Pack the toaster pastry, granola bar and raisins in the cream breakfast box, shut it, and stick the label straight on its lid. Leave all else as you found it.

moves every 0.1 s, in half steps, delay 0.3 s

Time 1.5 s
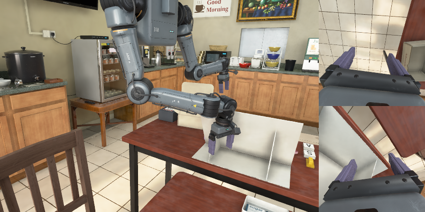C516 R574617463503599510412507453094e485550459 L627588644513599501438509422094e557546581

hold
R496498492
R488492482
R478488468
R472484456
R470480450
R472480454
R478486464
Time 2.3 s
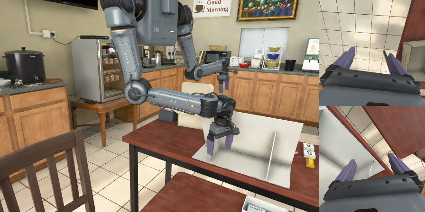C516 R571615457503599510412507453094e482550460 L627588644513599501438509422094e557546581

R484492474
R490494484
hold
hold
hold
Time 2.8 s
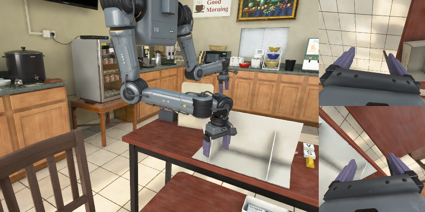C516 R564611447503599510412507453094e478551463 L627588644513599501438509422094e557546581

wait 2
R498502496
R494502488498502500500
R490502476494504500500
R486504464492506500500
R480504454490508498500
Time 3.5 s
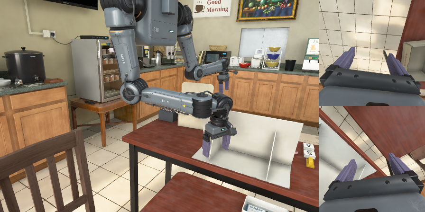C516 R564611447503599510412507453094e478551463 L627588644513599501438509422094e557546581

R476502446488508498500
R472500436484508498500
R468498426482510498500
R462496420482512498500
R460492416480512496500
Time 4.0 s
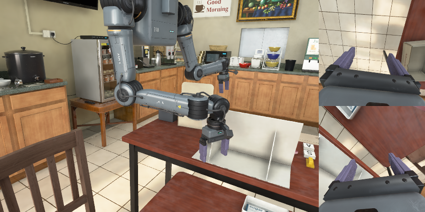C516 R559612436504600501409504458094e473552457 L627588644513599501438509422094e557546581

R460486412478510494500
R458478408478510494500e450482430
R456474408478510494500e450476428
R456468410478508494500e446470426
R456464416478506492500
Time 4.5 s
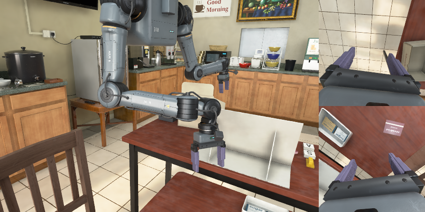C516 R549610414507598482406500467094e459550442 L627588644513599501438509422094e557546581

R458458420478504492500
R460454424480504492500e448448426
R462450432480502492500e450440424
R462448438482500492500e452432428
R462450448484498494500e456428434
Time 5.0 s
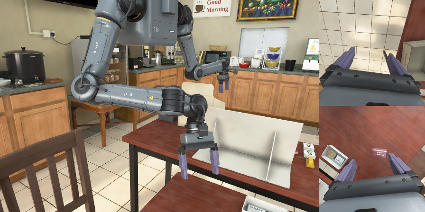C516 R537601389511591461404501474094e444541422 L627589644513599501438509422094e557546581

R466448454486496494500e462422438
R470448462488496494500e466420444
R470452470490494496500e472418448
R470456478490494498500e478418454
R472456482492494498500e482416458
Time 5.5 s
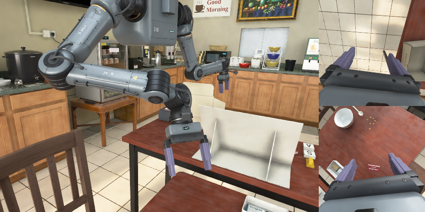C516 R526586373518582446404503473094e431521402 L627588644513599501438509422094e557546581

R474460486494494498500e488416464
R474464492496494500500e492420470
R474468496498494502500e496426476
R476472498498496502500e500430478
R478476500500496502500
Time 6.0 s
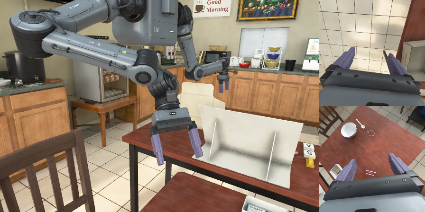C516 R518573367524577440406504467094e425498389 L627589644513599501438509422094e557546581

R480478500500496502500
R482482502
R484484502500498502500
R486486502
R488490502500498502500
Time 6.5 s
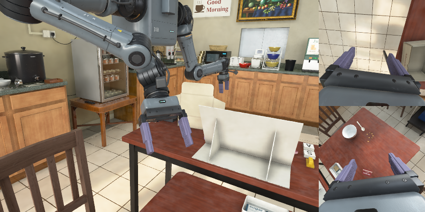C516 R512566367525576440407502463094e425478384 L627588644513599501438509422094e557546581

R492494502
R496498502500500502500
hold
hold
hold
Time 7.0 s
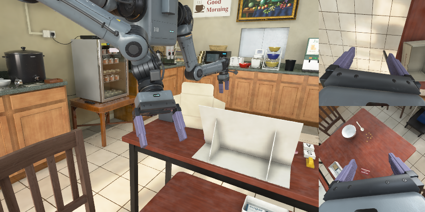C516 R508562367525576441408501461094e427468382 L627588644513599501438509422094e557546581

hold
B500500503
B500501509
B500502516
B499502522
B499503528
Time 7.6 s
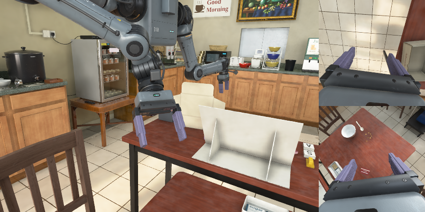C516 R509562368525577441408500461094e427469382 L627588644513599501438509422094e557546581

B499503534
B499504540
B498505546
R500500500 B498505551
B498505556
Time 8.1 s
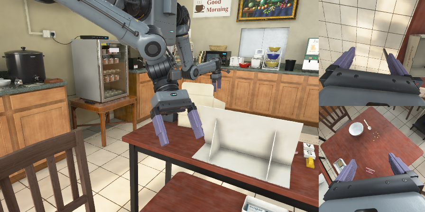C516 R523562371530577443412500453094e440469378 L615589658513599503446509416094e551546588

B498506560
B498506564
B498506568
B498507572
B498508575
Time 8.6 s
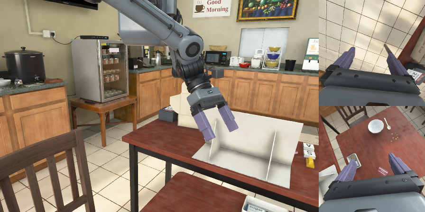C516 R552562384541577451423500436094e469469374 L584589683512599505464509407094e535546602

B497508577
B497507579
B497507581
B497508582
B497508582
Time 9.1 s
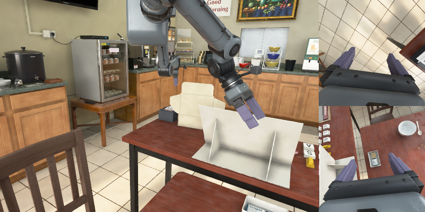C516 R587562411553577464444500417094e510469378 L534588707510599508491509401094e510546615

B497508583
B497508583
B498508581
B498508580
B497508578
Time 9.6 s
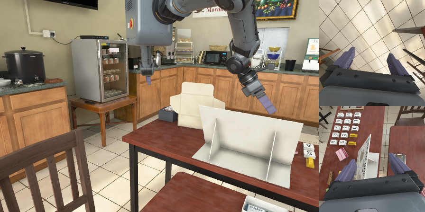C516 R615562451562577483473500404094e553469396 L472588715507599511523509403094e478546621

B497507575
B497507572
B498507570
B498506566
B498506562
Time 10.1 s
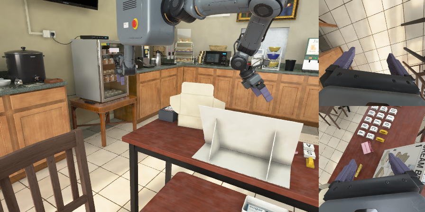C516 R629562497564577502504500400094e587469425 L412588705503599513551509415094e447546617

B498506557
B498505552
B499504547
B499504542
B499504536
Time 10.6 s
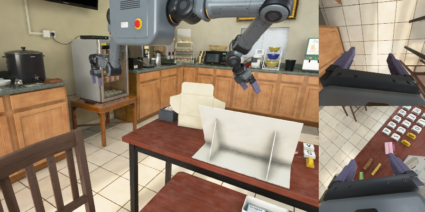C516 R630562536562577518529500404094e607469456 L368588683500599513571509430094e424546607

B499503530
B499502524
B499502518
B500501512
hold
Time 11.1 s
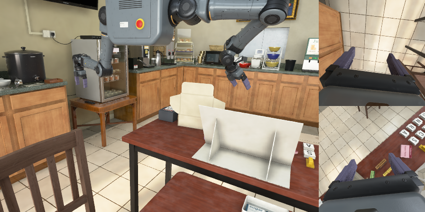C516 R626562559558577528543500410094e615469477 L344588665498599513581509442094e411546598

hold
hold
hold
hold
hold
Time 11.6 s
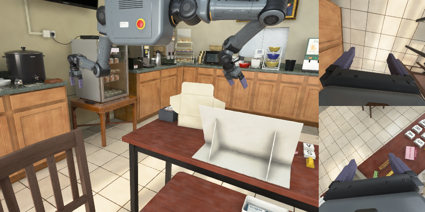C516 R625562565557577530546500411094e617469482 L339589660498599513583509445094e408546595

R508512488500502500500
R520526474500504500500
R532542460500506502500
R540552448500508502500
R546560440500508502500
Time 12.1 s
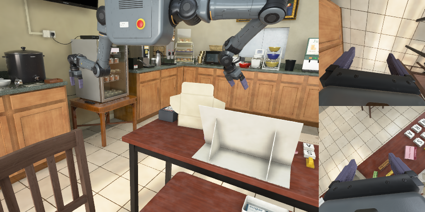C516 R626564563557577529545500411094e617468482 L339588660498599513583509445094e408546595

R548566436500508502500
R550566434498510502500
R550566434498510502500
R548566434500510502500
R548568434500510502500
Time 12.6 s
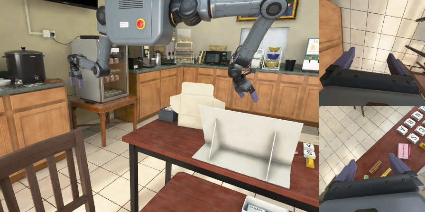C516 R638580548558578524538500408094e617463484 L339588660498599513583509445094e408546595

R548568434500510502500
R548566434500510502500
R550566434498510502500
R550566434498510502500
R548566436500510502500
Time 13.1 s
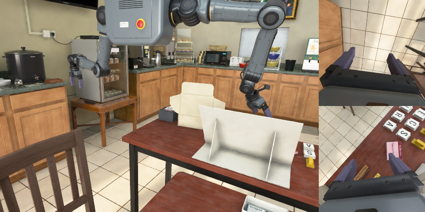C516 R652599529558579518529501404094e615474479 L339588660498599513583509445094e408546595

R546564436500510502500
R544560442500510502500
R538550452498508500500
R526536464498506500500
R516522478500504500500
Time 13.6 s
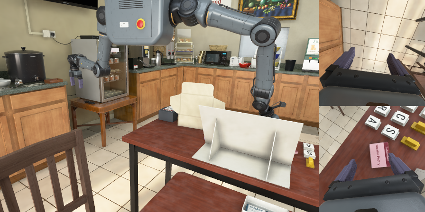C516 R665618511558581512520500402094e609490474 L339588660498599513583509445094e408546595

R510510488
hold
hold
hold
hold
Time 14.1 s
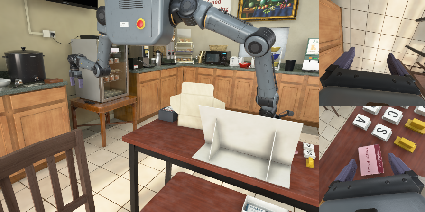C516 R671625504558581509516500401094e605500474 L339588660498599513583509445094e408546595

R504512506
R510524514500502500500
R510532516
R510534512
R510534506
R508532504
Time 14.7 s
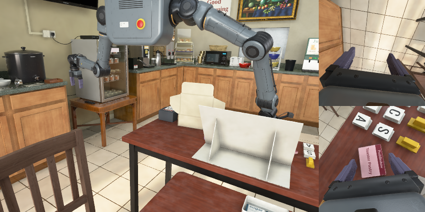C516 R672629506558581509515500401094e604504475 L339588660498599513583509445094e408546595

R506526502
R506520502
R504510500
hold
R500504500500502500486
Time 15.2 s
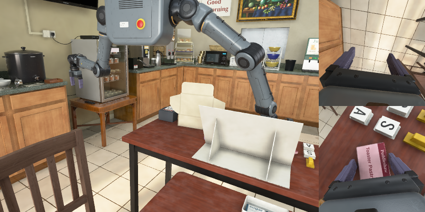C516 R675637507558581509515500401094e600515481 L339588660498599513583509445094e408546595

hold
hold
hold
hold
hold
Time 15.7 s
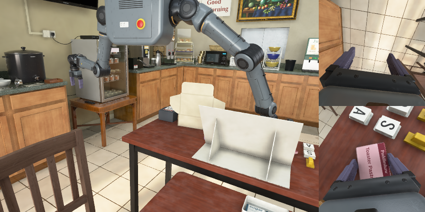C516 R675638507558581509514500401084e599516482 L339589660498599513583509445094e408546595

R496488498500500500494 L510496502498516504492
R492470500500498500500 L522492502496534510477
R488448504500494500500 L534492500492552518500
R480438514500488500500 L546490502490568522467
R474452530500476500500 L558486504490580522500
R470474544500466502500 L566486504488588524487
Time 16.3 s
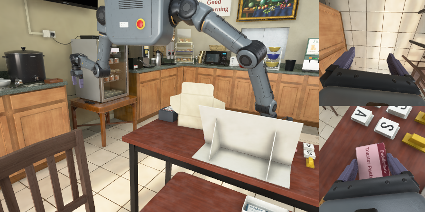C516 R673633508558581509515500401084e601513479 L342587660494599511571512431094e409547593

R472486548500464500500 L572486504486590522500
R476488546500464500500 L578488504484590520500
R474488546500464500500 L584488504484590520500
R474488546500464500500 L588490502484590518500
R474488546500464500500 L588490500484590516500
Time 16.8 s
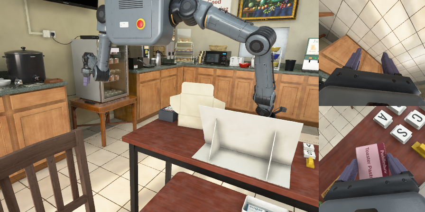C516 R666624517554581524541500409084e606499475 L360583661480597510496509401060e412550579

R474488548502464500500 L590488498484590516500
R474488546502464502500 L590488498484590518500e512500470
R474488544500464502500 L588490496484590518500
R474488546500464500500 L588490496484590518500
R472490546500464500500 L588490494484590520500
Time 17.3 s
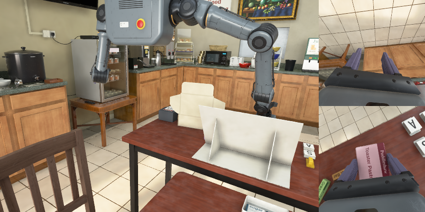C516 R659620530542581541570500428084e608496476 L385580661473595516421488440060e414551567

R470490544500466500500 L586490494484590522500
R472488544500466500500 L584490494486590522500
R472488546500464502500 L584490494486590522500
R472488544500464502500 L584490492488588524500
R472488544500464500500 L582490492490588526500e492500504
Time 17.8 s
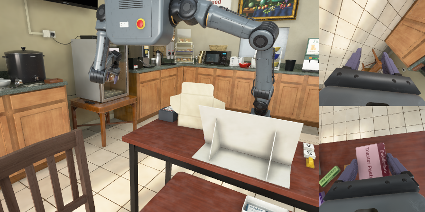C516 R651617543526581553590499456084e610494478 L409577659472592526409466524060e413550561

R472488542500464500500 L580492490490590526500
R472486542500464500500 L582492490492590526500
R474486542500464500500 L582492488494588528500
R472490544500464502500 L580494486496588528500
R470490542500464502500 L582496484496588528500
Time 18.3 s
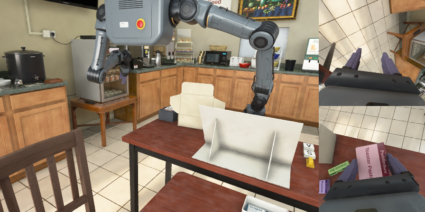C516 R644614555506581558599499490084e612494481 L432575656478589539471456585060e410550561

R472488540500464500500 L584496482498590528500
R474488540500466500500 L586496478500590526500
R472488540500466500500 L584498474502590526500e476492540
R472488540500464500500 L586500468504590524500e464486554
R472488540500464500500 L588502462504590522500e462482564
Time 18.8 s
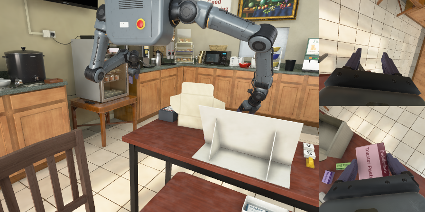C516 R636610567486581557597500525084e613496486 L456573651493586550557462573060e405549567

R472488540500464500500 L588502456506590522500e472482566
R472488540498464502500 L590504448506590520500e476478578
R468488540498464502500 L592504440506592516500e482472588
R458492540500464500500 L588502434508590512500e483458612
R442498538500464500500 L582502426508588508500e489450616
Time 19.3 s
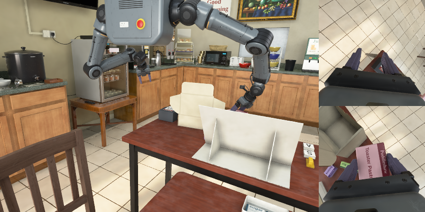C516 R628607578467581549583500556084e615500497 L480573640517585551598481498060e398545583

R422502534500468500500 L574504420506586504500e496450592
R408506532500472500500 L570502412504584502500e506468562
R400512525500474500500 L564500406504580496500e512482536
R400514523500478500500 L561496402504580492500e514494522
R400514519500480500500 L551494398506580488500
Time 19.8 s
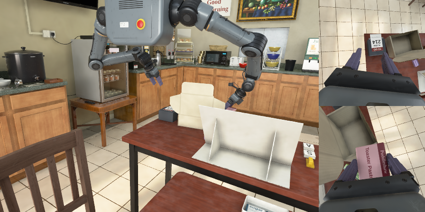C516 R611606589453581536560500580084e615503510 L502574620544584530564494423060e395535610

R402514519500482500500 L541494396504578486500
R412514518500484500500 L528494404502570484500
R424510516500486500500 L518492418502560484500
R446506512500490500500 L512494442502544486500
R466504508500492500500 L508496464500528492500
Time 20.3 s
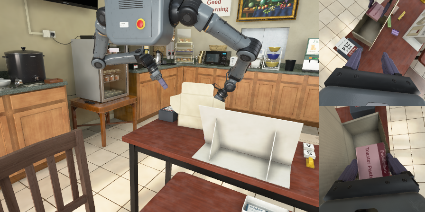C516 R584610595447581525543500590084e612509516 L516573591560579494493497400060e400533616

R484502504 L504498482498512496500
hold
hold
L500500502500500500500
R500502500
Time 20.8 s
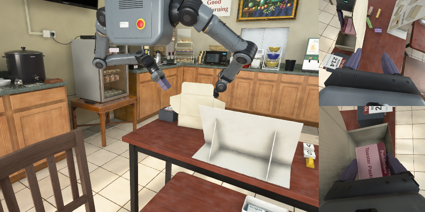C516 R573612597445581521536500593084e610512521 L518572580562574476464500407060e402534616

R496514500
R492530500
R486546502e486518520
R486556502500502500500e486514530
R490562502e484512538
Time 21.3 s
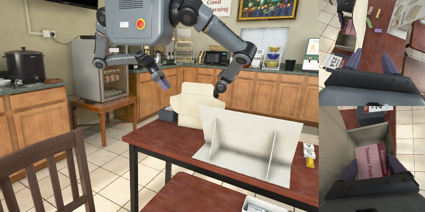C516 R573614597445581521536500593084e609513522 L518572580562574476464500407060e401534616

R496562500e482514540
R500554500e482514536
R502544500e484512530
R502532500e488510522
R500520500500500500510e492506514
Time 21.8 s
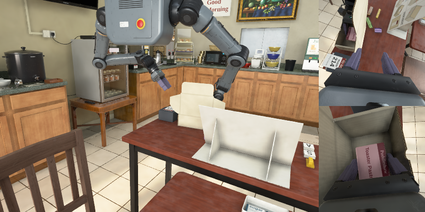C516 R570630598445581521536500593084e605517530 L518573580562574476464500407060e401533616

R500508500
hold
hold
hold
hold
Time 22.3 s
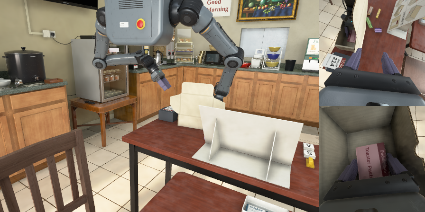C516 R570637598445581522536500593084e602520536 L518572580562574476464500407060e401534616

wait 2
R504482500
R510462500e528468492
R518442500
R520428500500500500490
R528420500500504500500
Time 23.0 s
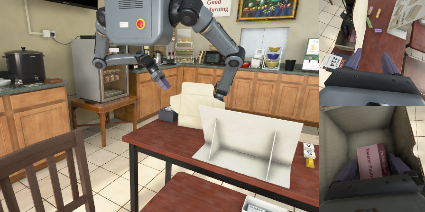C516 R570634598445581522537500593094e603519535 L517573580562574476464500407060e401534616

R538418502498512500465
R556428506498524502500
R568438508498532502476
R572444504498536502500
R570446502500538502500
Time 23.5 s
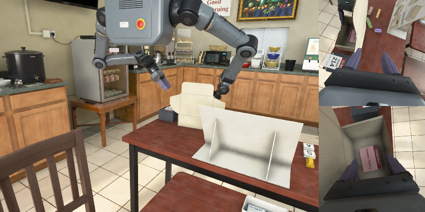C516 R579613598447581525543500590074e613505527 L518572580562574476464500407060e401534616

R564448498500540500500
R558448492498540500500
R550450486498540502500
R544454480500538500500
R536456470500538500500
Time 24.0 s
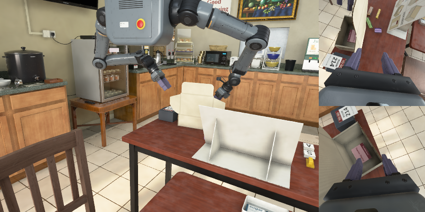C516 R598598598459581541572502569057e619495512 L518572580562574476464500407060e401534617

R530458462500538500500
R524462452500538500500
R518466442500540500500
R514470432500540500500
R510476424502538500500
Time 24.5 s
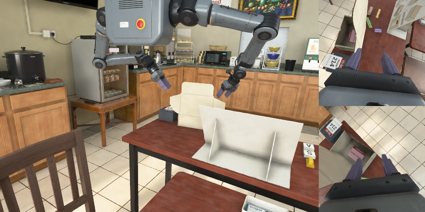C516 R609585590477581553593502537057e619484494 L518572580562574476464500407060e401534617

R508484420502538500500
R504492418502538500500
R500502418502538500500
R498510422500538500500
R494522432500538498500
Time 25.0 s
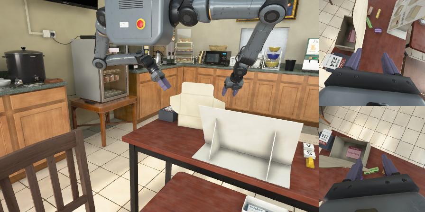C516 R612578570498581559600502500057e615468477 L518572580562574476464500407060e401534617

R488532442502538498500
R480540454502540500500
R476546466500540500500
R472552478500538500500
R470556488500538500500
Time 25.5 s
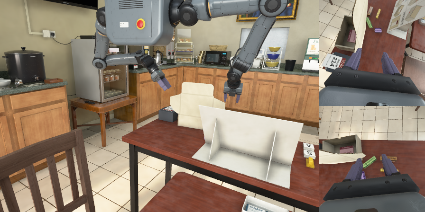C516 R610584551520580556593502463057e612463473 L518572580562574476464500407060e402534617

R468558496500540500500
R466558500500540500500
R468556504498538500500e496590548
R470552506498538500500
R474548508498538500500
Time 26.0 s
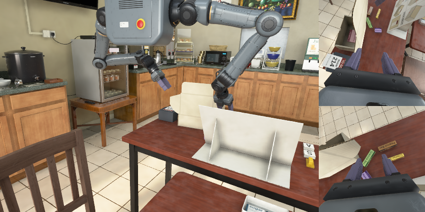C516 R602598546539581545573503431057e615482480 L518572580562574476464500407060e402534617

R474548504498540500500
R480546502498540500500
R482542504496538500500
R486538504496536500500
R486536510498532500500
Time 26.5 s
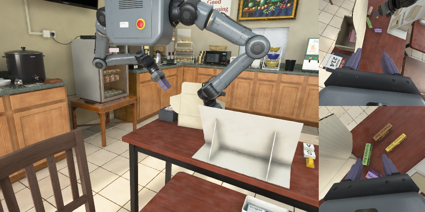C516 R594613547552581526542502409057e611505492 L518572580562574476464500407060e402534617

R490530522498522500500
R494524534498512500500
R498514530
R500508520
hold
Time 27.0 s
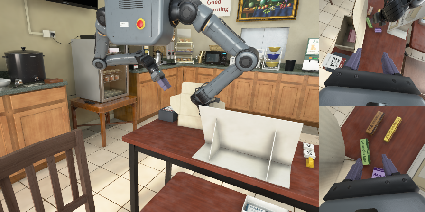C516 R591623551557582509515500401057e603519496 L517572580562574476464500407060e402534617

hold
hold
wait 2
R502512502
R504526504500502500500
R504534504
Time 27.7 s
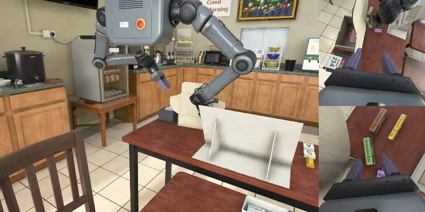C516 R591624555557582508514500401057e601522496 L518572580562574476464500407060e401534616

R506534504
R506532504
R508530502
R506526500
R504520498
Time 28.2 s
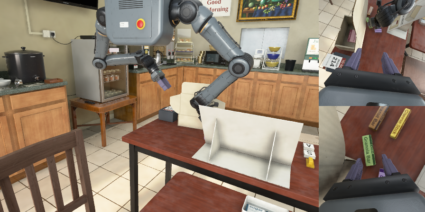C516 R592631556557582507513499401057e597526497 L518572580562574476464500407060e401534616

R502512500
hold
hold
R502500500500502500472
hold
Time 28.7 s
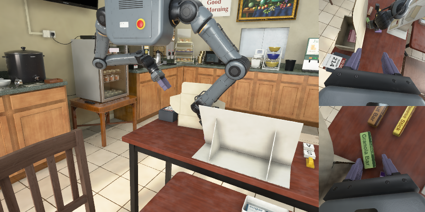C516 R593637556557582507513499401057e594529498 L518572580562574476464500407060e402534617

hold
hold
hold
hold
hold
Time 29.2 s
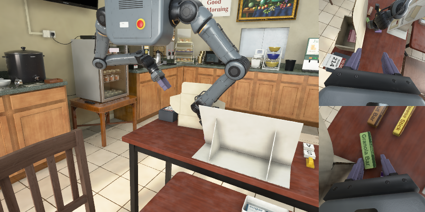C516 R593637556557582507513500401043e594529498 L518572580562574476464500407060e401534616

hold
R500500500500500500494
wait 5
R496484500
R494466496
R498452480
R504442464500496500500
R512434460500486500500
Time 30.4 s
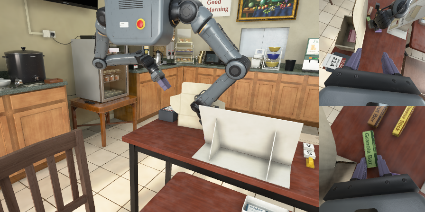C516 R593635556557582507513500401033e595528498 L517572580562574476464500407060e401534616

R518428466500474500500
R522424474500468500500
R522426476500466500500
R520426478500464500500
R520426480502462500500
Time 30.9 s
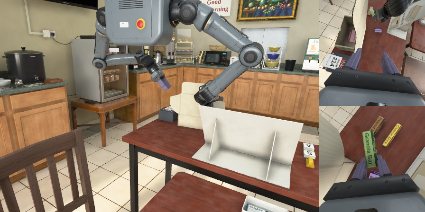C516 R595617547555582515526500404033e606513493 L518572580562574476464500407060e401534616

R520426482502462498500
R520428480500464498500
R518426480500464500500 L500500500
R518426480500464502500
R520430484500464500500
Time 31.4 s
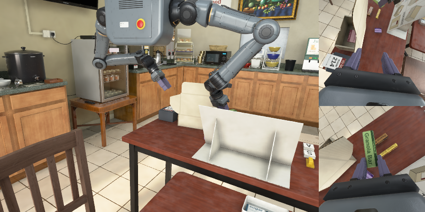C516 R600596541547582533558500418033e614489483 L518572580562574476464500407060e401534616

R520436492502464500500
R520446506502464502500
R524456520500464502500
R528468534500464500500
R530476548500464500500
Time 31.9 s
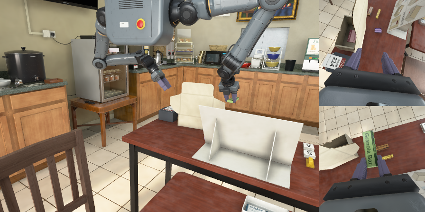C516 R606577537533582547582500443033e611459472 L518572580562574476464500407060e402534616

R532486560500464500500
R534492568500464500500
R532494572500464500500
R528496572500466500500
R516502570500466500500
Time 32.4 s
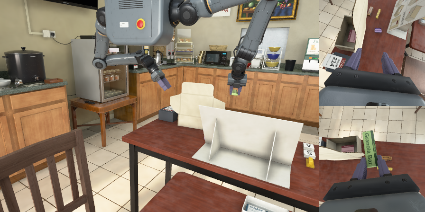C516 R614570550514582556597500475033e608449470 L518572580562574476464500407060e402534616

R504508570500464500500
R492514568500464500500
R480518566500464500500
R468524564500464500500
R462528564500464500500
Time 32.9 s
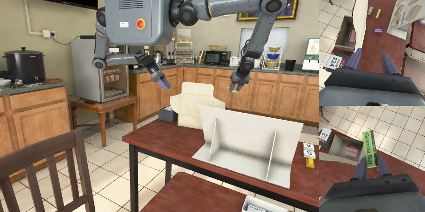C516 R618571570495582557600500509033e613459475 L518572580562574476464500407060e402534616

R456530562500464500500
R456532558500466500500
R454536550500464500500
R452540540500464500500e504552562
R450546530500464500500e500548560
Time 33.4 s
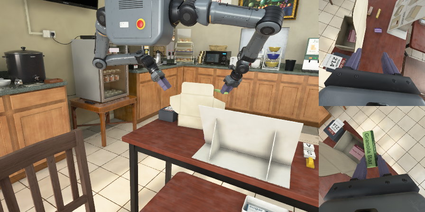C516 R608578587475582552590500543033e618479486 L518572580562574476464500407060e402534616

R448550522500464498500
R444556512500466500500
R444558506500466500500
R446560502500464500500
R448560502500464500500
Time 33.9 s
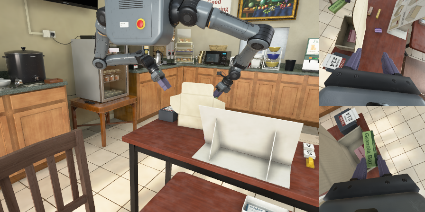C516 R594591597459582540570500572033e618495502 L518572580562574476464500407060e402534616

R452554500500468500500
R460544500500474500500
R472532500500482498500
R482520500500488498500
R492510498498494500500
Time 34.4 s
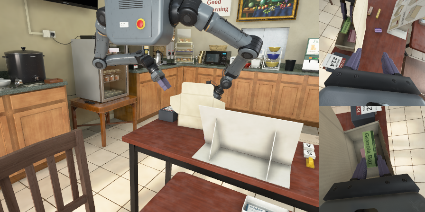C516 R580607597448582525543500590033e614506517 L518572580562574476464500407060e402534616

R498502500
hold
R500500500
R498502500
R494516500
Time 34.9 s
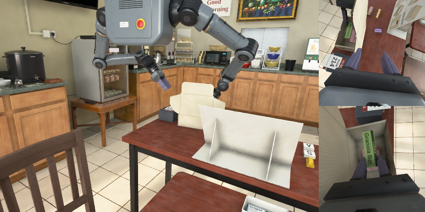C516 R577611597447582520536500593033e612509523 L518572580562574476464500407060e402534616

R490532498
R484550498
R482562498502502500500e480526520
R488564498e482520528
R498560500e484514534
R502546500e486512530
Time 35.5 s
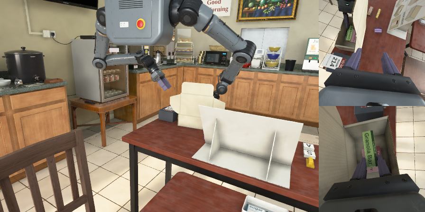C516 R574618597446582520536500593033e609513525 L518572580562574476464500407060e402534616

R500530500500500500513e488508518
R500514500
hold
hold
hold
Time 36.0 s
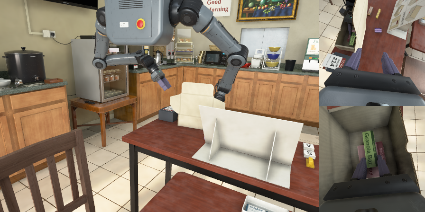C516 R573632597446582521537500593033e605517533 L518572580562574476464500407060e402533616

hold
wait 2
R506482500
R512460500e526466492
R522440500e536452486
R526426500500502500518
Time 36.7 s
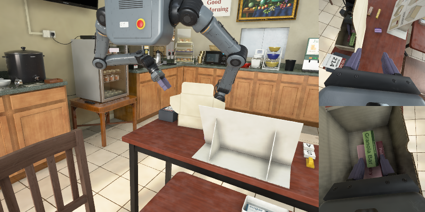C516 R573632597446582521537500593046e605517533 L518572580562574476464500407060e402534616

R540422496498506498500
R558424494496510498522
R572428492494516498500
R578430490494520498500
R578430488494522498500
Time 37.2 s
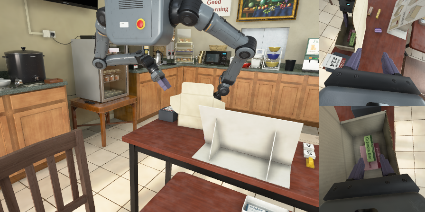C516 R580616596448582522539500592046e613505526 L518572580562574476464500407060e402534616

R576428484494526498500
R570428472494530498500
R560432454494532498500
R544442434496534500500
R530452418498534500500
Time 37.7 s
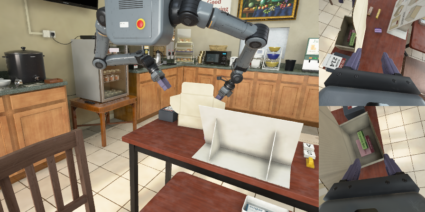C516 R601595593455585528557503582068e620492514 L518572580562574476464500407060e402534616

R516468404500532500500
R507484400500532502500
R495502400500534502500
R482518404500534502500
R472540416500536502500
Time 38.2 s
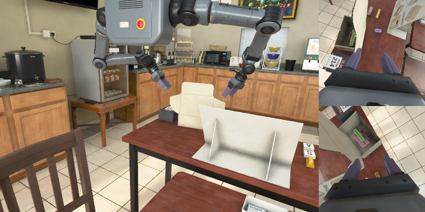C516 R612581574467586538580505560068e618476488 L518572580562574476464500407060e402534617

R464558434498536500500
R454574456498536498500
R446582474500534498500
R442584486498532498500
R442584492498532496500
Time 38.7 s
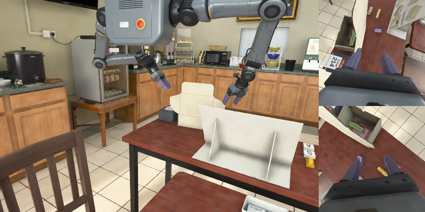C516 R606588549480587546595507530068e613466474 L518572580562574476464500407060e402534617

R438582494498530494500
R436578490498530494500e500588548
R442566488498526494500e492584542
R454550492498520494500
R466534488498514496500
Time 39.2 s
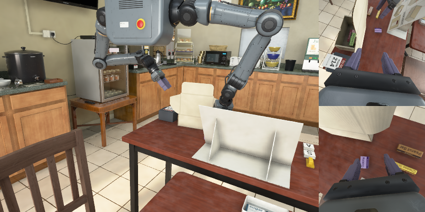C516 R590611545497588548600504499068e615483483 L518572580562574476464500407060e402534617

R478520492500510498500
R490510496
hold
hold
hold
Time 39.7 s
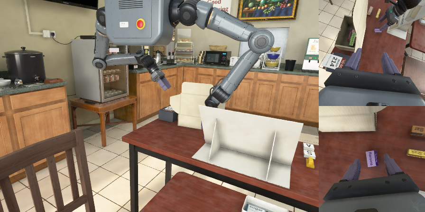C516 R579624542509588546598500480068e613500490 L518572580562574476464500407060e402534616

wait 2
R502514506
R502528510500502500500
R500534512
R502536510
R502534508
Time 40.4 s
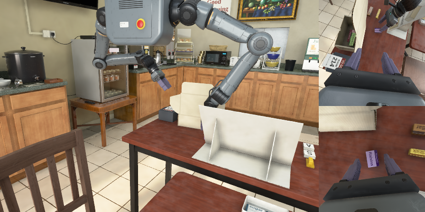C516 R579626543509588546598500480068e612502491 L518572580562574476464500407060e402534616

R502530506
R500526504
R500520504
R500512504
hold
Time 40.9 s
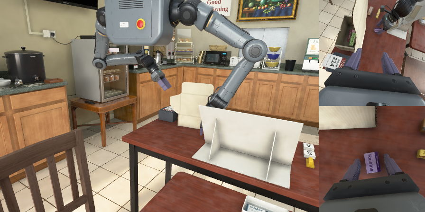C516 R579636545509588546598500479068e610509495 L518572580562574476464500407060e402534616

hold
R500500498498502500469
R500500500
R500500502500500500500
hold
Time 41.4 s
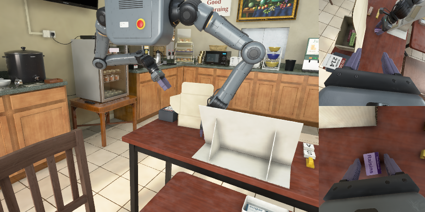C516 R579638546510588546598500479068e609511496 L518572580562574476464500407060e402534616

R500500498
hold
hold
hold
R500500500500500500494
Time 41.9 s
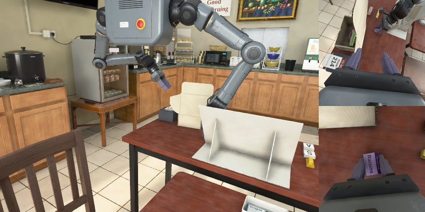C516 R579638546510588546598500479042e609511496 L518572580562574476464500407060e402534616

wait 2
R500482498
R500464494
R506446488502498498500
R514438486502494498500
R546450490504484498500
R580468496508472496500
R594470504508466494500
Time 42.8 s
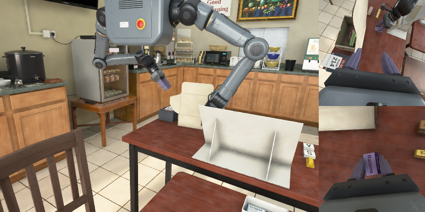C516 R579630544510588546598500479041e611506493 L518572580562574476464500407060e402534616

R590464512504466494500
R584460522502468498500
R580456532500470500500
R574454544498470500500
R564454556494468502500
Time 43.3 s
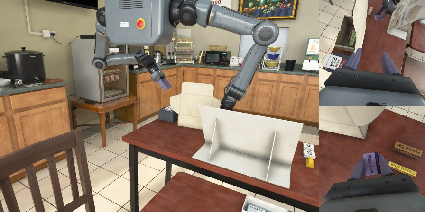C516 R599619544502586552600496504041e615489486 L518572580562574476464500407060e402534616

R554460566492468504500
R546468576492468504500
R530476584492468506500e516518564
R514484590490468506500
R494490592490466506500
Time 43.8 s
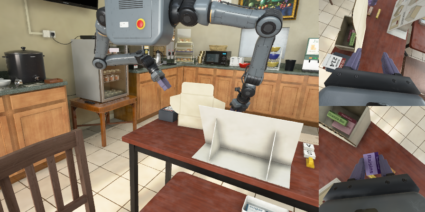C516 R618607557485587547594498534041e617481486 L518572580562574476464500407060e402534616

R472498586492466506500
R450500578494468506500
R434504570496468504500
R420506558498468502500
R410508546500470502500
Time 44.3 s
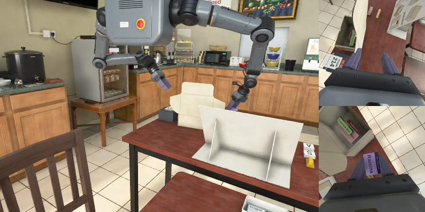C516 R620603581467588533578506562041e621488508 L518572580562574476464500407060e402533616

R406512534504474500500
R404516526506476498500
R404520518506476498500
R406520516508478498500
R418518512508480496500
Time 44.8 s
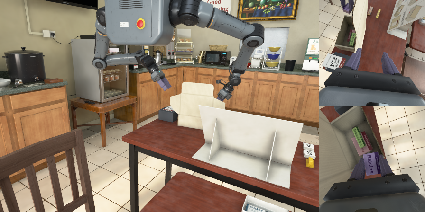C516 R597605596457588521557508582041e619493526 L518572580562574476464500407060e402533616

R432518506506484496500e490512528
R452514506504490498500e492508522
R470506504502494498500
R488502500502496500500
R496502500
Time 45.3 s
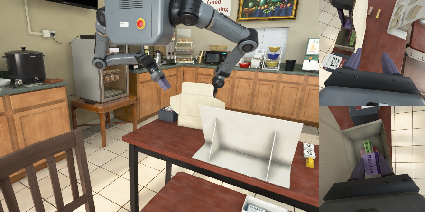C516 R573610600456588518540501592041e615498533 L518573580562574476464500407060e402534616

R500500500500500500500
hold
R500502500
R496512498
R490524498
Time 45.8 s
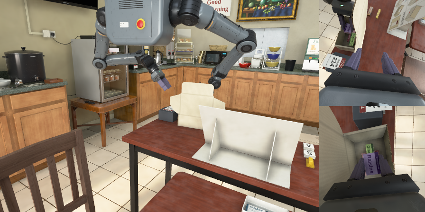C516 R569611601456588518537500593041e615499535 L518572580562574476464500407060e402534616

R484538498
R484548496
R490554496
R496552498
R500540500
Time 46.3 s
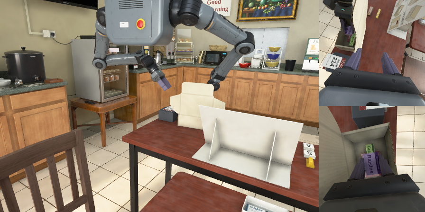C516 R567616601456588517537500593041e613502537 L518572580562574476464500407060e402534616

R500528500500500500513
R502514500
hold
R500500500
hold
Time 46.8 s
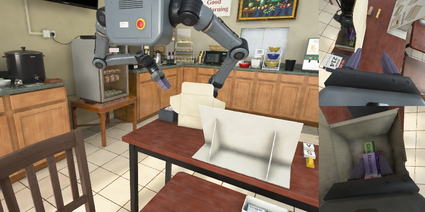C516 R566629600456588517537500593041e608509540 L518572580562574476464500407060e402534616

hold
R506484500
R514466500
R524448500
R530436500500500500497
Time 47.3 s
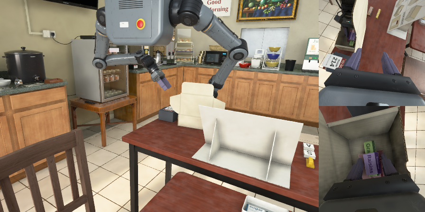C516 R566629600456588517537500593054e607510540 L518572580562574476464500407060e402534616

R542428496500500502500
R552424492502500506500
R560424490502500506500
R562426490502500508494
R562426490502500508500
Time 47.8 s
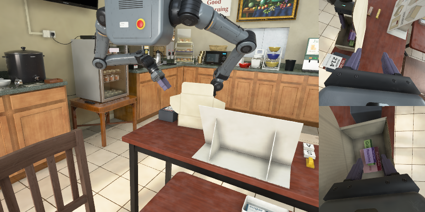C516 R575612599455588518537500593054e614500534 L518572580562574476464500407060e402534616

R562426486502498508497
R560426480502498508500
R556428472502500508500
R546434452502500508500
R532442434504500510500
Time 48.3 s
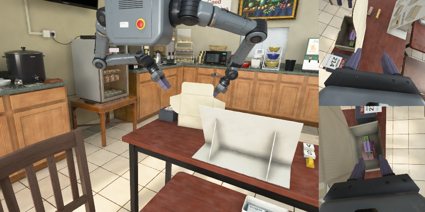C516 R592591596450584520537500593042e621487523 L518572580562574476464500407060e401534616

R514456418504500510500
R500468412502500508500
R494478420502500506500
R492484432502500506500
R494488450
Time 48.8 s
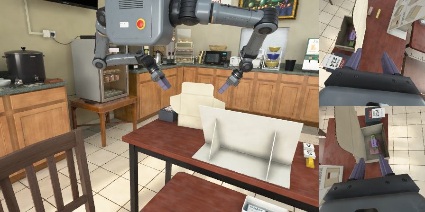C516 R601575579443579523537500593042e622477504 L518572580562574476464500407060e402534616

R496492468
R498496486500498502500
hold
hold
hold
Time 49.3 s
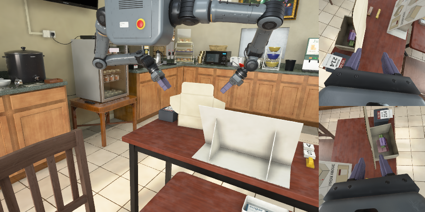C516 R599571564441577524537500593042e619473489 L518572580562574476464500407060e402534616

R500500502 L500500502
R500500506 L500500504 B498499500
R500500510 L500500508 B496498500
R502500510 L500500510 B495498499
R502500514 L500500514 B494497499
R500500518 L500500520 B492497499
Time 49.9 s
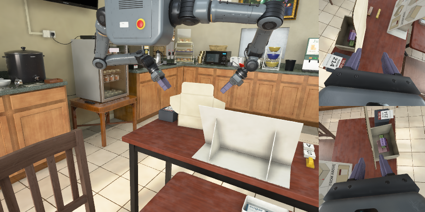C516 R599571565440577524537500593042e619473489 L518572580562574476464500407060e402533616

R500500518 L502500520 B491496500
R500500522 L500500520 B490495499
R502500526 L500500524 B489495499
R502500526 L502500526 B488495499
R498500530 L500500528500498500500 B488495499
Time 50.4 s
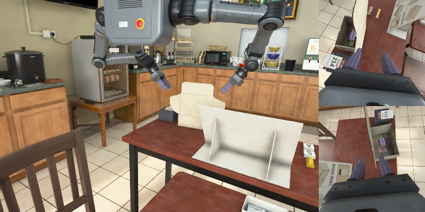C516 R599571564440577524537500593042e620474488 L518572580562574476464500407060e401532614

R500500532 L500498530 B487494499
R502500532 L500500532 B486493499
R500500530e506496530 L500500530 B486493499
R500500532e506496532 L502500530 B486494499
R502498536500498500500e504502534 L502500534 B485494499
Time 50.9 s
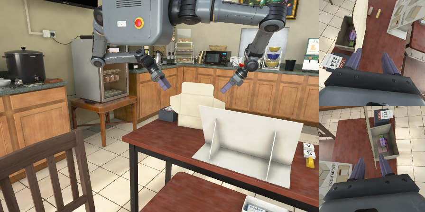C516 R599571564440577524537500593042e621476486 L518572580563574476464500407060e400530610

R500502534e502508532 L500500534 B485493498
R500500532 L500500530 B485493498
R502500532 L502500530 B486494499
R502500534 L500500532 B486494499
R500500532 L498500532 B487494499
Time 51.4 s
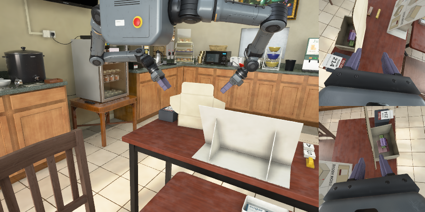C516 R599571564440576524537500593042e621476486 L518572580562574476464500407060e400527604

R500500528 L500500528500498500500 B487494499
R502500528 L500500526 B488495499
R500500524 L500500524 B489495499
R500500522 L500500522 B490495499
R502500520 L502500520 B491496499
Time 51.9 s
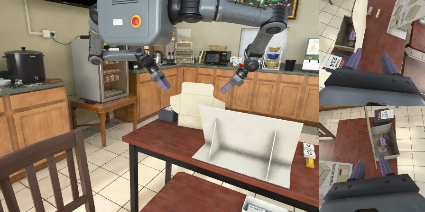C516 R599571564440577524537500593042e621478484 L518572580562574476464500407060e400525598

R502500518 L502500518 B492497500
R500500516 L500498516 B494497500
R500500512 L500500510 B495497500
R502500508 L502500508 B496498499
R500500506 L500500504
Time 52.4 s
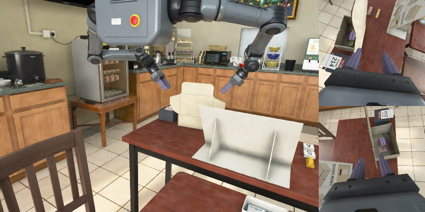C516 R599571564440577524537500593042e620479484 L517572579562574476464500407060e400523594

hold
L500500502
hold
R498500498500498500500
hold
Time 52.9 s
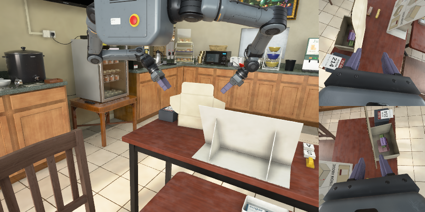C516 R599571564440577524538500593042e620479483 L517572579562574476464500407060e400523593

hold
hold
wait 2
R500498500e502506496 L500498500e500506504
Re502510494 Le502512506
Re502512492 Le502516508
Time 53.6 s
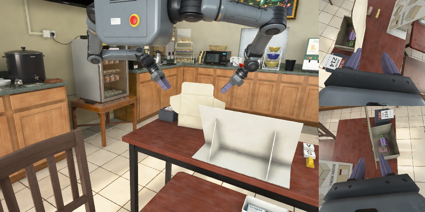C516 R599571564440577524537500593042e620479484 L518572579562574476464500407060e400523593

Re502514492 Le502516508
Re502518492 Le502520510
Re502518490 Le504522512
Re502522490 Le504524512
Re502524490 Le506524514
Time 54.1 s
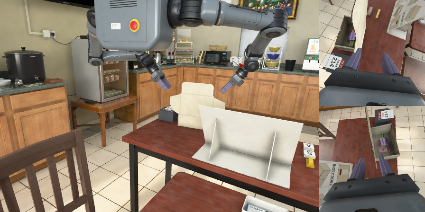C516 R599571564440577524537500593042e620482482 L518572579562574476464500407060e400526595

Re502524490 Le506526514
Re502526490 Le508526514
Re502526492 Le508524514
Re500526492 Le508524514
Re500524494 Le510524514
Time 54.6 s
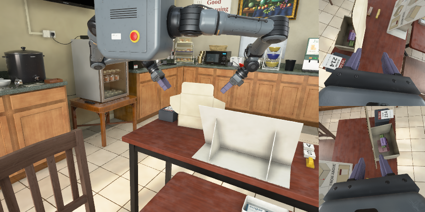C516 R599571564440577524537500593042e620488479 L518572579563574476464500407060e402533598

Re500526494 Le510524514
Re500526494 Le510522514
Re500526496 Le510522514
Re500526496 Le510522514
Re500526496 Le510522514
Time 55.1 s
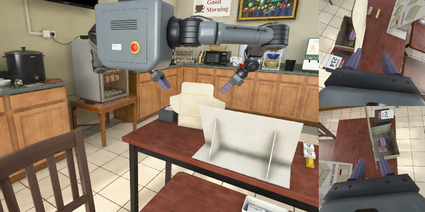C516 R599571564440577524537500593042e621495477 L518572579562574476464500407060e404540602

R500502500e500522498 Le510518512
Re500516498 L500502500e506512510
Le504508506
hold
hold
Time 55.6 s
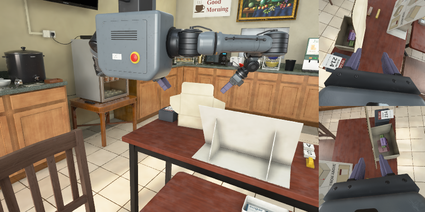C516 R599571564440577524537500593042e621502475 L518572579562574476464500407060e407545606

hold
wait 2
R494514506 L502514500e496496502
R486528514500498500500 L504530500e492494502
R474540518 L506542504502500502500e496504498
R468546520 L506548504
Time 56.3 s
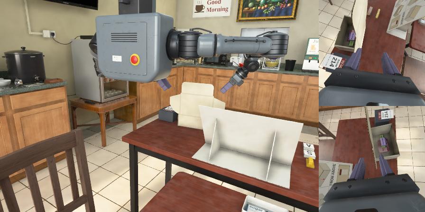C516 R599571564440577524537500593042e621503475 L518572579562574476464500407060e407546606

R466548516 L508552500500500502500
R466548514 L506554502500498502500
R466546514 L508552502502498502500
R466542514 L506548502
R474534510 L506536502
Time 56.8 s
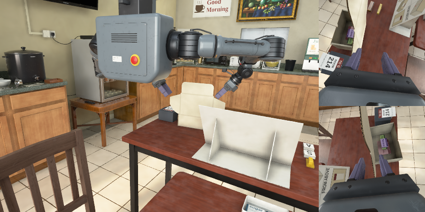C516 R592582568440577523536500593042e621508480 L519584580561575476464500407060e406549605

R482524508 L504526500500500502500
R492512504 L502512500
hold
hold
R500500500500500500460
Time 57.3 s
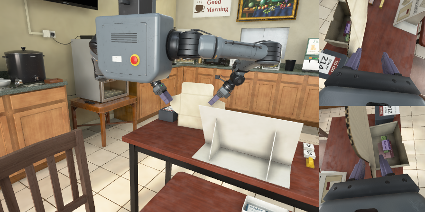C516 R584592571440576523536500593042e620512484 L521595580560577477464500407060e407553602

R500500500500498500460
R500500500500498500460
R500500500500500500464
hold
hold
L500500504
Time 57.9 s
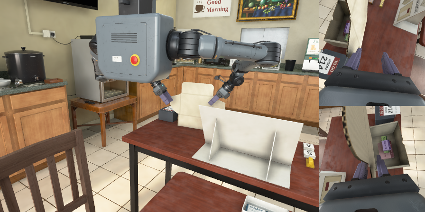C516 R584593572440577523535500594022e620513484 L521596580560577477464500407060e407553602

L506500518
L514500534
L522500546
L528500550
L536500544
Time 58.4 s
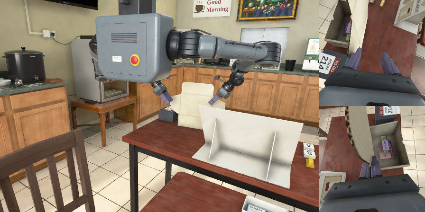C516 R584593572440577523536500593007e620513484 L522596582560577477464500407060e407553602

L546498534
L554498518
L560498504
L560498490
L556500482
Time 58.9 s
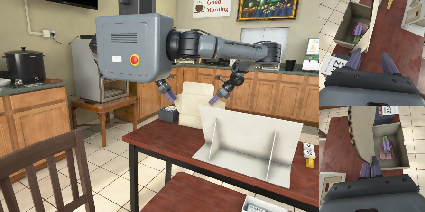C516 R584593572440576524537500593007e620513484 L530596594560577477464500407060e416551605

L546500484
L534500486500500498460
L516500490
L504500492500500500460
L498500492
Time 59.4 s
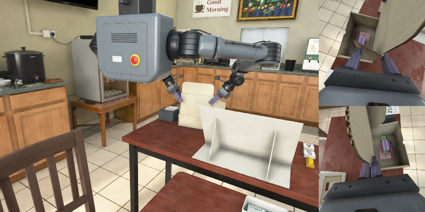C516 R584593571440576523536500593007e620513484 L545596592560577477465500407060e430552606

L496500490500500500460
L496502488500500500490
L496500488500500500490
L496500490500500500492
L496500492500502500492
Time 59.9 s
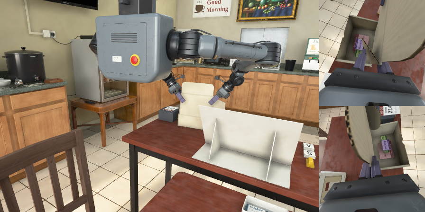C516 R584593572440577523536500593007e620513484 L546596590560577477465500406027e432553605

L498500494500502500492
L500500496500500500476
hold
hold
hold
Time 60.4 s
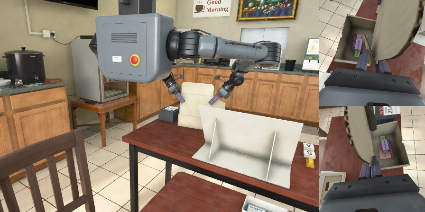C516 R584593571440577523535500594007e620513484 L545596588560577477464500407020e431553605

hold
R498500500500500500529
hold
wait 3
L500500500
hold
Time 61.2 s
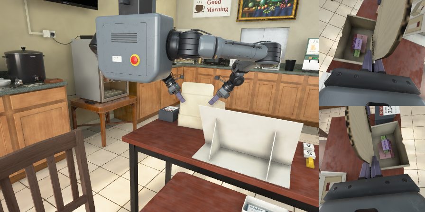C516 R584593571440576523536501593014e620513484 L545596587560577478465501406008e431553605

R502500500
R506492498500500500503
R516480494
R530464488500500500509
R542450484
R544444472500500500509
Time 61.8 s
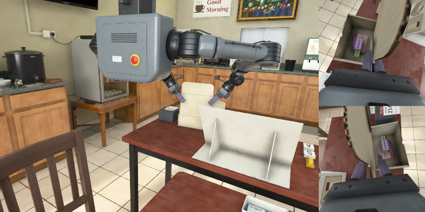C516 R584592571440576523536501593036e620512484 L545596587560577478465500406008e431553605

R540448454
R524466434500500500506
R504496420
R496530430
R500560458
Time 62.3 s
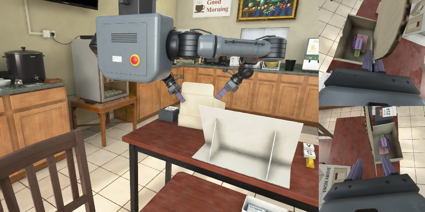C516 R595579564440577523536500593053e621507476 L545596587560577478465500406008e431553605

R508572488
R512570508
R516552526
R520524544e502504552
R518506554
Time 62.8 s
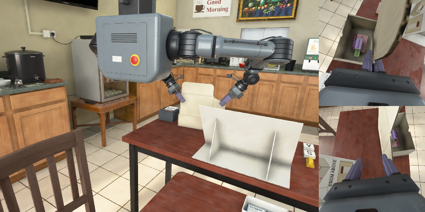C516 R596589550440576523536500593059e620509465 L545596587560577478465500406008e431553605

R512500556
R500500554
R490500554
R478500548
R466500540
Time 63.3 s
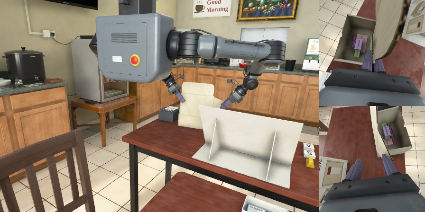C516 R600596561440576523536500593058e620512479 L546596588561577479466500406008e431553605

R456498532
R450498526
R454500520
R466502514
R478500506500498500461
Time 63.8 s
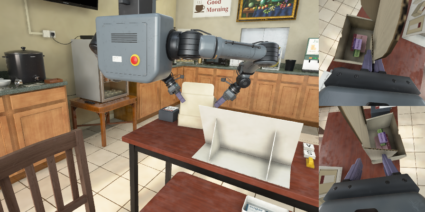C516 R593596573440577523536500593059e620513488 L545596588561577479466501406008e430553605

R490500498
R496500494500500500460
R496500492500500500460
R496500490500500500460
R496500490500500500490
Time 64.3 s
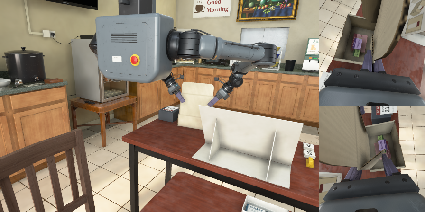C516 R585596576440577523535500594058e619514490 L545596587560577478465500406008e431553605

R496500490500500500492
R496500490
R498500492500500500495
R500500498500500500492
R500500500
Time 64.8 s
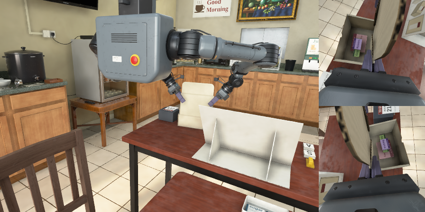C516 R584596574440577523536500593011e620514487 L545596588560577478466500406008e431553605

hold
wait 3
R502500504500500500510
R502500508500500500515
hold
R504496500500498502519
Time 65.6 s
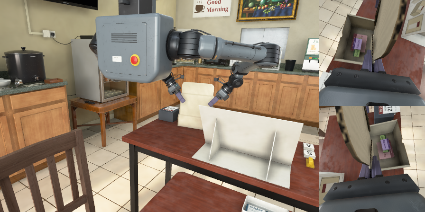C516 R584596573440577523536500593008e620514485 L545596587560577478465500406008e431553605

R528474490
R554452480498500500524
R564440472
R554438466500500498509
R520440454498500496500
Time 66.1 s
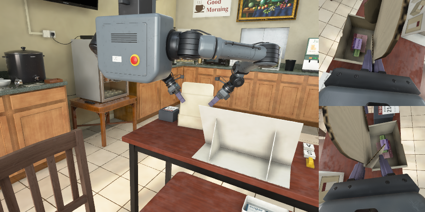C516 R586593573440576523535500594043e620513486 L545596587560577478465500406008e431553605

R484444442496500494500
R460450440496500492500
R446456446496498492500
R432466472498498494500
R420476500e500492496
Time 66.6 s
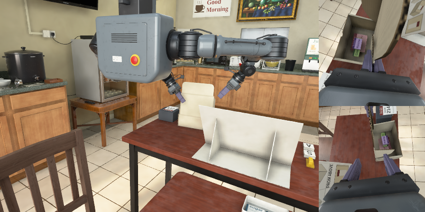C516 R595577561443579522536500593066e621506473 L545596587560577478465500406008e431553605

R414486520498500500500e504488524
R420492536e506496546
R444498550500500500500e504500558
R470500560
R498500562
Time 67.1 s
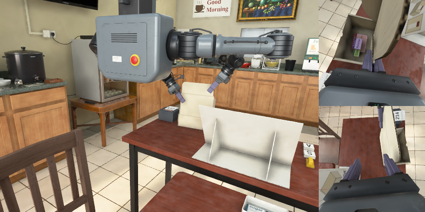C516 R576568556446582520536500593066e620503467 L545596587560577478465500406008e431553605

R514504558
R520512552
R520522548
R518534542
R516540536
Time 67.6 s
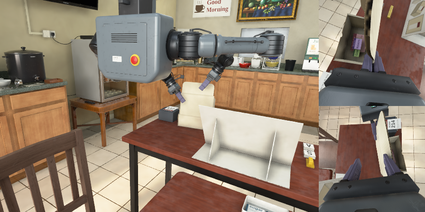C516 R569569571446582520536501593065e620503484 L546596588560577478466500406008e431553605

R512546526
R510546518
R506538510
R504530502
hold
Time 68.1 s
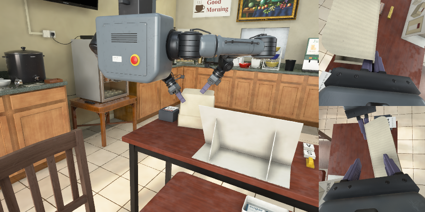C516 R573577581446582520535501594065e619506494 L546596588560577478467499406009e431553605

R500510498
hold
hold
L502500502500502498510
L502500506500502498515
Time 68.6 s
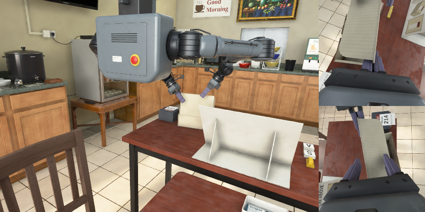C516 R574583583446582521536500593066e619508495 L545596588560577478466500406008e431553605

hold
hold
hold
hold
L500500498
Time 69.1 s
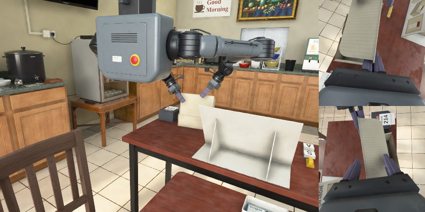C516 R574583583447582521536500593066e619508495 L545596588560577477465500406008e431553605

L502500500500502500532
L504500506
L506498514500500500500
L506498516
L500498516
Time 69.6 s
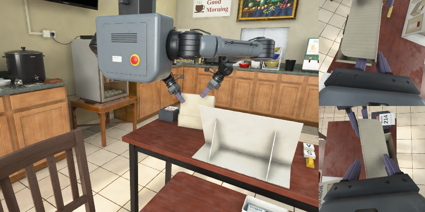C516 R574583583447582521536499593066e619509495 L546596588560577477464500407037e431553605

L466494524
L426490530500500500508
L408494516500500498500
L416502488498500496526
L438516448496500494500
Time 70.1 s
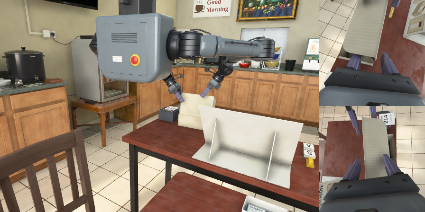C516 R574583583447582521536499593066e619509495 L544595593560576477464500407055e429551606

L464528418496500492531
L494538410496498490500
L520544416496494490503e494554452
L550548434498490492500
L576548452498488492500
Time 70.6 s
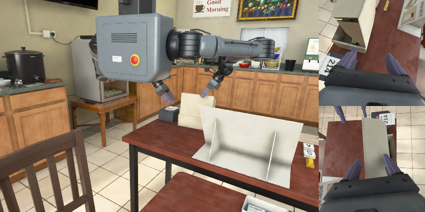C516 R574583583447582521536499593066e619508495 L525597586564573476465500406091e407554602

L586548464498486494500
L586550464498486494500
L586550464500486494500
L586548464500486494500
L586546466498486492500
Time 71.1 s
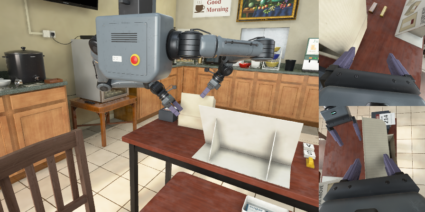C516 R574583583447582521536500593066e619508495 L540610569571567481474500404094e415569590

L582546470500486494500
L568542482500490496500
L554534496500492496500
L532522512
L514512516e512502494
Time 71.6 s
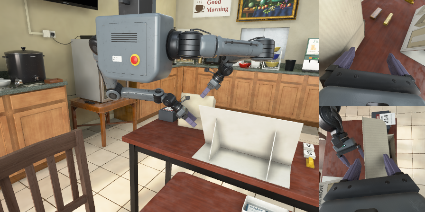C516 R574583583446582521536500593066e619508495 L564624559577563489486500401094e434578578

L504506514
L500506508
hold
hold
R506508512498502500500
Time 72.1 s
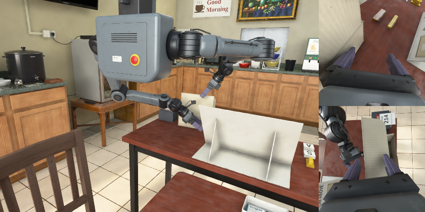C516 R574583583446582521536500593066e619509495 L572629560578562492489500401094e441579574

R512516526500506500500
R516522534500508500500
R516526536498508500500
R514532536
R514536532500502500500
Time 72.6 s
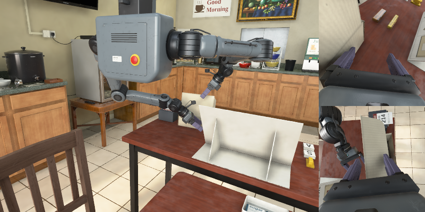C516 R575585587447582522538500592066e618509497 L572629560578562492489501401094e441579574

R512540526
R510542522
R506536514
R502530506
R500518502
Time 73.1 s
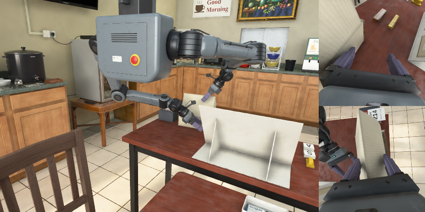C516 R579594595447582523541500591067e615513506 L572629560578562492490500401094e441579574

hold
hold
hold
R500520500
R500538504
R502548508
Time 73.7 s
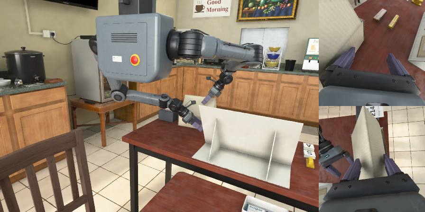C516 R580598597447582523541500591067e613515509 L572629560578562492490500401094e441579574

R504552512500500498527
R506548518500500498500
R508540524 L498496498
R510534524 L492484490500504500500
R508530522 L484468486500508500495
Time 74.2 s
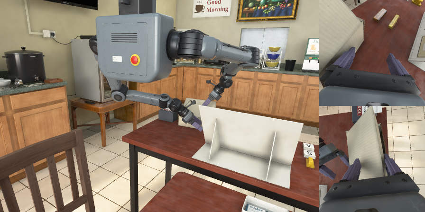C516 R582606600447582523541501591069e611519514 L572629560578562492490500401094e441579574

R506528516 L468452496500510502500
R504526512 L454442512500514502485
R502524508 L442438534502516504500
R500518504 L434438548502516506487
R502498500 L430438552502516508500
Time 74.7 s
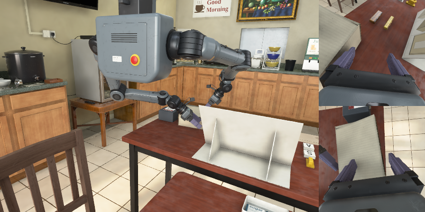C516 R584614605447582523541501591094e605523522 L568622559577562488485500401094e437578577

R504482496502500498493 L430440554502516508491
R508458488504500500500 L432440554500514508500e462456548
R512444476504500504470 L432440552500514508492e464454544
R520442456504500508500 L438446546500514506500
R524442442504500512465 L446454542500514506500
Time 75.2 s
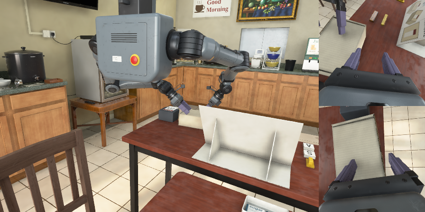C516 R584615605447582523541501591094e605523522 L550605571572566479471501404061e426568592

R528446434504500514500 L462466530500510506500
R528448436506500512475 L476478520500506504500
R524456444504500512500 L488490508
R518464454504500510492 L496498502500500500497
R512474468504500508500
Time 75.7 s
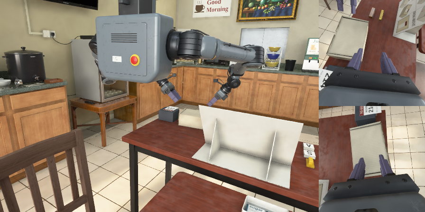C516 R590600593441577526541500591040e615516505 L535591583565570472460500408053e417557602

R508482478
R504492490500498502500
hold
hold
hold
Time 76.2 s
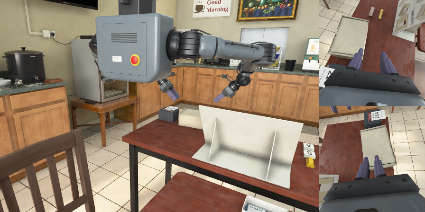C516 R595591581436571529542500591018e619513491 L533590584565571471459500409050e416555603

hold
R500500500 B502501496
B507505486
B513510471
B520514456
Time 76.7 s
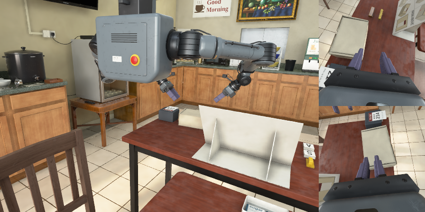C516 R595590581436571529541500591018e619513491 L533590584565571471459500409050e416555603

B526517445
B530520437
B533521432
B533522430
B531521433
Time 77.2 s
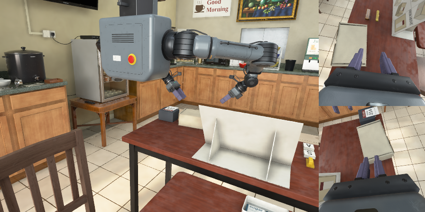C516 R605590574441571538554500584018e616513483 L545590587560571462446500416050e429555620

B528519440
B524516449
B518512461
B511507475
B504503490
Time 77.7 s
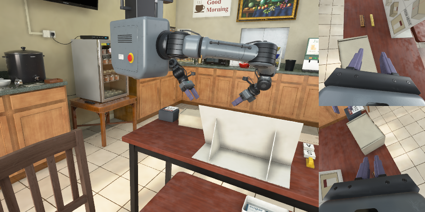C516 R620590560452571552574500568018e608513469 L565590588548571448426500432050e462555649

hold
hold
hold
hold
R490500510500494500500 L490502514496498504500
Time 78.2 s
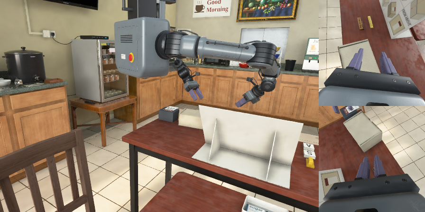C516 R623590556456571555578500563018e604513465 L569590587544571445422500437050e474555656

R478500522500488500500 L480506530490496508500
R464500536500484500500 L468510548486494512500
R456500544500478500500 L460512560482492516500
R446500552500474500500 L452514570478490518500
R442498558500470500500 L448516578476490520500
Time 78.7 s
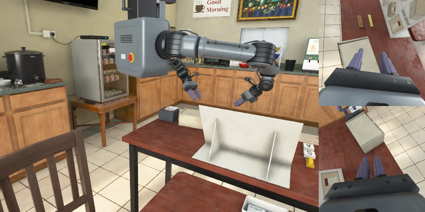C516 R620590559452571552574500568018e605513468 L567591591543570442424494435050e471555657

R440498560500470500500 L448516580474490522500
R444500558500470500500 L448514580474488522500
R450500548500474500500 L448514578476488520500
R460498540500480500500 L448516578476490520500
R470500526500486500500 L450514578474490520500e478470516
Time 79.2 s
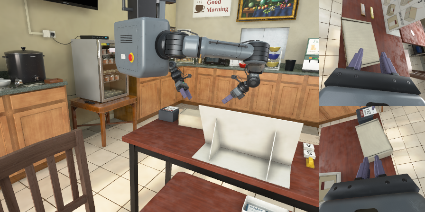C516 R605590574440571538553500585018e608512484 L553595612537563432435465433050e455551663

R482500518500490500500 L450514578474490522500e486460520
R492500510 L450514578476490522500e496456520
L452518574476488520500e504458520
L460530562476488520500e520470514
R500500498 L468542548476490520500e542486508
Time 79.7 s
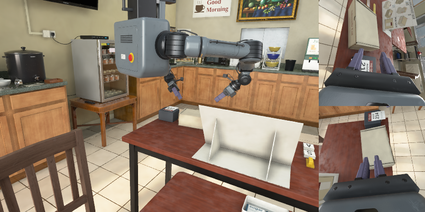C516 R596590583435571528539500592018e608511499 L539599634533552421451438439050e447543667

L482546528480492518500e550500502
L492546514484494514500e550506496
L496538504490496510500e538508496
L500524502494496506500e524506496
L500512500
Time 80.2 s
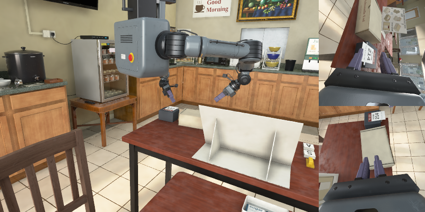C516 R596590583435571528540500592018e608511500 L530609647533540414470418450050e454537670

hold
L500502500
hold
L500500500
hold
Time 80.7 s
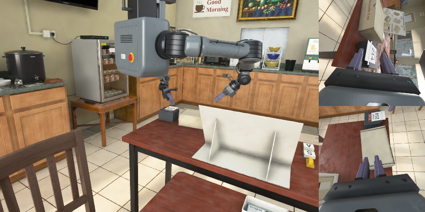C516 R596590583435571528540500592018e608511500 L530613648533538413474415453050e460538669

hold
L504504492500502500500
L508508482500504500500
L512510474
L512510470500502500500
L510510472
L510510476500502500500
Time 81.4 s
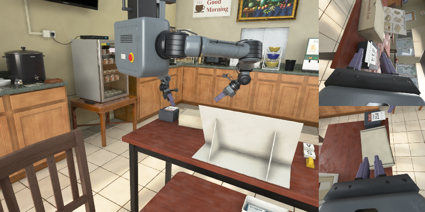C516 R596590583435571528540500592018e608511500 L531614645532538413473415454050e461539668

L508510480
L506506484
L502504492
hold
hold
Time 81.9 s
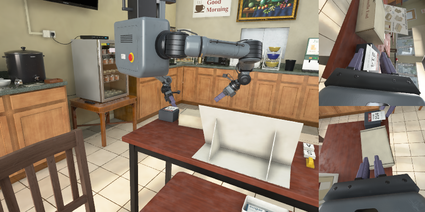C516 R596590583435571528540500592018e608511500 L534617638530538412473415454050e461542667

L500500500500500500460
L500500500500500500460
L500500500500500500460
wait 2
L500500500500500500463
hold
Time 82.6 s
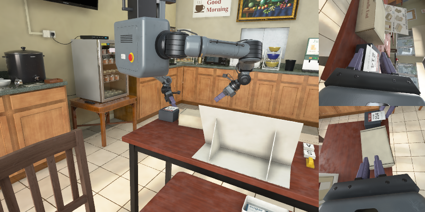C516 R596590583435571528540500592018e608511500 L534618638530538412473415454050e461542667

hold
hold
hold
hold
hold
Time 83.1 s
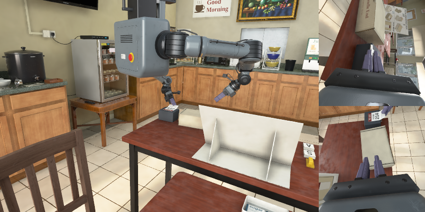C516 R596590583435571528540500592018e608511500 L534618638530537412473415455002e461542667

L500486500
L500470498
L498460498
L496456498
L496444494
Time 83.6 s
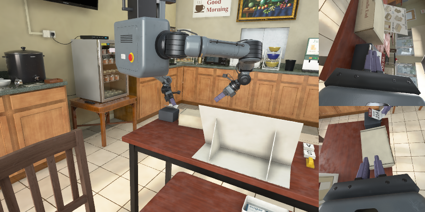C516 R596590583435571528540500592018e608511500 L534616637530537412473415455000e460542667

L498436492
L506430486
L520432478498498500500
L550456466498496500500
L576482456500494500500
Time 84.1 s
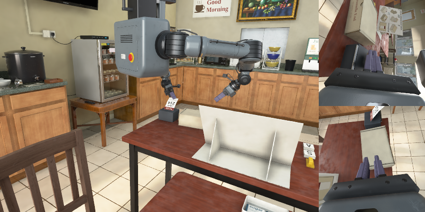C516 R596590583435571528540500592018e608511500 L533602636530538413473416454000e450537669

L588494450500494500500
L588498450500494500500
L586498450500492500500
L584498450500492500500
L578504446500492498500
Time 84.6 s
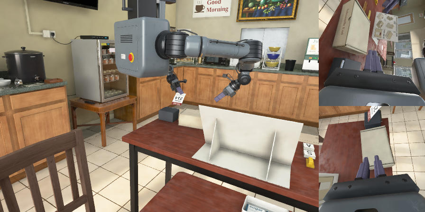C516 R596590583435571528540500592018e608511500 L548592626533538414475415453000e454539668

L572510442500492498500
L554514442500494500500
L538518450500496500500
L522516466500496500500
L512510478
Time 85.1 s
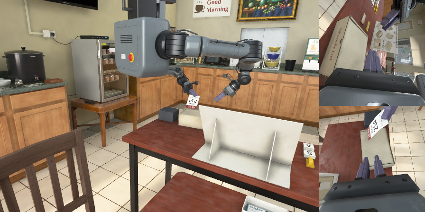C516 R596590583435571528540500592018e608511500 L571593611539537416478415452000e469547663

L506504490
hold
hold
hold
L500512500
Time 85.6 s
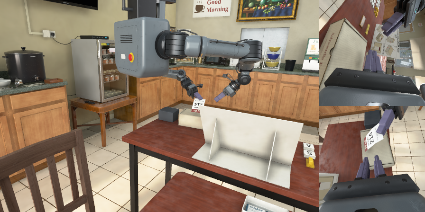C516 R596590583435571528540500592018e608511500 L577596602541537417479415452000e474551659

R498502500 L500524502
R486512504 L502530502500502500500
R470524508498500498500 L504530506
R454538514496500494500 L506528512
R442546518498500492500 L506526516
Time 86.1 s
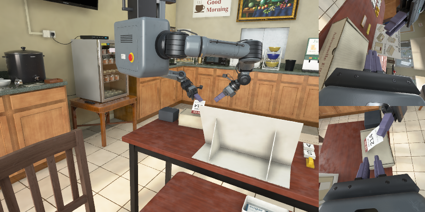C516 R595591583435571528540500592018e608511500 L577599602541537417479415452000e474552658

R436552518498502494500 L506526516
R438550518498502494500 L504528512
R442546520498502494500 L504530510
R448540520 L504530508
R454534518500500498500 L504524506
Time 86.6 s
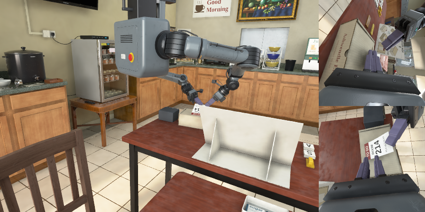C516 R581603587439575526540500592018e607518500 L578607606540537416478415452000e479552657

R460530516 L502520502
R476528510 L500512502
R490526504 L500504500
R498522500
R500518500
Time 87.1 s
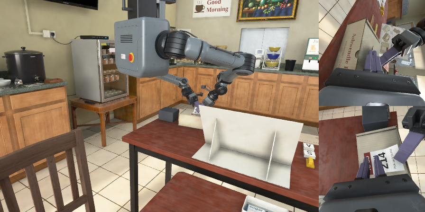C516 R568613593441577526540500592018e604526505 L579614607540537416479415452000e482553654

R500512500
hold
hold
L498494498500500500513
L498490494500500500517
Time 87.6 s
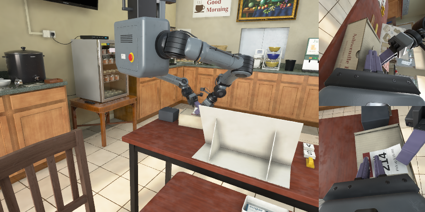C516 R567616593441576526540500591018e603528507 L579614607540538417479415451000e483553654

hold
R500512500
hold
hold
hold
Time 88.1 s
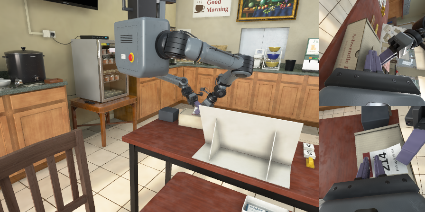C516 R567616593441576526540500591018e603528507 L579613607541538417479416450003e482553655

L500500502
L504498512
L508496524
L510494532
L508492534500500500515
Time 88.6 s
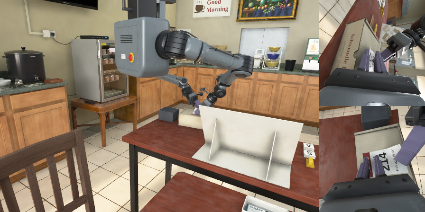C516 R567616593441576526540500591018e603528507 L579613607540538417479415452017e482553655

L498480540
R500510500 L486464546500500500536
R500496502 L476454554
R502484508 L470448558500502500540
R510476526 L470446560500502500529
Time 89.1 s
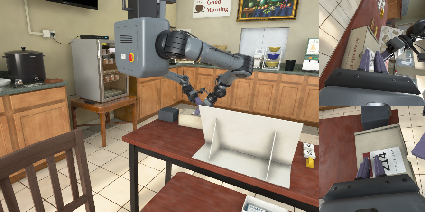C516 R567616593441576526540500591018e603528507 L581609617541537417479415452023e485549656

R520478542 L472446558500500500529
R524490550 L474452552
R522504550 L478462544500500500507
R516516536 L484472530
R508522518 L490482520
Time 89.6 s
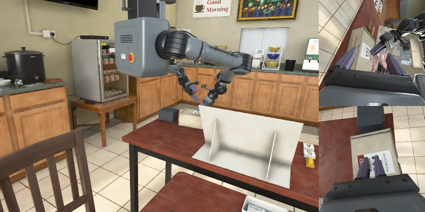C516 R570612599441577526541500591018e603526511 L573595633541538417479415451088e478540664

R502524504 L494492508
R500520500
R500512498
hold
hold
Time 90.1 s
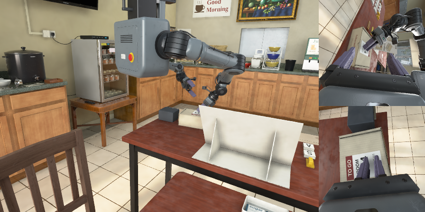C516 R573616606441576526540500591018e599527521 L569589639541538417479415451094e475535667

hold
R500492498
R502474498500500498511 L500500500
R514448494
R530432486500500500533
R546428476
R556426470500500500540
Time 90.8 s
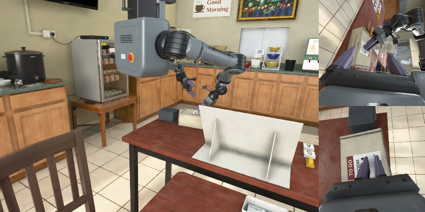C516 R573614606441577526540500591018e600526520 L569589639540538417479415451094e475535667

R560426468500500500530
R560428468500500502531
R554436472
R544448476498500500509
R532462482
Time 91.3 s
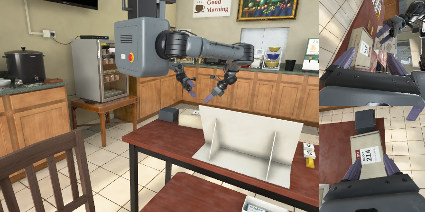C516 R586594599442577526541499591071e605513512 L570589639541538417479415451094e475535667

R520476490
R510488496
hold
hold
hold
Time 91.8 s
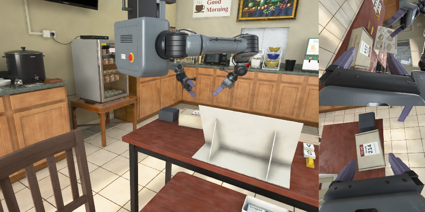C516 R597581593441577526541500591094e606504508 L570589639541538417479415451094e475535667

hold
hold
hold
hold
hold
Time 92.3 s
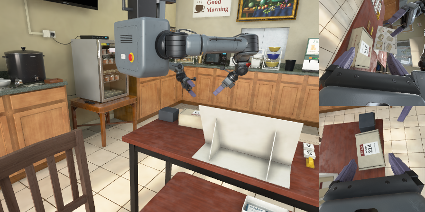C516 R597580593441577526541500591094e606504508 L570589639540538417479415451094e475535667

hold
hold
hold
hold
hold
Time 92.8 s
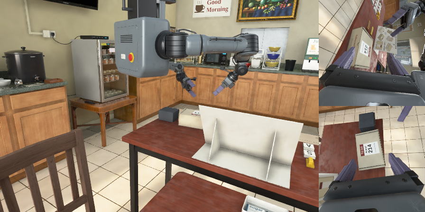C516 R597580593441577526541500591094e606504508 L570589639540538417479415451094e475535667

done
